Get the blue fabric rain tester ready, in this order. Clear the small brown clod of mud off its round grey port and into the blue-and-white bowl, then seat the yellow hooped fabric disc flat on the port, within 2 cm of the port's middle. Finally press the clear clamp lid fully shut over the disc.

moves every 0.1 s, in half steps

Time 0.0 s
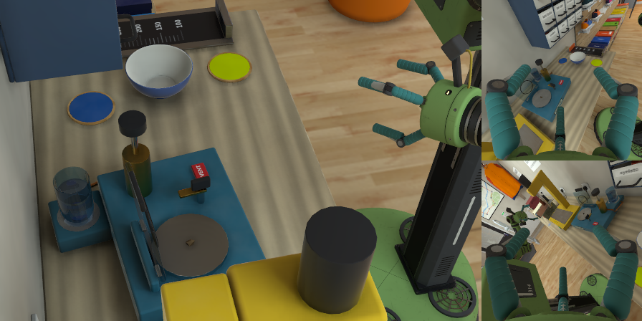C548 R528665568482528406404517524102e550716640 L557679448426526563557475578102e639718434

hold
L490510507496498499500
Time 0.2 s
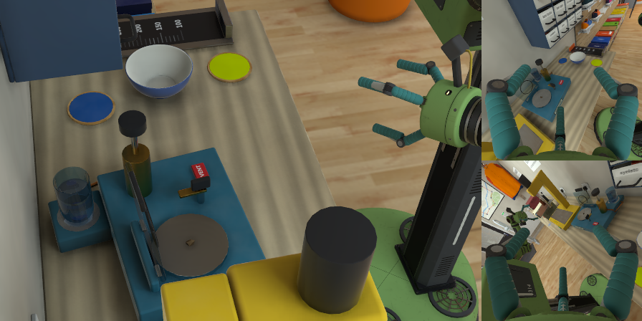C548 R528665568482528406404517524102e550716640 L557679448426526563557475578102e639718434

L473524517491492496494
L451546531481486492500
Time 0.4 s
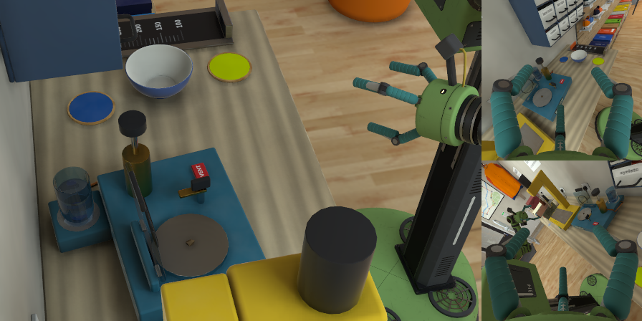C548 R528665568481528406404517524102e550716640 L555681449425528560555476580096e639718434

L431564542472482487489
L415580543467478484500
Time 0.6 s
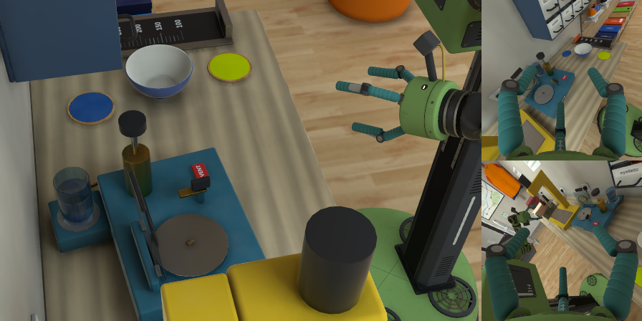C548 R528665568481528406404517524102e550716640 L549687452424536554550481584086e639718433

L407590541464476482488
L401596532464476479500
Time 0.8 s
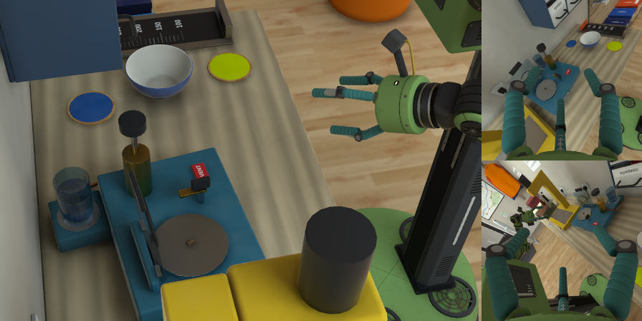C548 R528665568481528406404517524102e550716640 L541694456423545545544487589076e639715431

L399598521465478477500
L407590510469482475490
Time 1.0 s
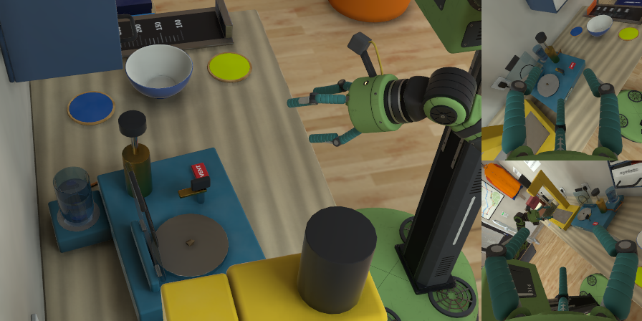C548 R528665568481528406404517524102e550716640 L535700457423552538539491592076e637709427

L422576496475486477500e447392447
L436564486479488478500e440426464
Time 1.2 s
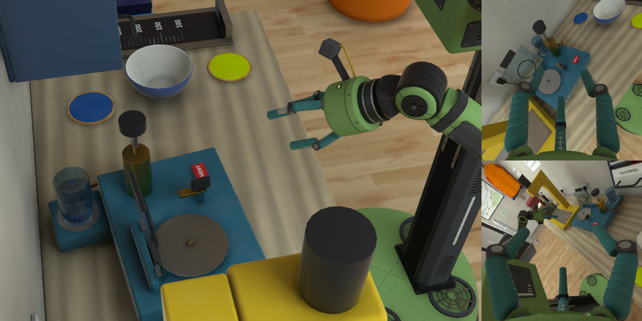C548 R528665568481528406404517524102e550716640 L527708458427561529535497594066e632699422

L442558478481490479490e425488488
L432562471480490476500e394544510
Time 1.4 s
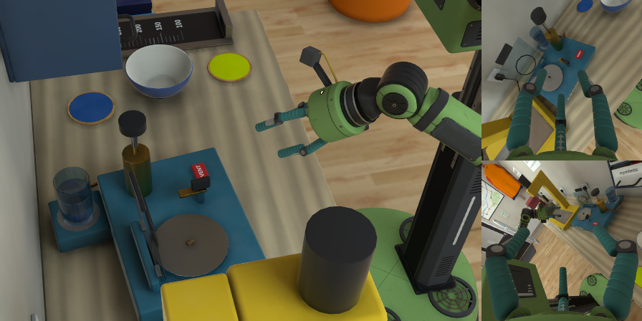C548 R528665568481528406404517524102e550716640 L522712456430567524532499595056e627696420

L416568467477492471489e364566528
L401574463474494464500
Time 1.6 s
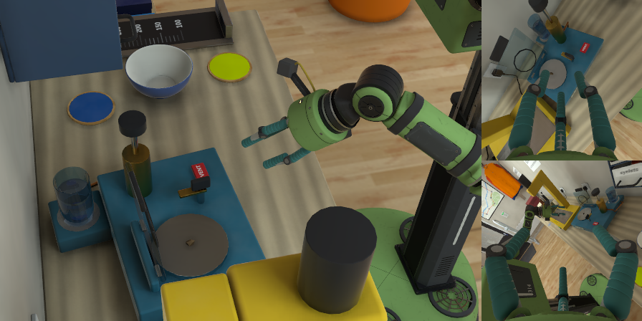C548 R529665568481528406404517524102e550716640 L516718453435574518530503595046e617701422

L394576463473498459490
L397578461474500457500
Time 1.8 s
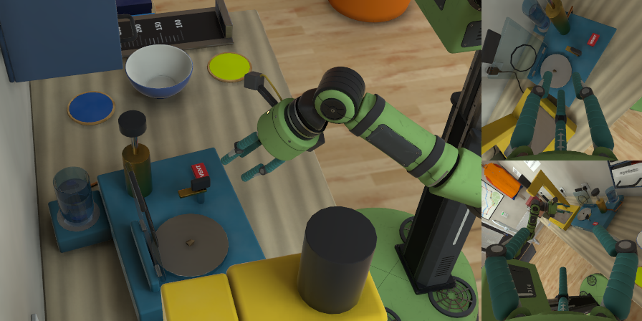C548 R528665568481528406404517524102e550716640 L507724450444582512530506595037e605705425

L406580460475500455500
L420586460479502453500
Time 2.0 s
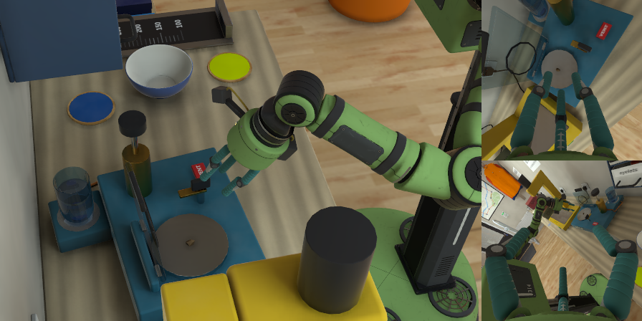C548 R528665568481528406404517524102e550716640 L499731447454589507531508595037e593706430

L433592460482502453500
L445596463485502452500
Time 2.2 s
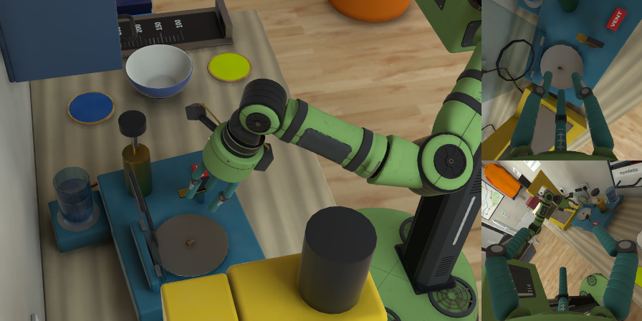C548 R528665568481528406404517524102e550716640 L495736444464593504532508594037e582704435

L459596468487502453500
L473586476490502456500
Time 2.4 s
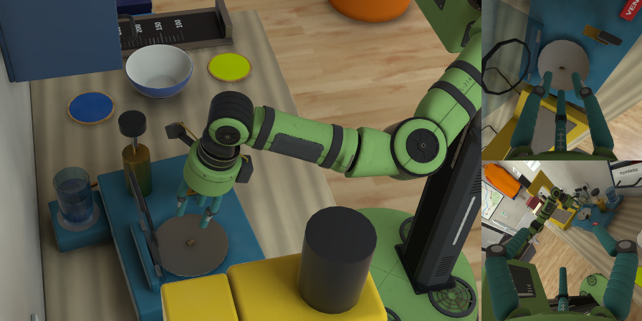C548 R528665568481528406404517524102e550716640 L491744442476597501534507594037e573702441

L486570485492504463500
L497554490495502472500
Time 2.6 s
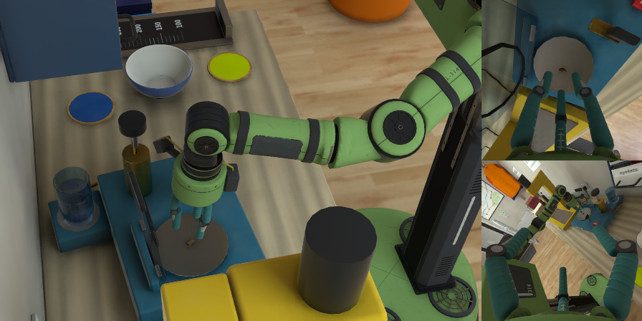C548 R528665568481528406404517524102e550716640 L489752440490600499536504593037e566699447

L501542496
L502530497
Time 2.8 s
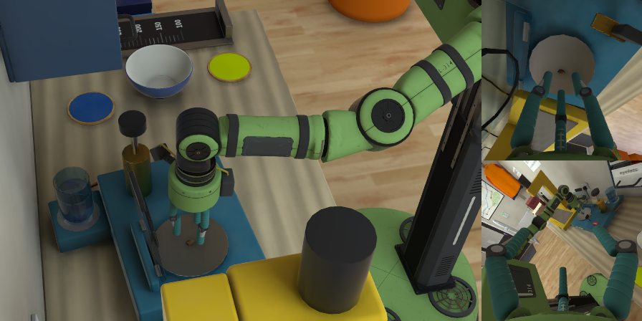C548 R528665568481528406404517524102e550716640 L489755440495600498536503593037e562698451

L501520498
hold
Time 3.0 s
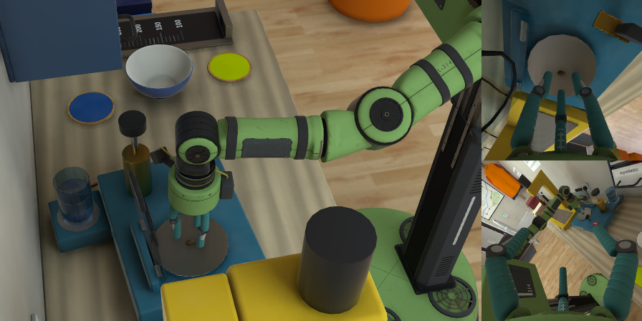C548 R528665568481528406404517524102e550716640 L489756440495600498536504593037e561698452

hold
hold
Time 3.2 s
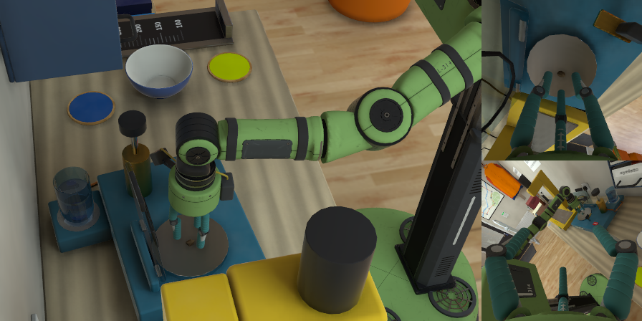C548 R528665568482528406404517524102e550716640 L489757440495600498536504593037e561698452

hold
hold
L498514499501500496495
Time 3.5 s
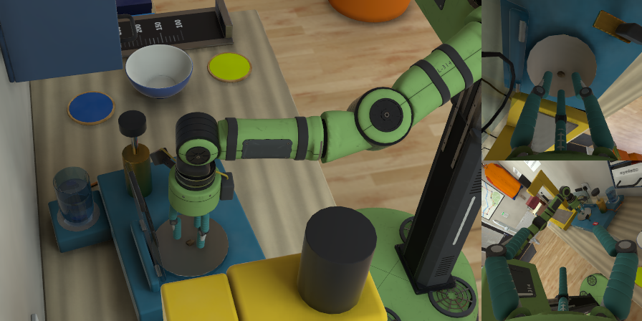C548 R528665568482528406404517524102e550716640 L489757440495600498536504593037e561698452

L494526498502500494491
L490534500503502492500
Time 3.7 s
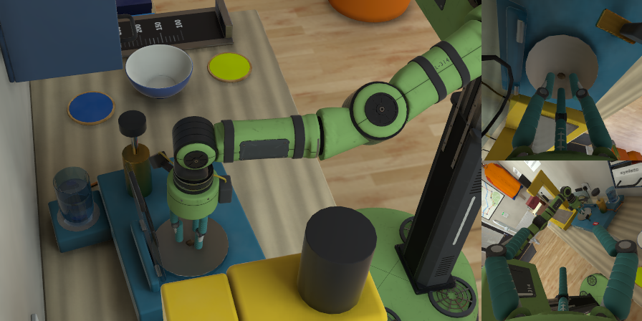C548 R528665568481528406404517524102e550716640 L489759439497600499536502593028e560697454

L493534503503502492500
L498522503
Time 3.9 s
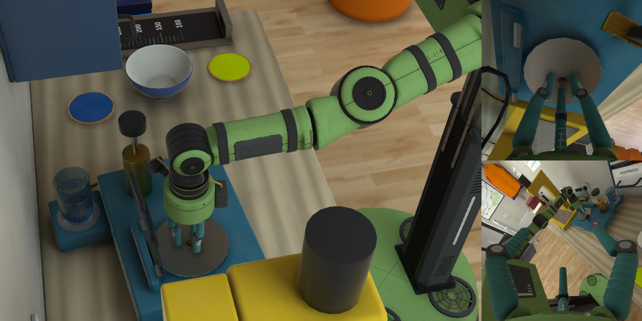C548 R528665568481528406404517524102e550716640 L488762440499600500537500593028e555694460

L502512501500500497500
hold
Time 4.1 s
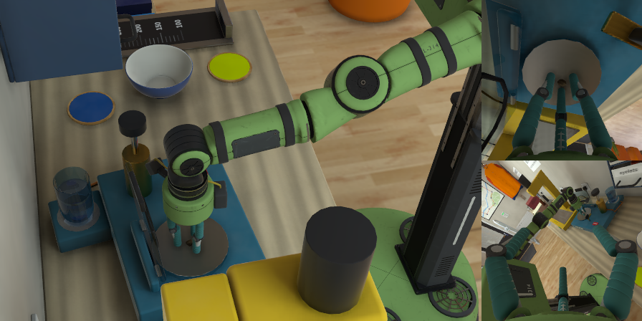C548 R528665569481528406404517524102e550716640 L488763440500600500537500593028e553692463

L503504500500500500479
hold
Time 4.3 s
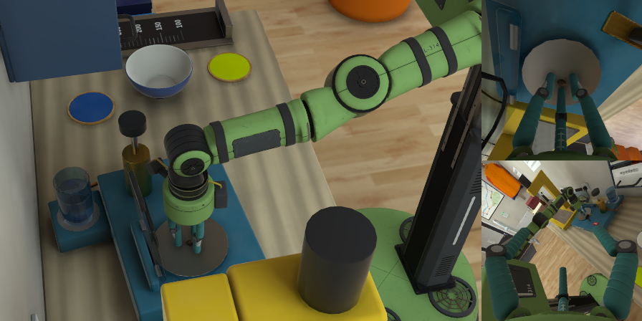C548 R528665568481528406404517524102e550716640 L488763440500600500537500593024e553692463

hold
hold
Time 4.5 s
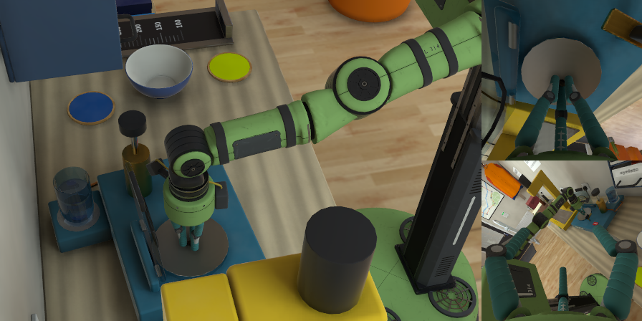C548 R528665568481528406404517524102e550716640 L489763440500600500537500593012e553692463

hold
hold
L496488502502500504500
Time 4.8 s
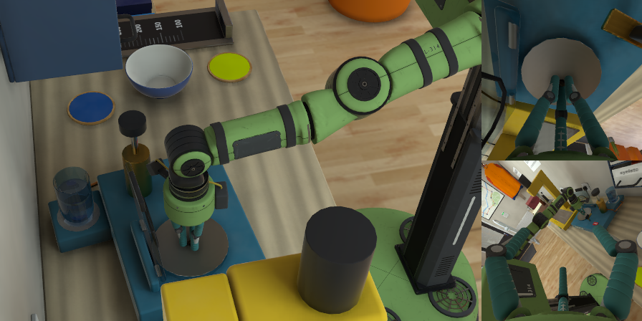C548 R528665568481528406404517524102e550716640 L489763440500600500537500593012e553693463

L497474505504502508500
L496458509506502512500
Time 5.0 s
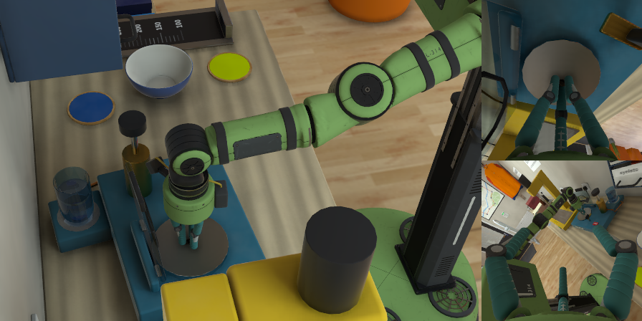C548 R528665568482528406404517524102e550716640 L488762440498600501537500593012e556695459

L499444519506502519500
L500434532505502523500
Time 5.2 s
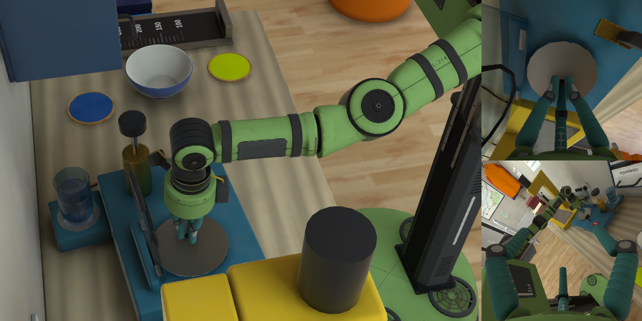C548 R528665568482528406404517524102e550716640 L488759441495600502538500593012e560697454

L497426549503504530500e562538441
L494420574500504537500
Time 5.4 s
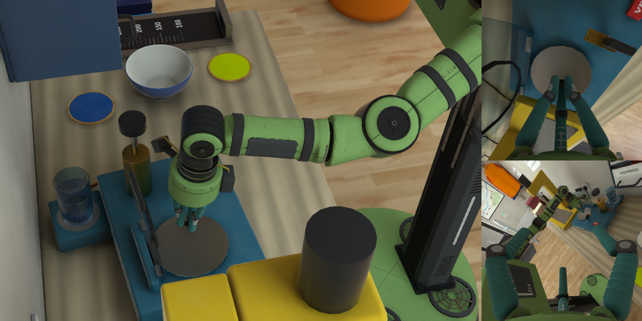C548 R528665568482528406404517524102e550716640 L488752444486599503538502592012e565700448

L489422598499504543500
L484432619496504546500
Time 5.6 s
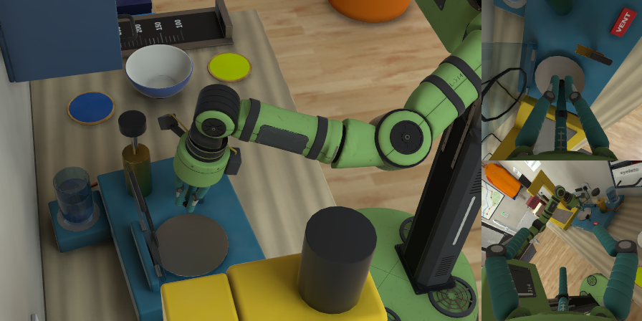C548 R528665568482528406404517524102e550716640 L487746451475597503539508592012e570703445

L481446634495508548500
L475464642498510548500
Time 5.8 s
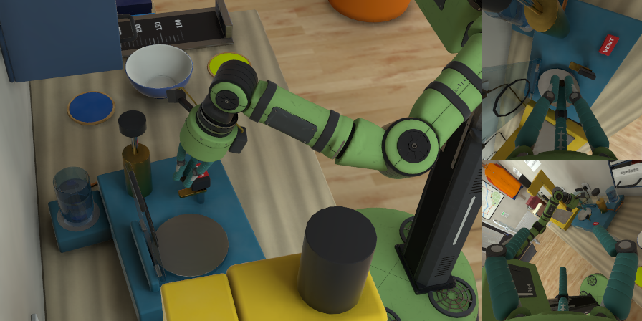C548 R528665568482528406404517524102e550716640 L485741461463593501538514591012e572706444

L471482647497514545500
L470498648500516542500e497550542
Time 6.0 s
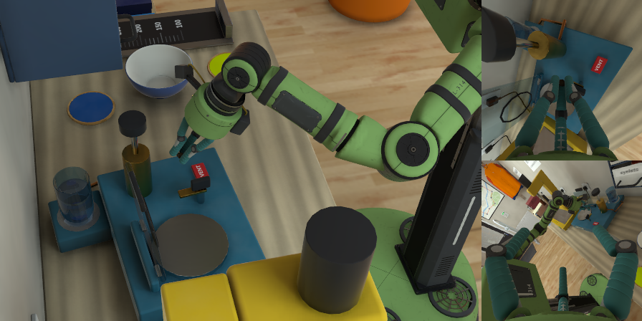C548 R528665568482528406404517524102e550716640 L483739473451587502539520590012e573710446

L471508647499518536500
L473516648500518532500
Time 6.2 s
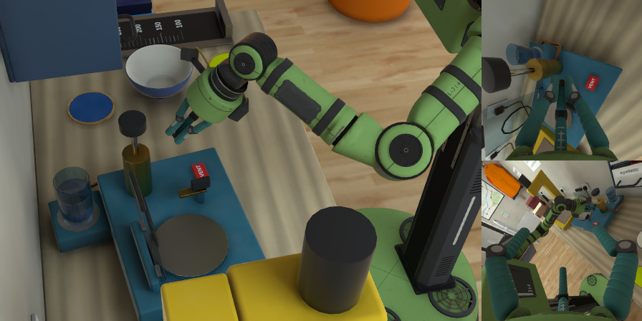C548 R528665568482528406404517524102e550716640 L481739484442582504541525588012e572714450

L476520647500520527500
L480526648499522522500
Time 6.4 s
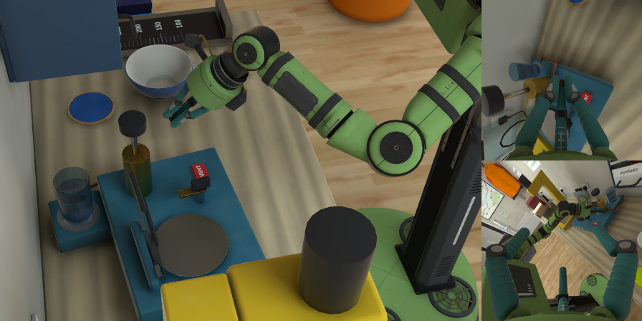C548 R528665568482528406404517524102e550716640 L479741496436577507543528586012e571717455

L484528646499522519500
L487532646498524513500
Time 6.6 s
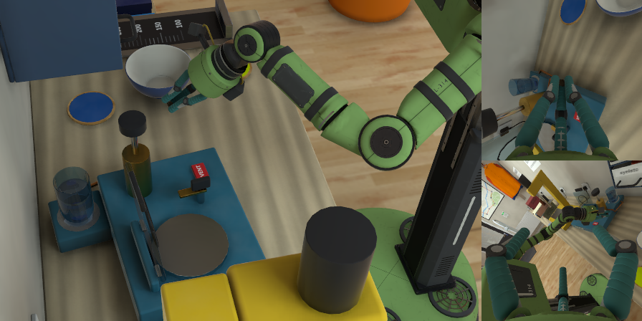C548 R528665568481528406404517524102e550716640 L477743508433573511547531583012e569719460

L488534644497524510500
L488538644497526505500
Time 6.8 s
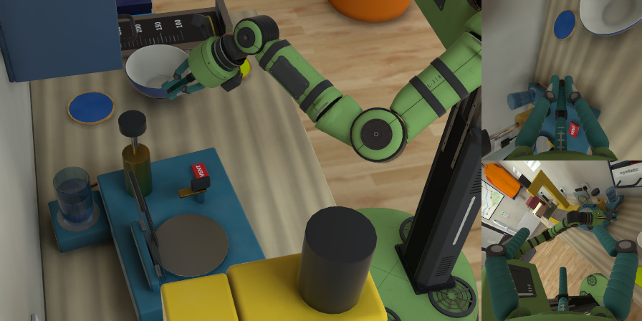C548 R528665568481528406404517524102e550716640 L476745517432572514550532580012e567721466

L488544641498526503500
L487552638497528500500
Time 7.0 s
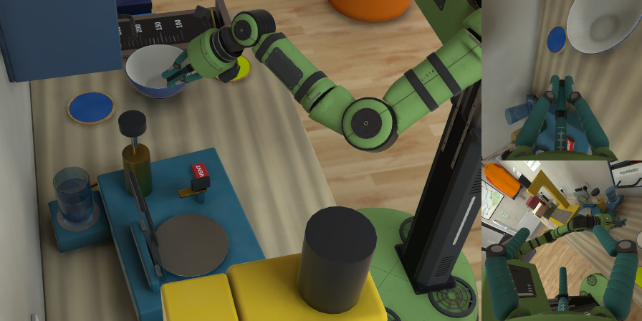C548 R528665568481528406404517524102e550716640 L475748528432571518555534576012e564721473

L485562632497528498500
L480572621497530498500
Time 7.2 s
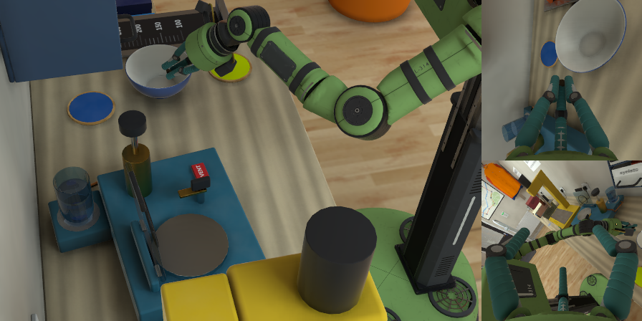C548 R528665568481528406404517524102e550716640 L474754542434571524562535570012e562721481

L476578606498528496500
L475578580498524496500
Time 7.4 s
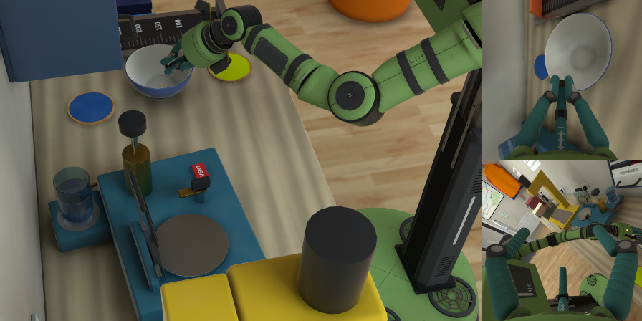C548 R528665568481528406404517524102e550716640 L472760551437572528568535565012e560720488

L475572559498520496500e480470572
L477562535498516496500e482470563
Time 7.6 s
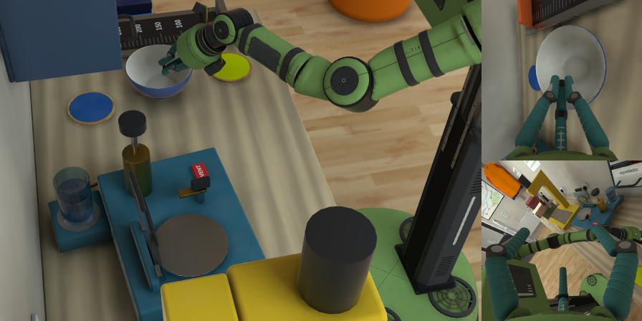C548 R528665568481528406404517524102e550716640 L470766557439573532572534560012e559718495

L480548520500512497514e487472552
L487530508
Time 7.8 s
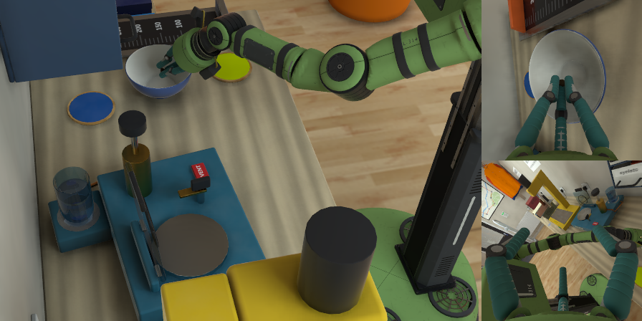C548 R528665568481528406404517524102e550716640 L468771560441574534575534557015e557715500

hold
hold
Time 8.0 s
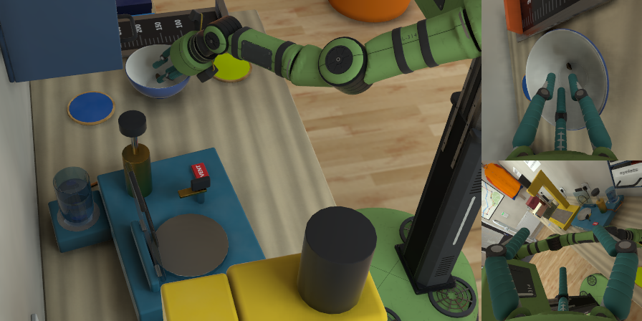C548 R528665568481528406404517524102e550716640 L468772560442574534576533556026e557714502

hold
hold
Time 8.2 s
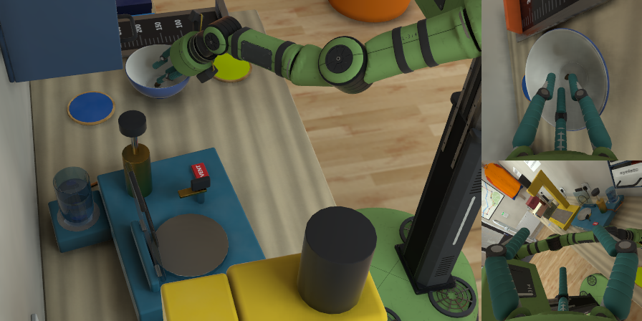C548 R528665568481528406404517524102e550716640 L467772560442574535576533556026e557714502

hold
L508480496502498501500
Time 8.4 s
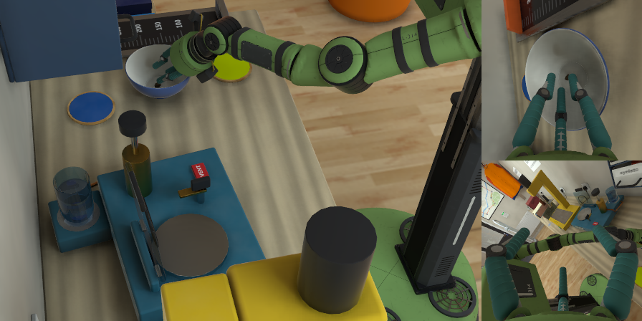C548 R528665568481528406404517524102e550716640 L467772560442574535576533556026e557714502

L518458496506498502500
L536432498510496503500
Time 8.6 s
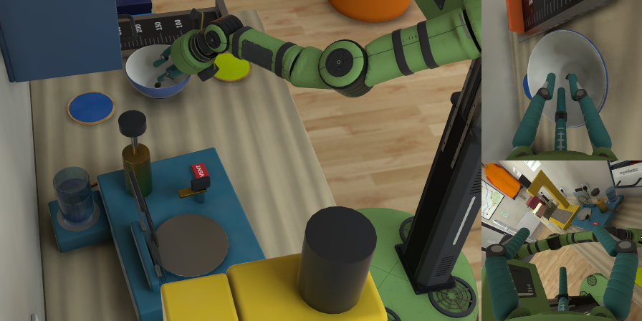C548 R528665569482528406404517524102e550716640 L468770560441573535575533557026e557715499

L553418508513496502500
L571424531513498502500
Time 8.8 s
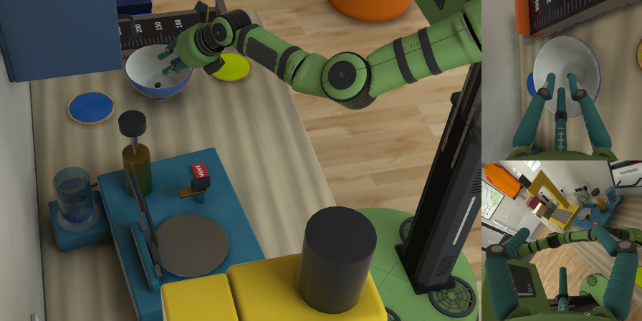C548 R528665568482528406404517524102e550716640 L471765560441572536575532558026e558717493

L589444554513500499500
L602480568511504495500
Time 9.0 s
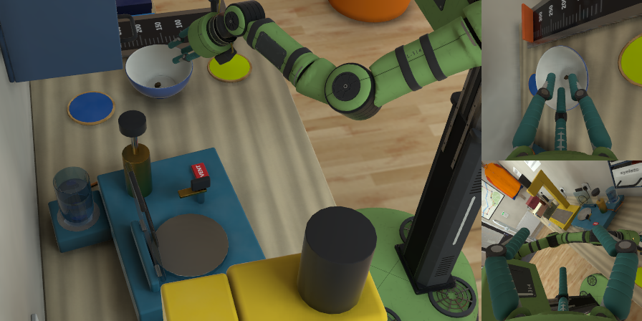C548 R528665568482528406404517524102e550716640 L478758563440570539574530560026e560719489

L608510570510506493500
L607542564507508487500
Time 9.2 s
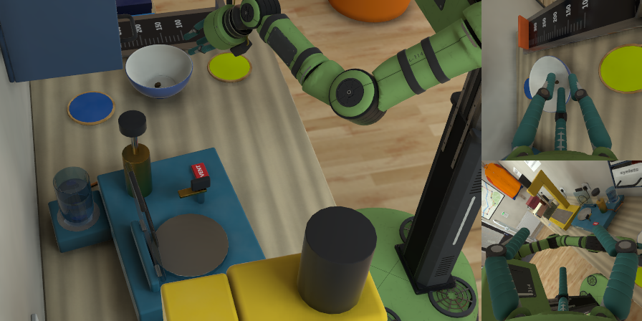C548 R528665568482528406404517524102e550716640 L485757568441570541575528560026e562723489

L604562557507512483500
L592576551505514479500
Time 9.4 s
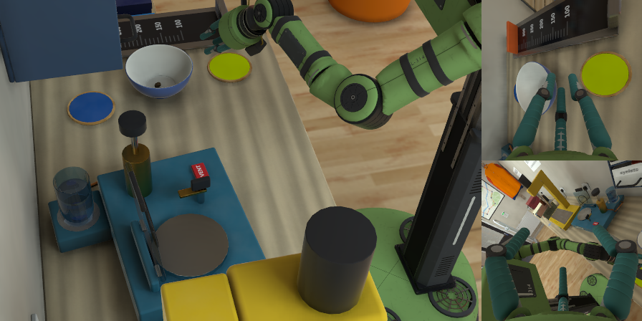C548 R528665568482528406404517524102e550716640 L495762574446571544578523558026e565726490

L579582544503516478500
L557578533503514478500
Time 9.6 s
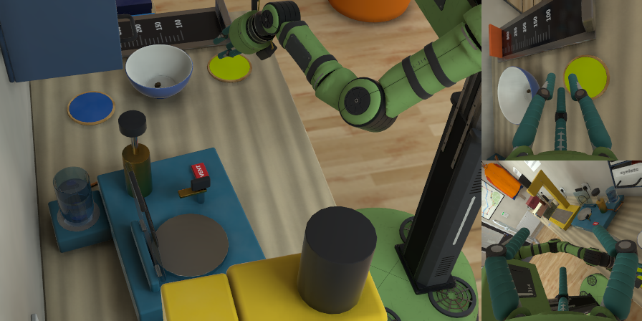C548 R528665568482528406404517524102e550716640 L501767577450573547581519556026e568728492

L538568522503512482500
L521552512503510485500
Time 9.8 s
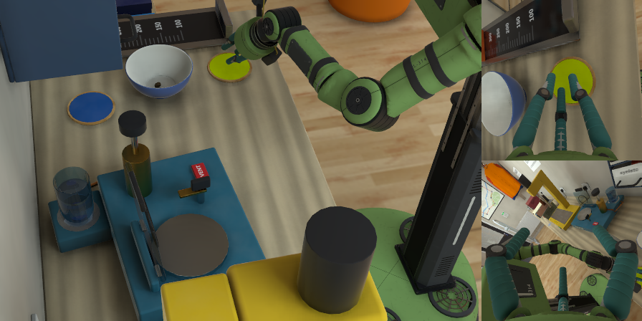C548 R528665568482528406404517524102e550716640 L506775580458576550584512552026e569729493

L513540502503508490500
L516524484500506493500
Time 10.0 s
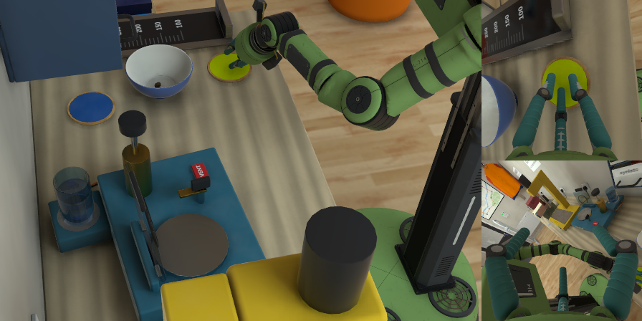C548 R528665568481528406404517524102e550716640 L507778580461577551586510551026e569730494

L523512467
L533508447500502497500
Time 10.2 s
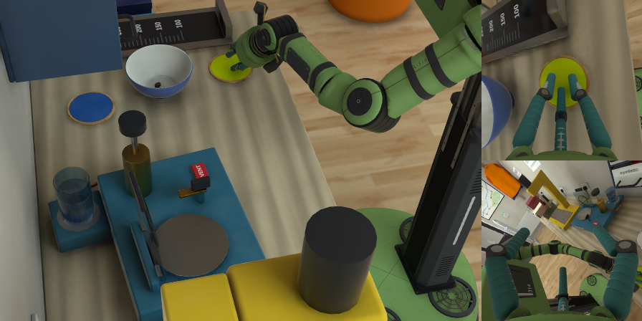C548 R528665568481528406404517524102e550716640 L509779579463577552587508549025e569730492

L537506435
L541506429
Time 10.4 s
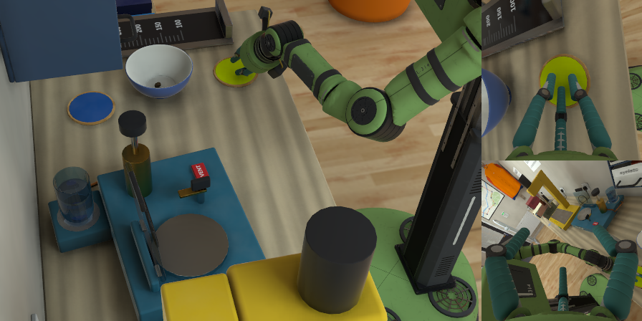C548 R528665569482528406404517524102e550716640 L511779574464577552587508549025e571731486

L542504427
L543504425
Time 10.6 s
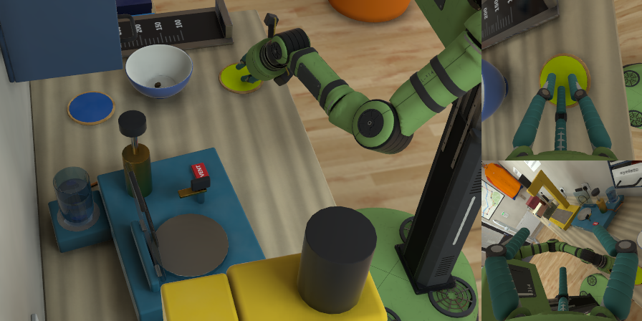C548 R528665568482528406404517524102e550716640 L515780569464577553587508549024e574733480

L542502427498502499500
L539502432
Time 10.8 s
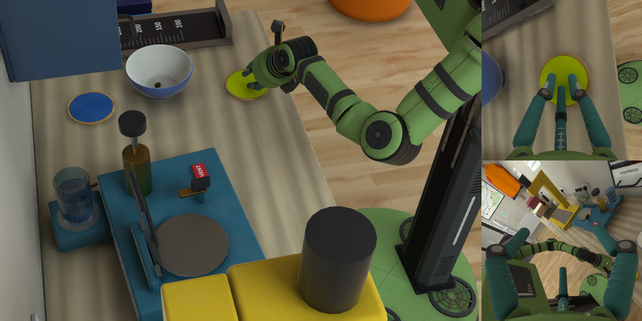C548 R528665568482528406404517524102e550716640 L518780563464577553587508549024e577733474

L533500440
L523486457494500498500
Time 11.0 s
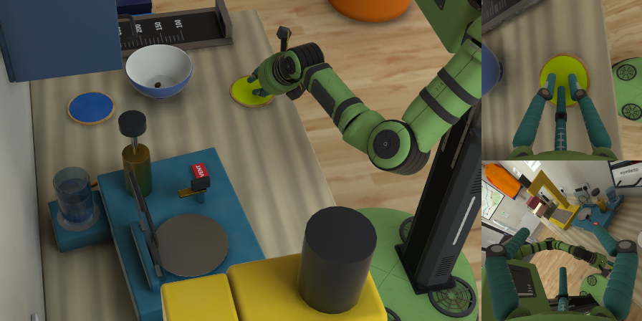C548 R528665568482528406404517524102e550716640 L521779558464577553587508548025e579733469

L512470477489500495500
L500462493479502488500
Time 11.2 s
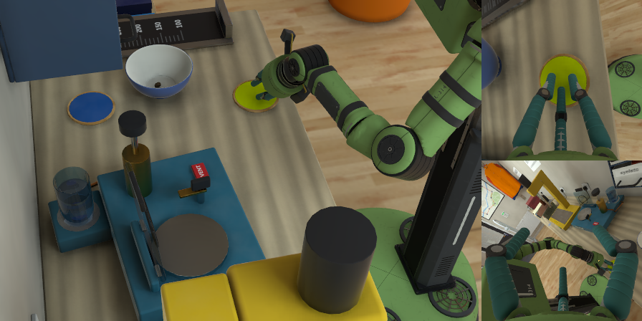C548 R528665568482528406404517524102e550716640 L522778555465579551587508548025e580733467

L493464500470502481512
L492474501463502476500
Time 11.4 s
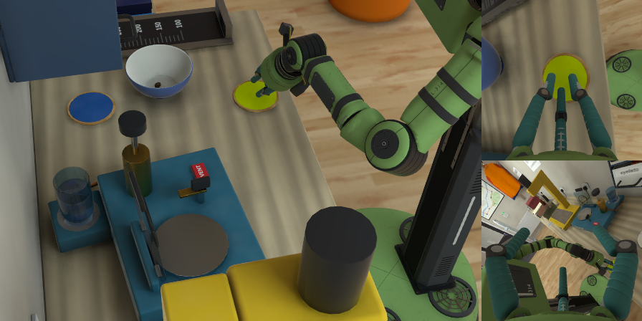C548 R528665568482528406404517524102e550716640 L522775555467582547588508547026e575730469

L490484500458502473539
L491496499458504473500
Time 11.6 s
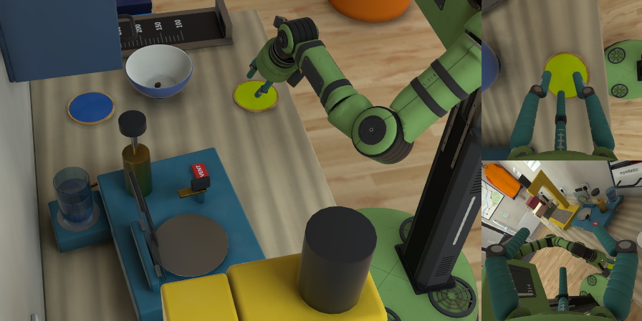C548 R528665568481528406404517524102e550716640 L521773555475590536589506546049e570727474

L491504499458504473540
L493514500458504473528
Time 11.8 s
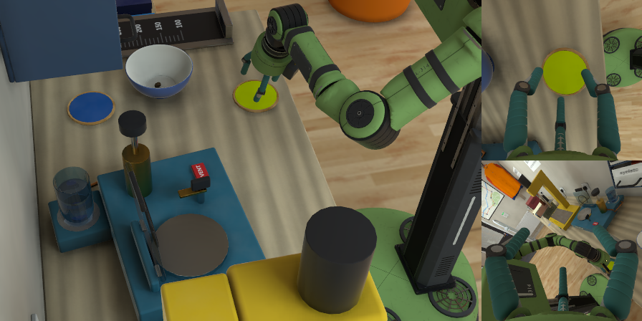C548 R528665568481528406404517524102e550716640 L521774555483595526590505544077e565724479

L492520501458504473525
L492522501461504475500
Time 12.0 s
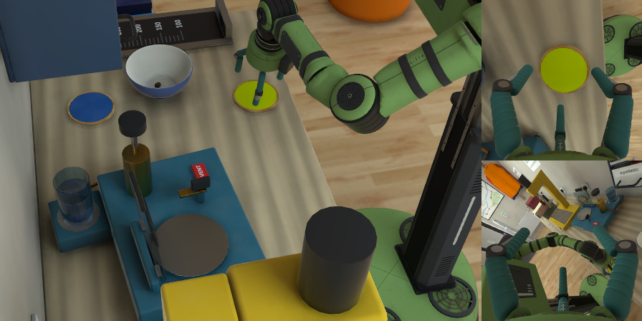C548 R528665568481528406404517524102e550716640 L520775555490598514590503543101e561721487

L494524501468502480500
L496526499479502488500
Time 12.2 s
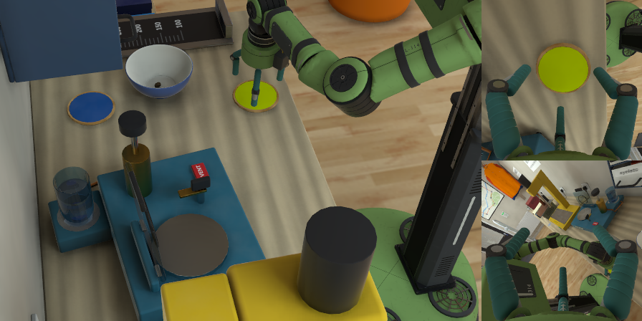C548 R528665568481528406404517524102e550716640 L519777555497600504591501542102e559718494

L498528499
L500524497497500498500
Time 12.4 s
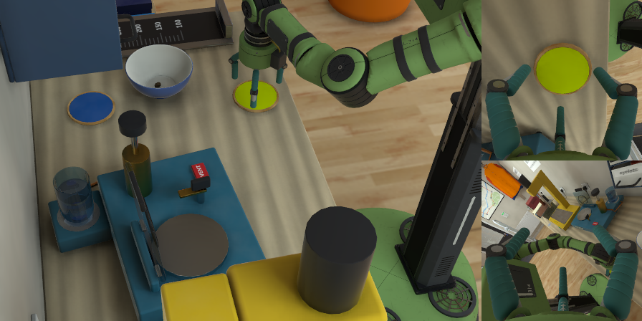C548 R528665569481528406404517524102e550716640 L519779555500600500591500541102e558717497

L500516500
hold
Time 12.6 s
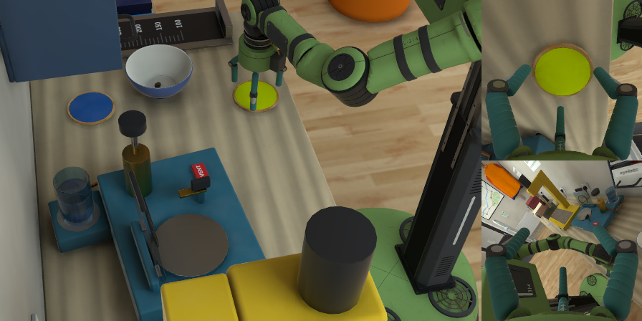C548 R528665568481528406404517524102e550716640 L519781555500600500591500541102e558717498

hold
hold
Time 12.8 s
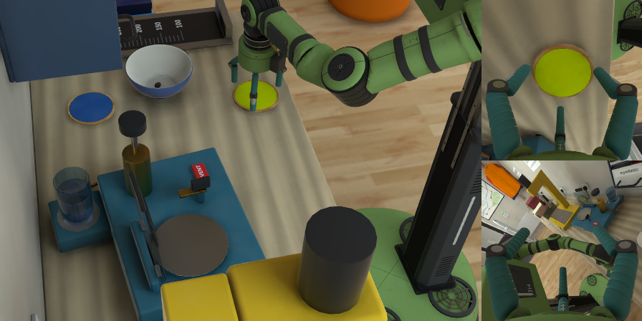C548 R528665568481528406404517524102e550716640 L519781555500600500591500541102e558717498

hold
hold
L502508504
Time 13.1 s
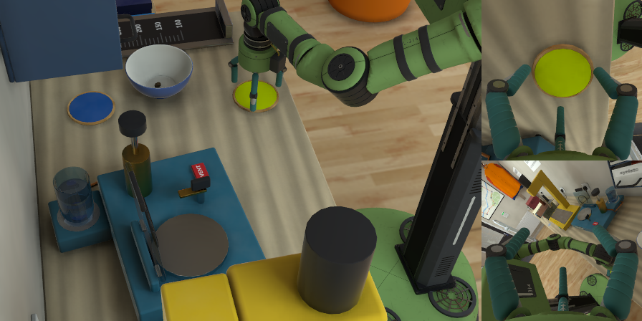C548 R528665568482528406404517524102e550716640 L519781555500600500591500541102e558717498

L504514508
L506520509
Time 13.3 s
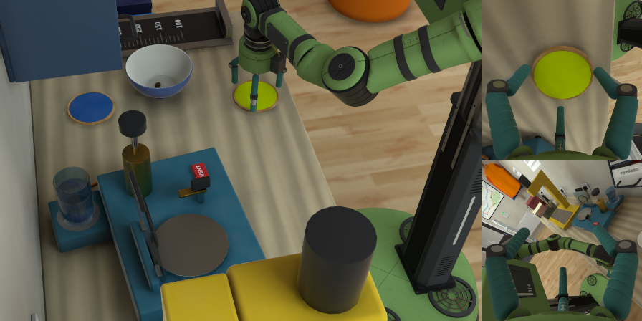C548 R528665568482528406404517524102e550716640 L519782556500600500591500541102e559718498

L503522507
L502518504
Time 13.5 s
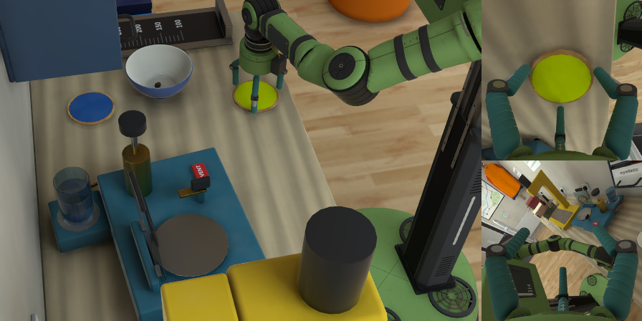C548 R528665568482528406404517524102e550716640 L520784556500600500591500541102e559718499

L499512502
L500506500
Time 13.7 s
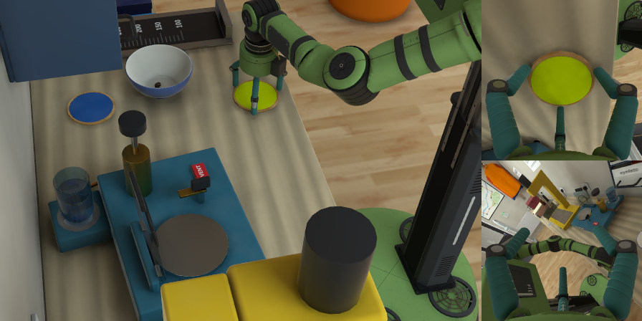C548 R528665568482528406404517524102e550716640 L520785556500600500591500541102e559718500

hold
hold
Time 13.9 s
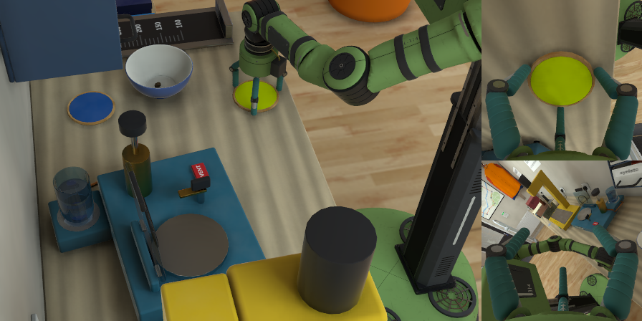C548 R528665568482528406404517524102e550716640 L520786556500600500591500541102e560719500

L500500500500500500483
hold
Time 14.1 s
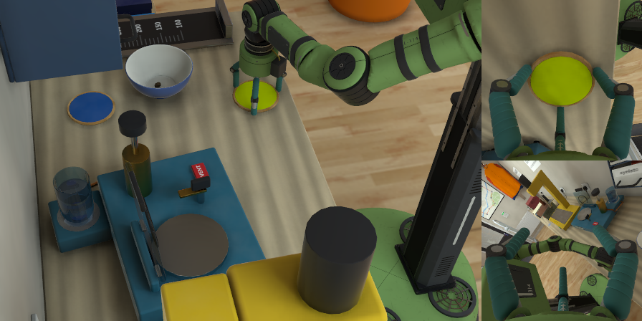C548 R528665568482528406404517524102e550716640 L520786556500600500591500541095e560719500

hold
hold
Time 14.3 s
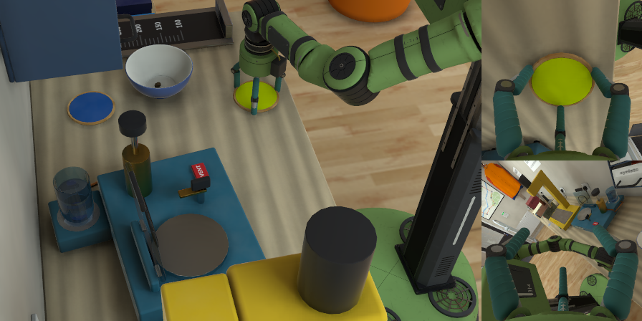C548 R528665568482528406404517524102e550716640 L520785556500600500591500541094e560719500

hold
hold
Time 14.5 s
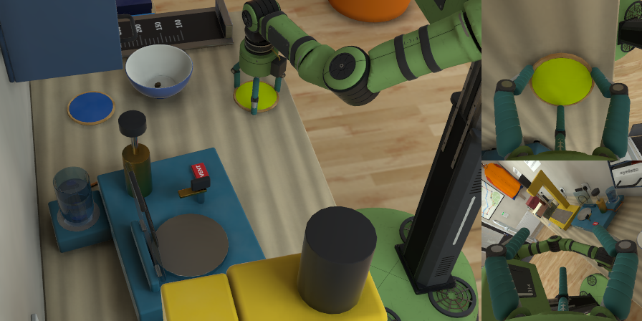C548 R528665568482528406404517524102e550716640 L520785556500600500591500541093e560719500

L499482492
L495462479
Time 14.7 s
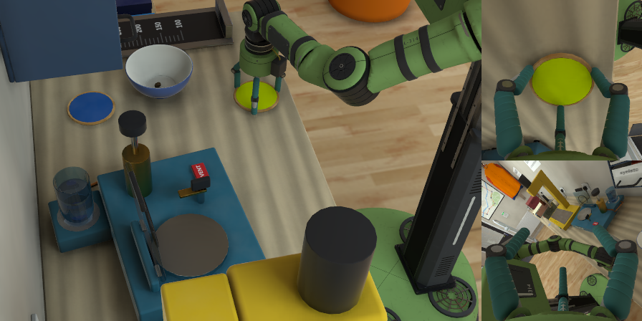C548 R528665568482528406404517524102e550716640 L520785556500600500591500541093e559719499

L490438456500500500490
L486426431
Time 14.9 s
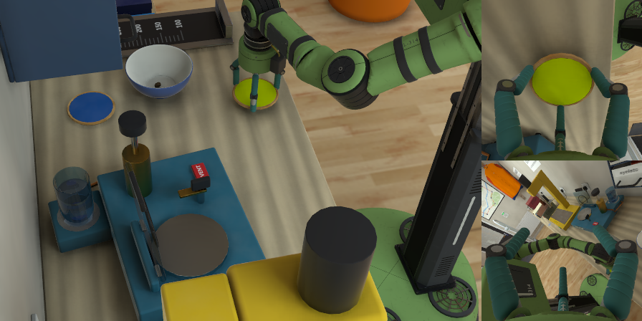C548 R528665569482528406404517524102e550716640 L519779552500600500591500541092e558717496

L480420407e490480411
L477418390e494476405
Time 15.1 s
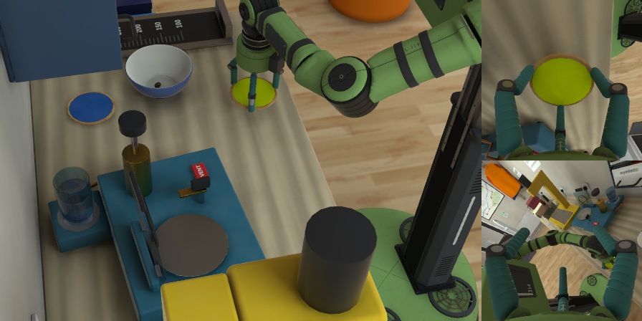C548 R528665568482528406404517524102e550716640 L518774547500600500591500541092e557716489

L476420382e498474403
L475422377
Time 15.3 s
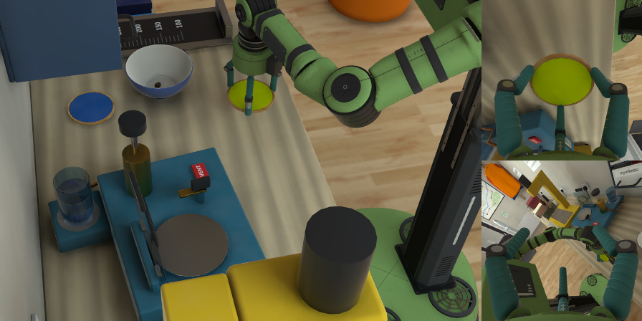C548 R528665568482528406404517524102e550716640 L515766535500600500591500541092e557714481

L475428374
L474430371
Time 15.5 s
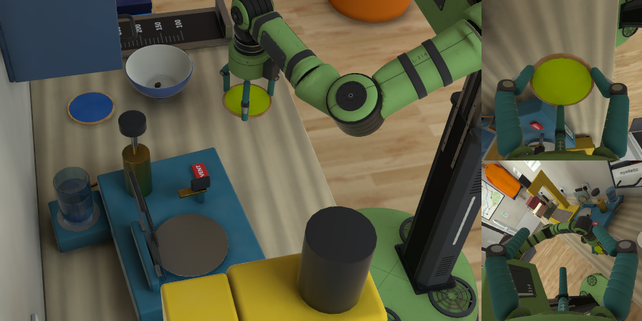C548 R528665568482528406404517524102e550716640 L514762528500600500591500541092e557711473

L473434370
L474438368
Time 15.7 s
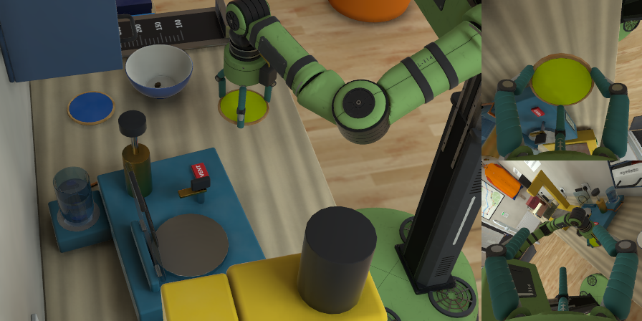C548 R528665568482528406404517524102e550716640 L511755515500600500591500541092e558708466

L472440367499500502500
L473444365
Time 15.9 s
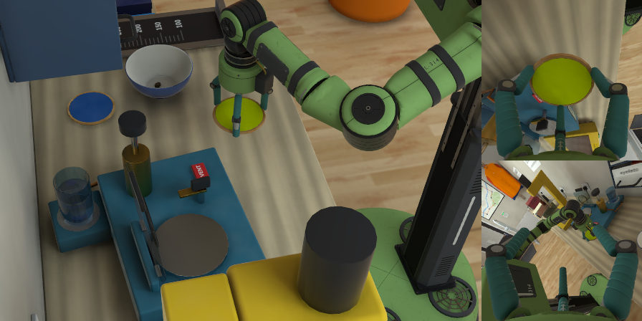C548 R528665568482528406404517524102e550716640 L509750504499600500591500541092e560705459

L472448364
L473452363
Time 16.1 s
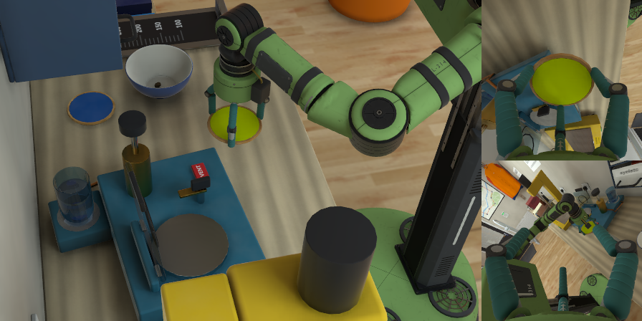C548 R528665568482528406404517524102e550716640 L506746493499600500591501541092e562701453

L471458361
L471464359
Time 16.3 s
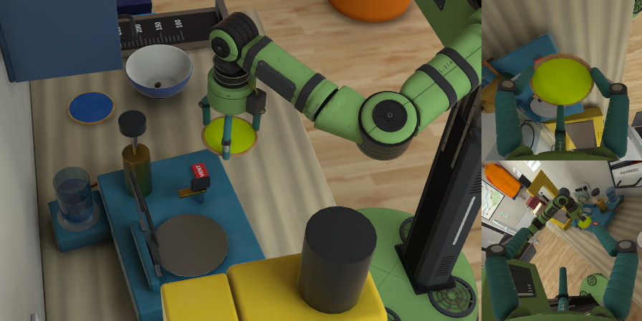C548 R528665568482528406404517524102e550716640 L504743482499600500591501541092e564698448

L469476357
L467486356
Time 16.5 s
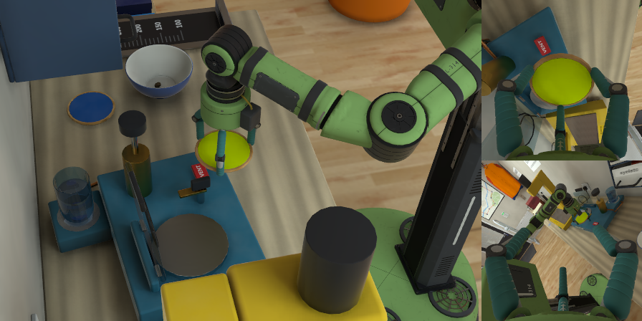C548 R528665568482528406404517524102e550716640 L502741473499600500591501541092e566695445

L464502358
L461520362
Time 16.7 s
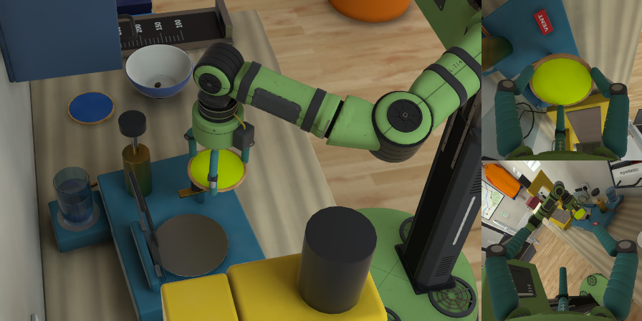C548 R528665568481528406404517524102e550716640 L499741459500600500591500541092e566693443

L456548375
L454572393
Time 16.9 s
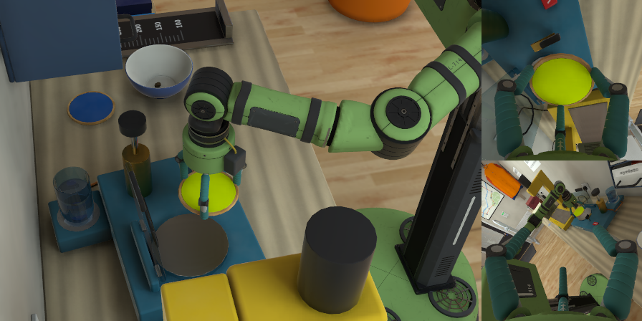C548 R528665568481528406404517524102e550716640 L496743451500600501591500541092e566692443

L460590422
L468594448496500502500
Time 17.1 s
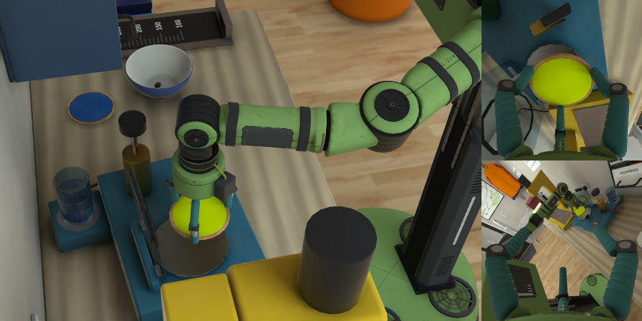C548 R528665568481528406404517524102e550716640 L492752442500600501591500541092e562692447

L478580472
L488562486
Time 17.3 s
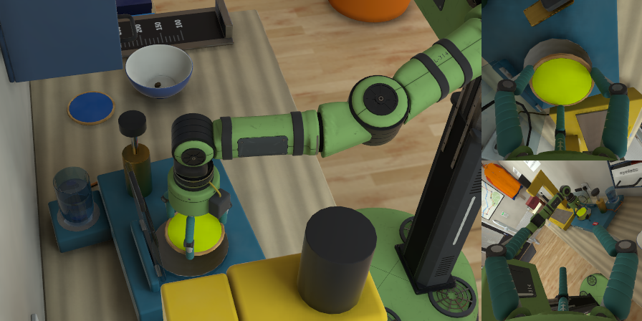C548 R528665568481528406404517524102e550716640 L490758440499600500591501541092e560693452

L493548495
L497538498499500502510
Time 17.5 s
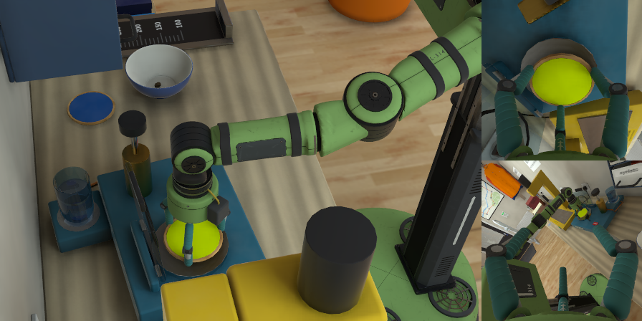C548 R528665568481528406404517524102e550716640 L490761440499600500591501541092e558694454

L498526499
hold
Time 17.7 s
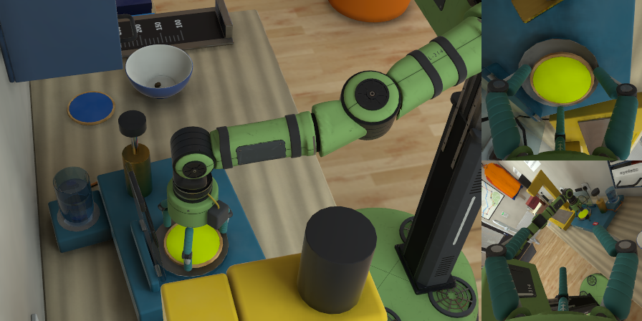C548 R528665568481528406404517524102e550716640 L490764440499600500591501541102e557695456

hold
hold
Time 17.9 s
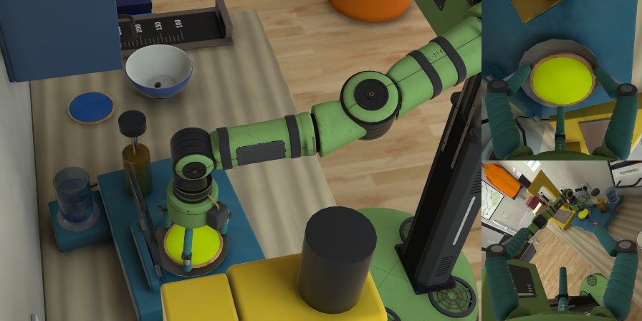C548 R528665568481528406404517524102e550716640 L490764440499600499591502541102e557695456

hold
L497478500500498507500
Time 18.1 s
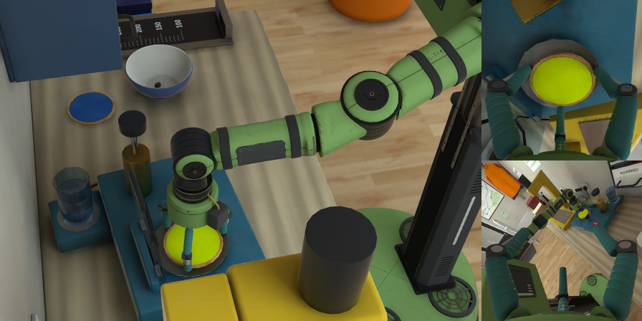C548 R528665568482528406404517524102e550716640 L490764440498600499591502541102e557695456

L496454502498496516483
L493420503497494528500e567504410
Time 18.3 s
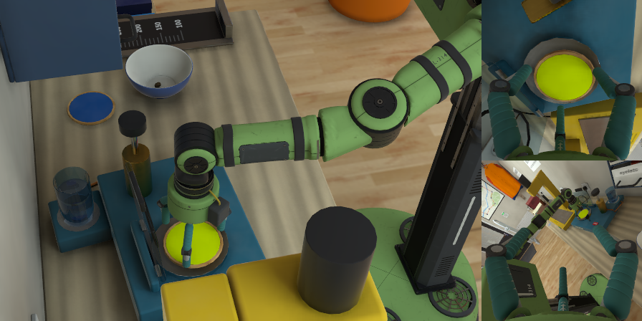C548 R528665568482528406404517524102e550716640 L489760440494600499590506542093e560695452

L494394505497492535460e574498410
L489370505497490542500
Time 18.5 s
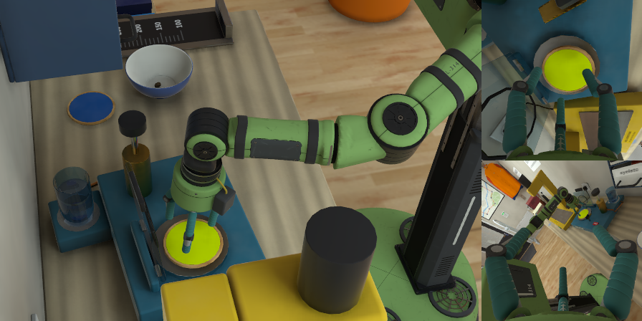C548 R528665568482528406404517524102e550716640 L488754440487599498589513544073e566696444

L483356507498488548462
L474352506500488549500
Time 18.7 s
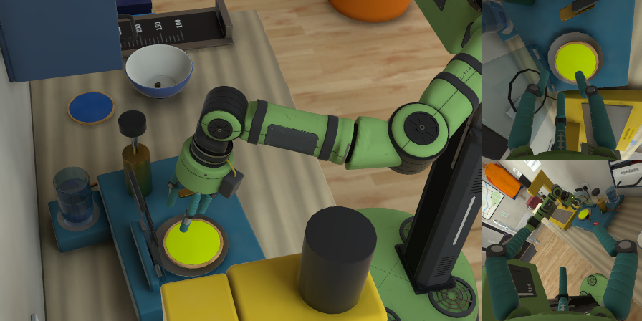C548 R528665568482528406404517524102e550716640 L487740440471596496584528547039e572694438

L466352503502486548461
L452356495506486546500
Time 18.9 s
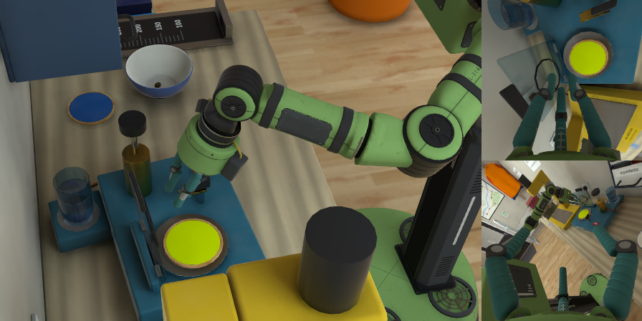C548 R528665568482528406404517524102e550716640 L484728441458591495577538550014e575692434

L439362486511484547476
L419382472517484544500
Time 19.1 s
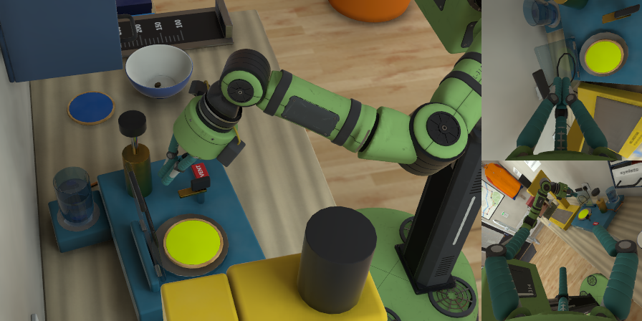C548 R528665568482528406404517524102e550716640 L481720440450586495572545554002e576689433

L401408459521484542500
L390458451525486540500
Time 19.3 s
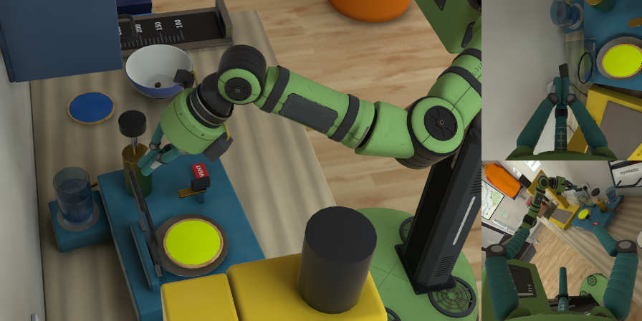C548 R528665568481528406404517524102e550716640 L471710436438579498562550561002e574687434

L391504449526490539500
L416544460526492533500
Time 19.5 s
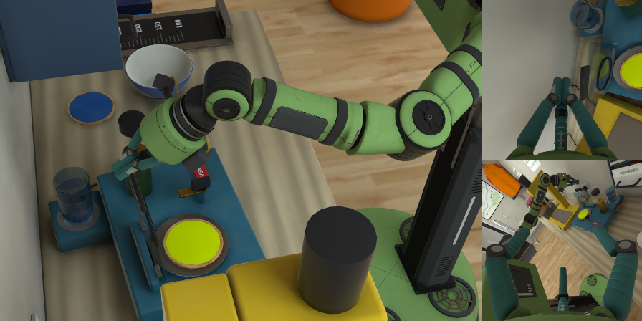C548 R528665568481528406404517524102e550716640 L464709433432574501556551565002e570687437

L450560474520494527500
L496550492512496518500
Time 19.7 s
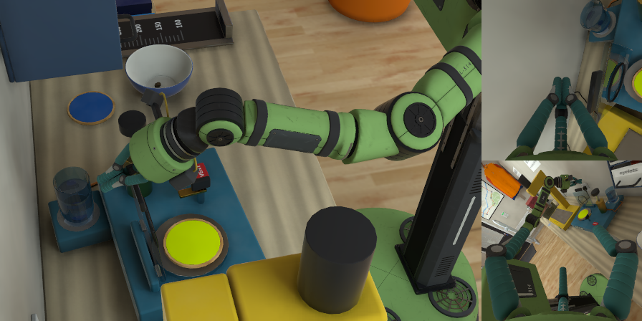C548 R528665568481528406404517524102e550716640 L458715430425566505550551570002e568689440

L536532508
L566514520
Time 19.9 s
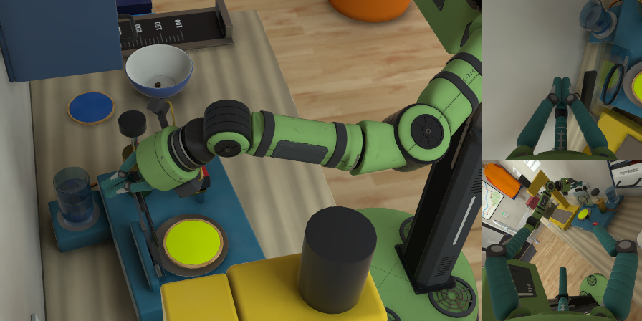C548 R528665568482528406404517524102e550716640 L461717431423564505548551571002e572693438

L586508532
L599512537
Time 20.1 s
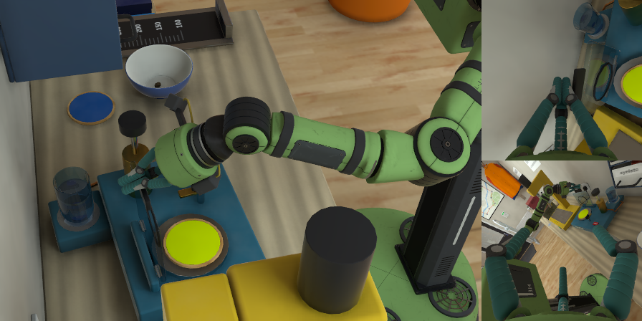C548 R528665568482528406404517524102e550716640 L466717433423563505547552571002e578696433

L609524541501502498500
L613540541
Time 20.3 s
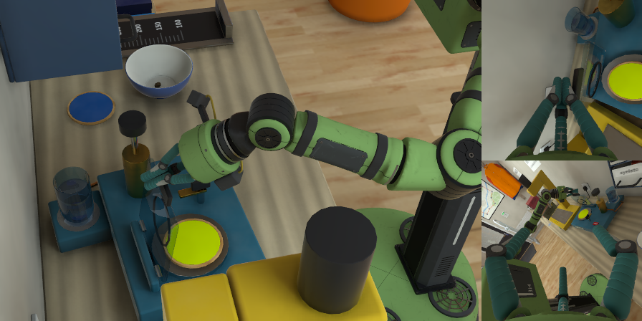C548 R528665568482528406404517524102e550716640 L474718436423563505547552571002e587697429

L613554541
L607566540
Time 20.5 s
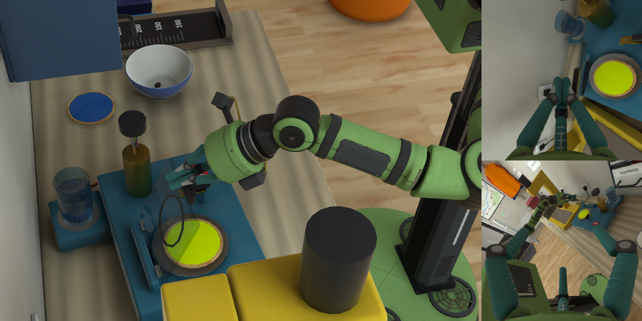C548 R528665568482528406404517524102e550716640 L486723440423563505547552571002e596698425

L599576537
L592588534
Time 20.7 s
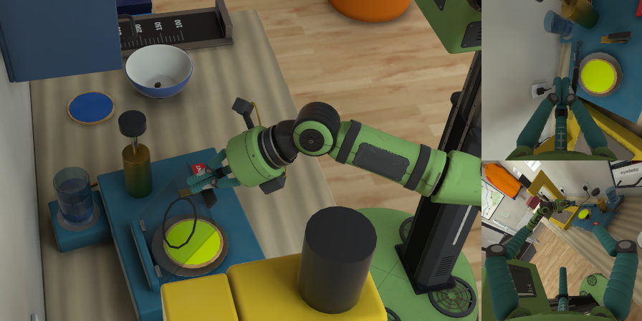C548 R528665568482528406404517524102e550716640 L492727442423563505548552571002e603699423

L582596529
L570600526500502500500
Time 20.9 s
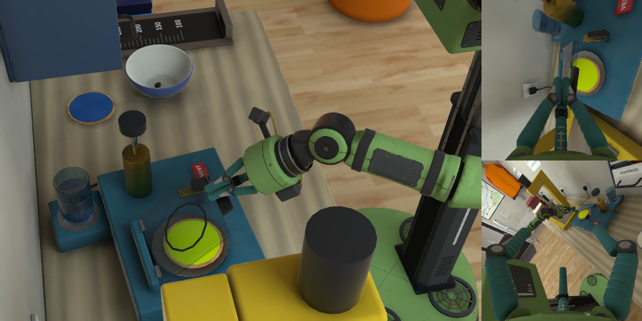C548 R528665568482528406404517524102e550716640 L500736445423564506548552571002e610699422

L559598520
L546590515
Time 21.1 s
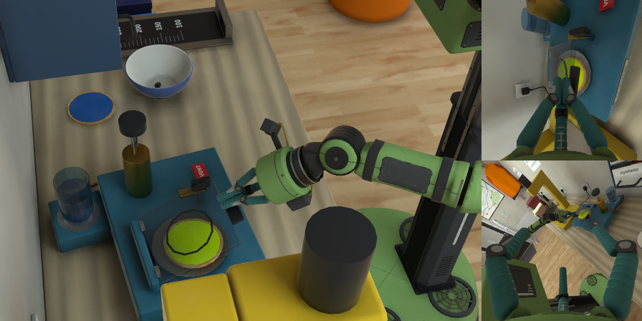C548 R528665568482528406404517524102e550716640 L505744446423563506548552571002e614700422

L532576510
L520560507
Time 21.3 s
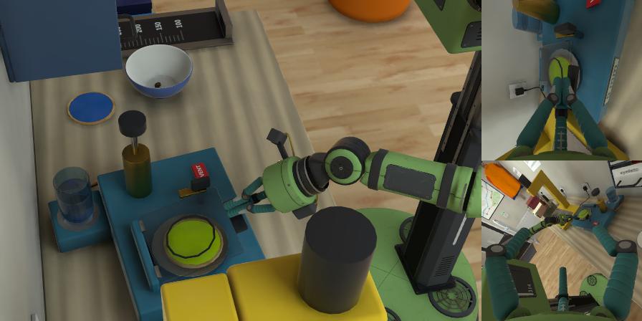C548 R528665568482528406404517524102e550716640 L507749447423563506548552571002e617702422

L512544504
L506532502
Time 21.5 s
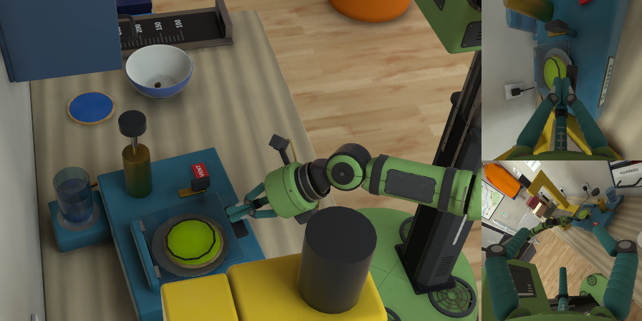C548 R528665568482528406404517524102e550716640 L508754447423563506548552571002e617704423

L504522501
L503514500
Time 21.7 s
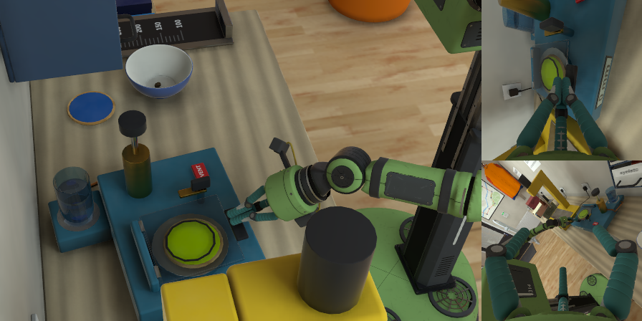C548 R528665568482528406404517524102e550716640 L508756448423563506548552571002e617704423

L503510500
hold
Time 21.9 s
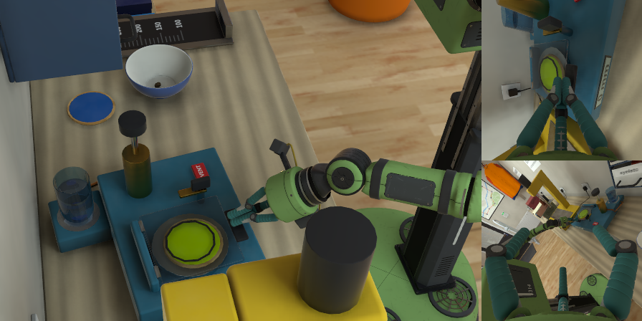C548 R528665568482528406404517524102e550716640 L509756447423563506548552571002e618705423

L500506500
L500506500
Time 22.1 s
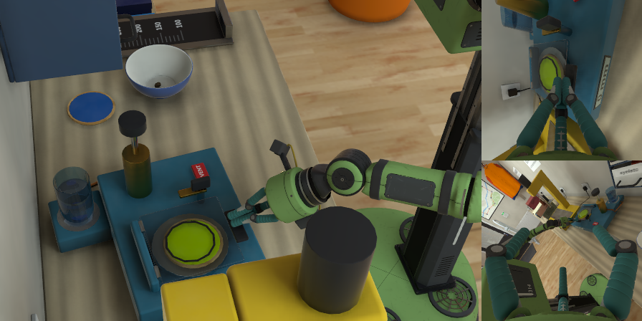C548 R528665568481528406404517524102e550716640 L509756447423563506548552571002e618705423

L500508500
L500508500
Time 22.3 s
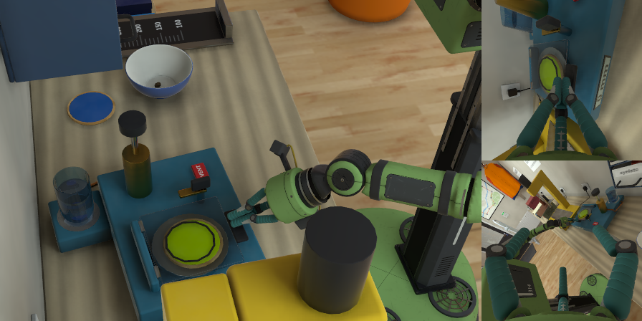C548 R528665568481528406404517524102e550716640 L509757447423563506548552571002e618705423

L500510500
hold
hold
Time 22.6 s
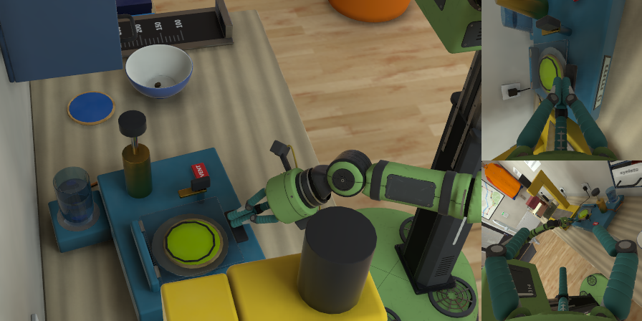C548 R528665568481528406404517524102e550716640 L509757447422563506548552571002e618705423

hold
L502490501500500497500
L503468502500500497521
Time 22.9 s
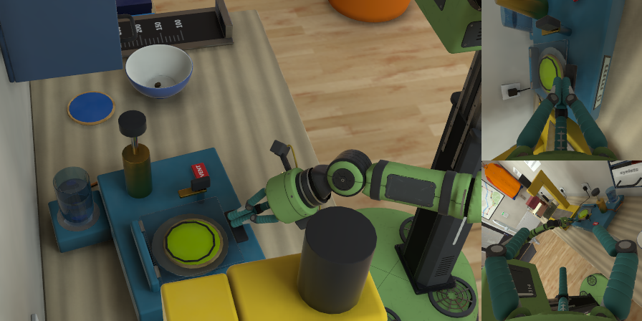C548 R528665568482528406404517524102e550716640 L509757448423564506548552571002e618705423

L511436505
L520408507500500500540
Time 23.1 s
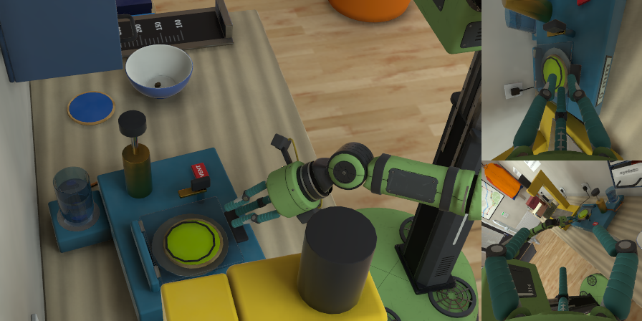C548 R528665568482528406404517524102e550716640 L509751448423564506548552571028e618703423

L534396514500500500538
L543392519500500500540
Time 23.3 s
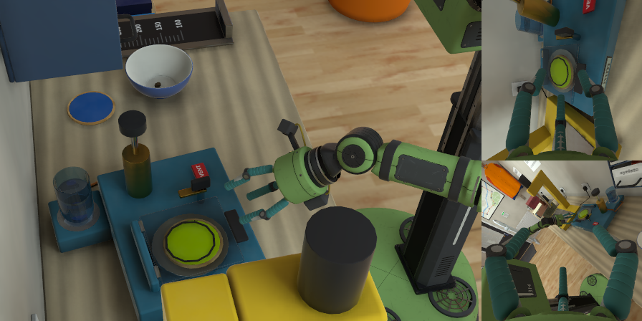C548 R528665568482528406404517524102e550716640 L511745448423564506548552571059e620698421

L546400521500500500530
L543410519500502500530
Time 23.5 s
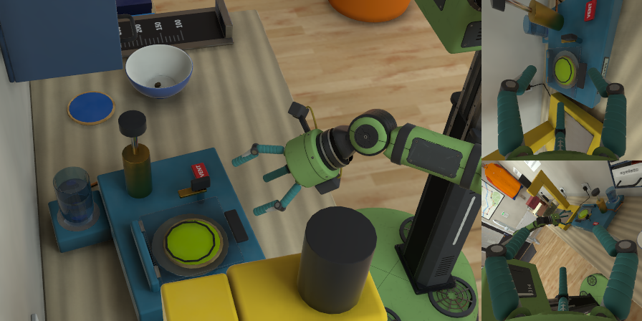C548 R528665568482528406404517524102e550716640 L515736450423564506548552571088e623693419

L534428514
L525446513
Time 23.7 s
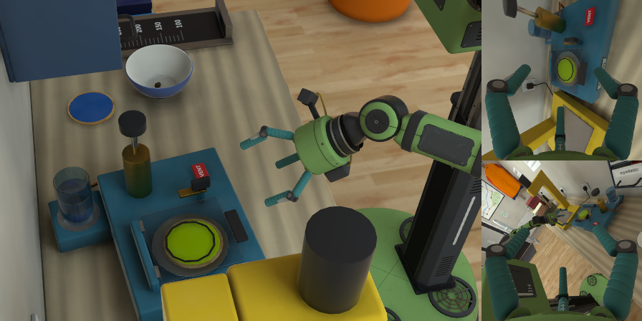C548 R528665568482528406404517524102e550716640 L519729452423564506549552570102e625687418

L514466508500500500500
L507484505
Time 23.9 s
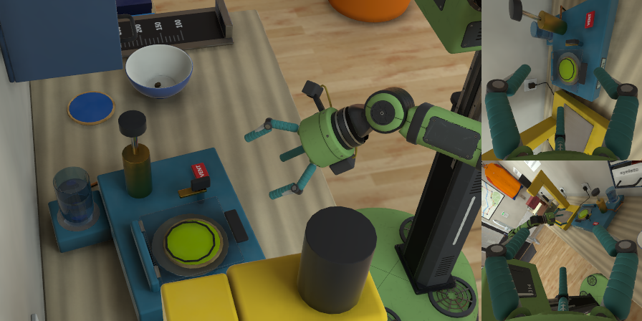C548 R528665568482528406404517524102e550716640 L520726452423564506548552570102e626685418

hold
hold
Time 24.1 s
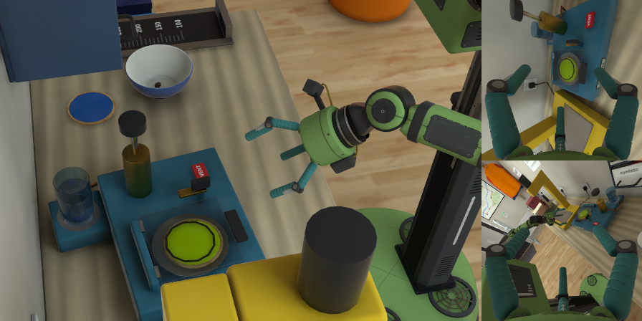C548 R528665568482528406404517524102e550716640 L520726452423564506548552570102e626685418

hold
hold
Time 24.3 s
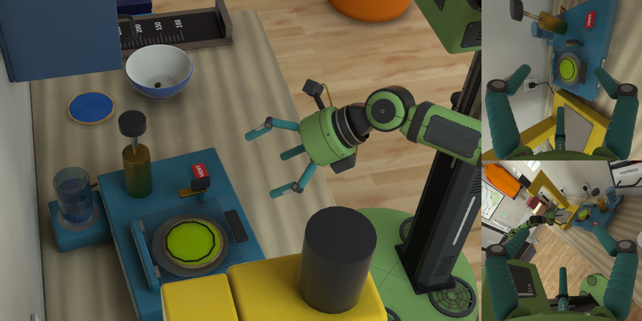C548 R528665568482528406404517524102e550716640 L520726452423564506548552570102e626685418

hold
hold
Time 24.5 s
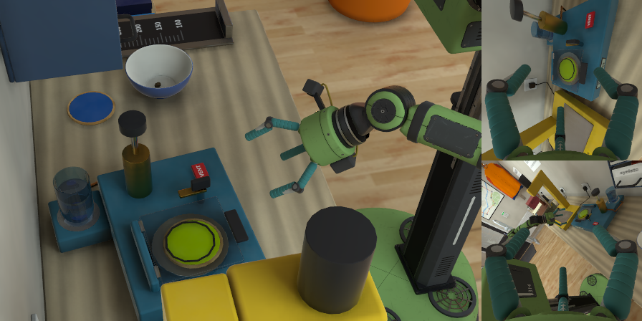C548 R528665568482528406404517524102e550716640 L520726452423564506548552570102e626685418

hold
hold
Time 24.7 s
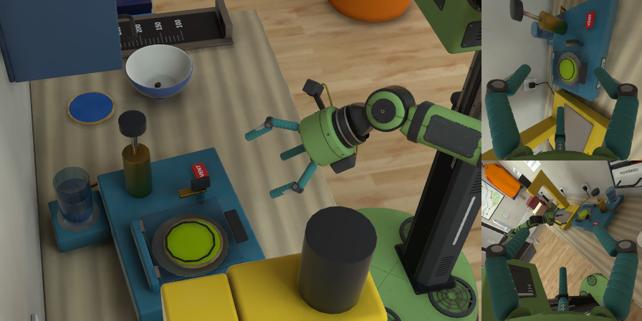C548 R528665568482528406404517524102e550716640 L520726452423564506548552570102e626685418

done
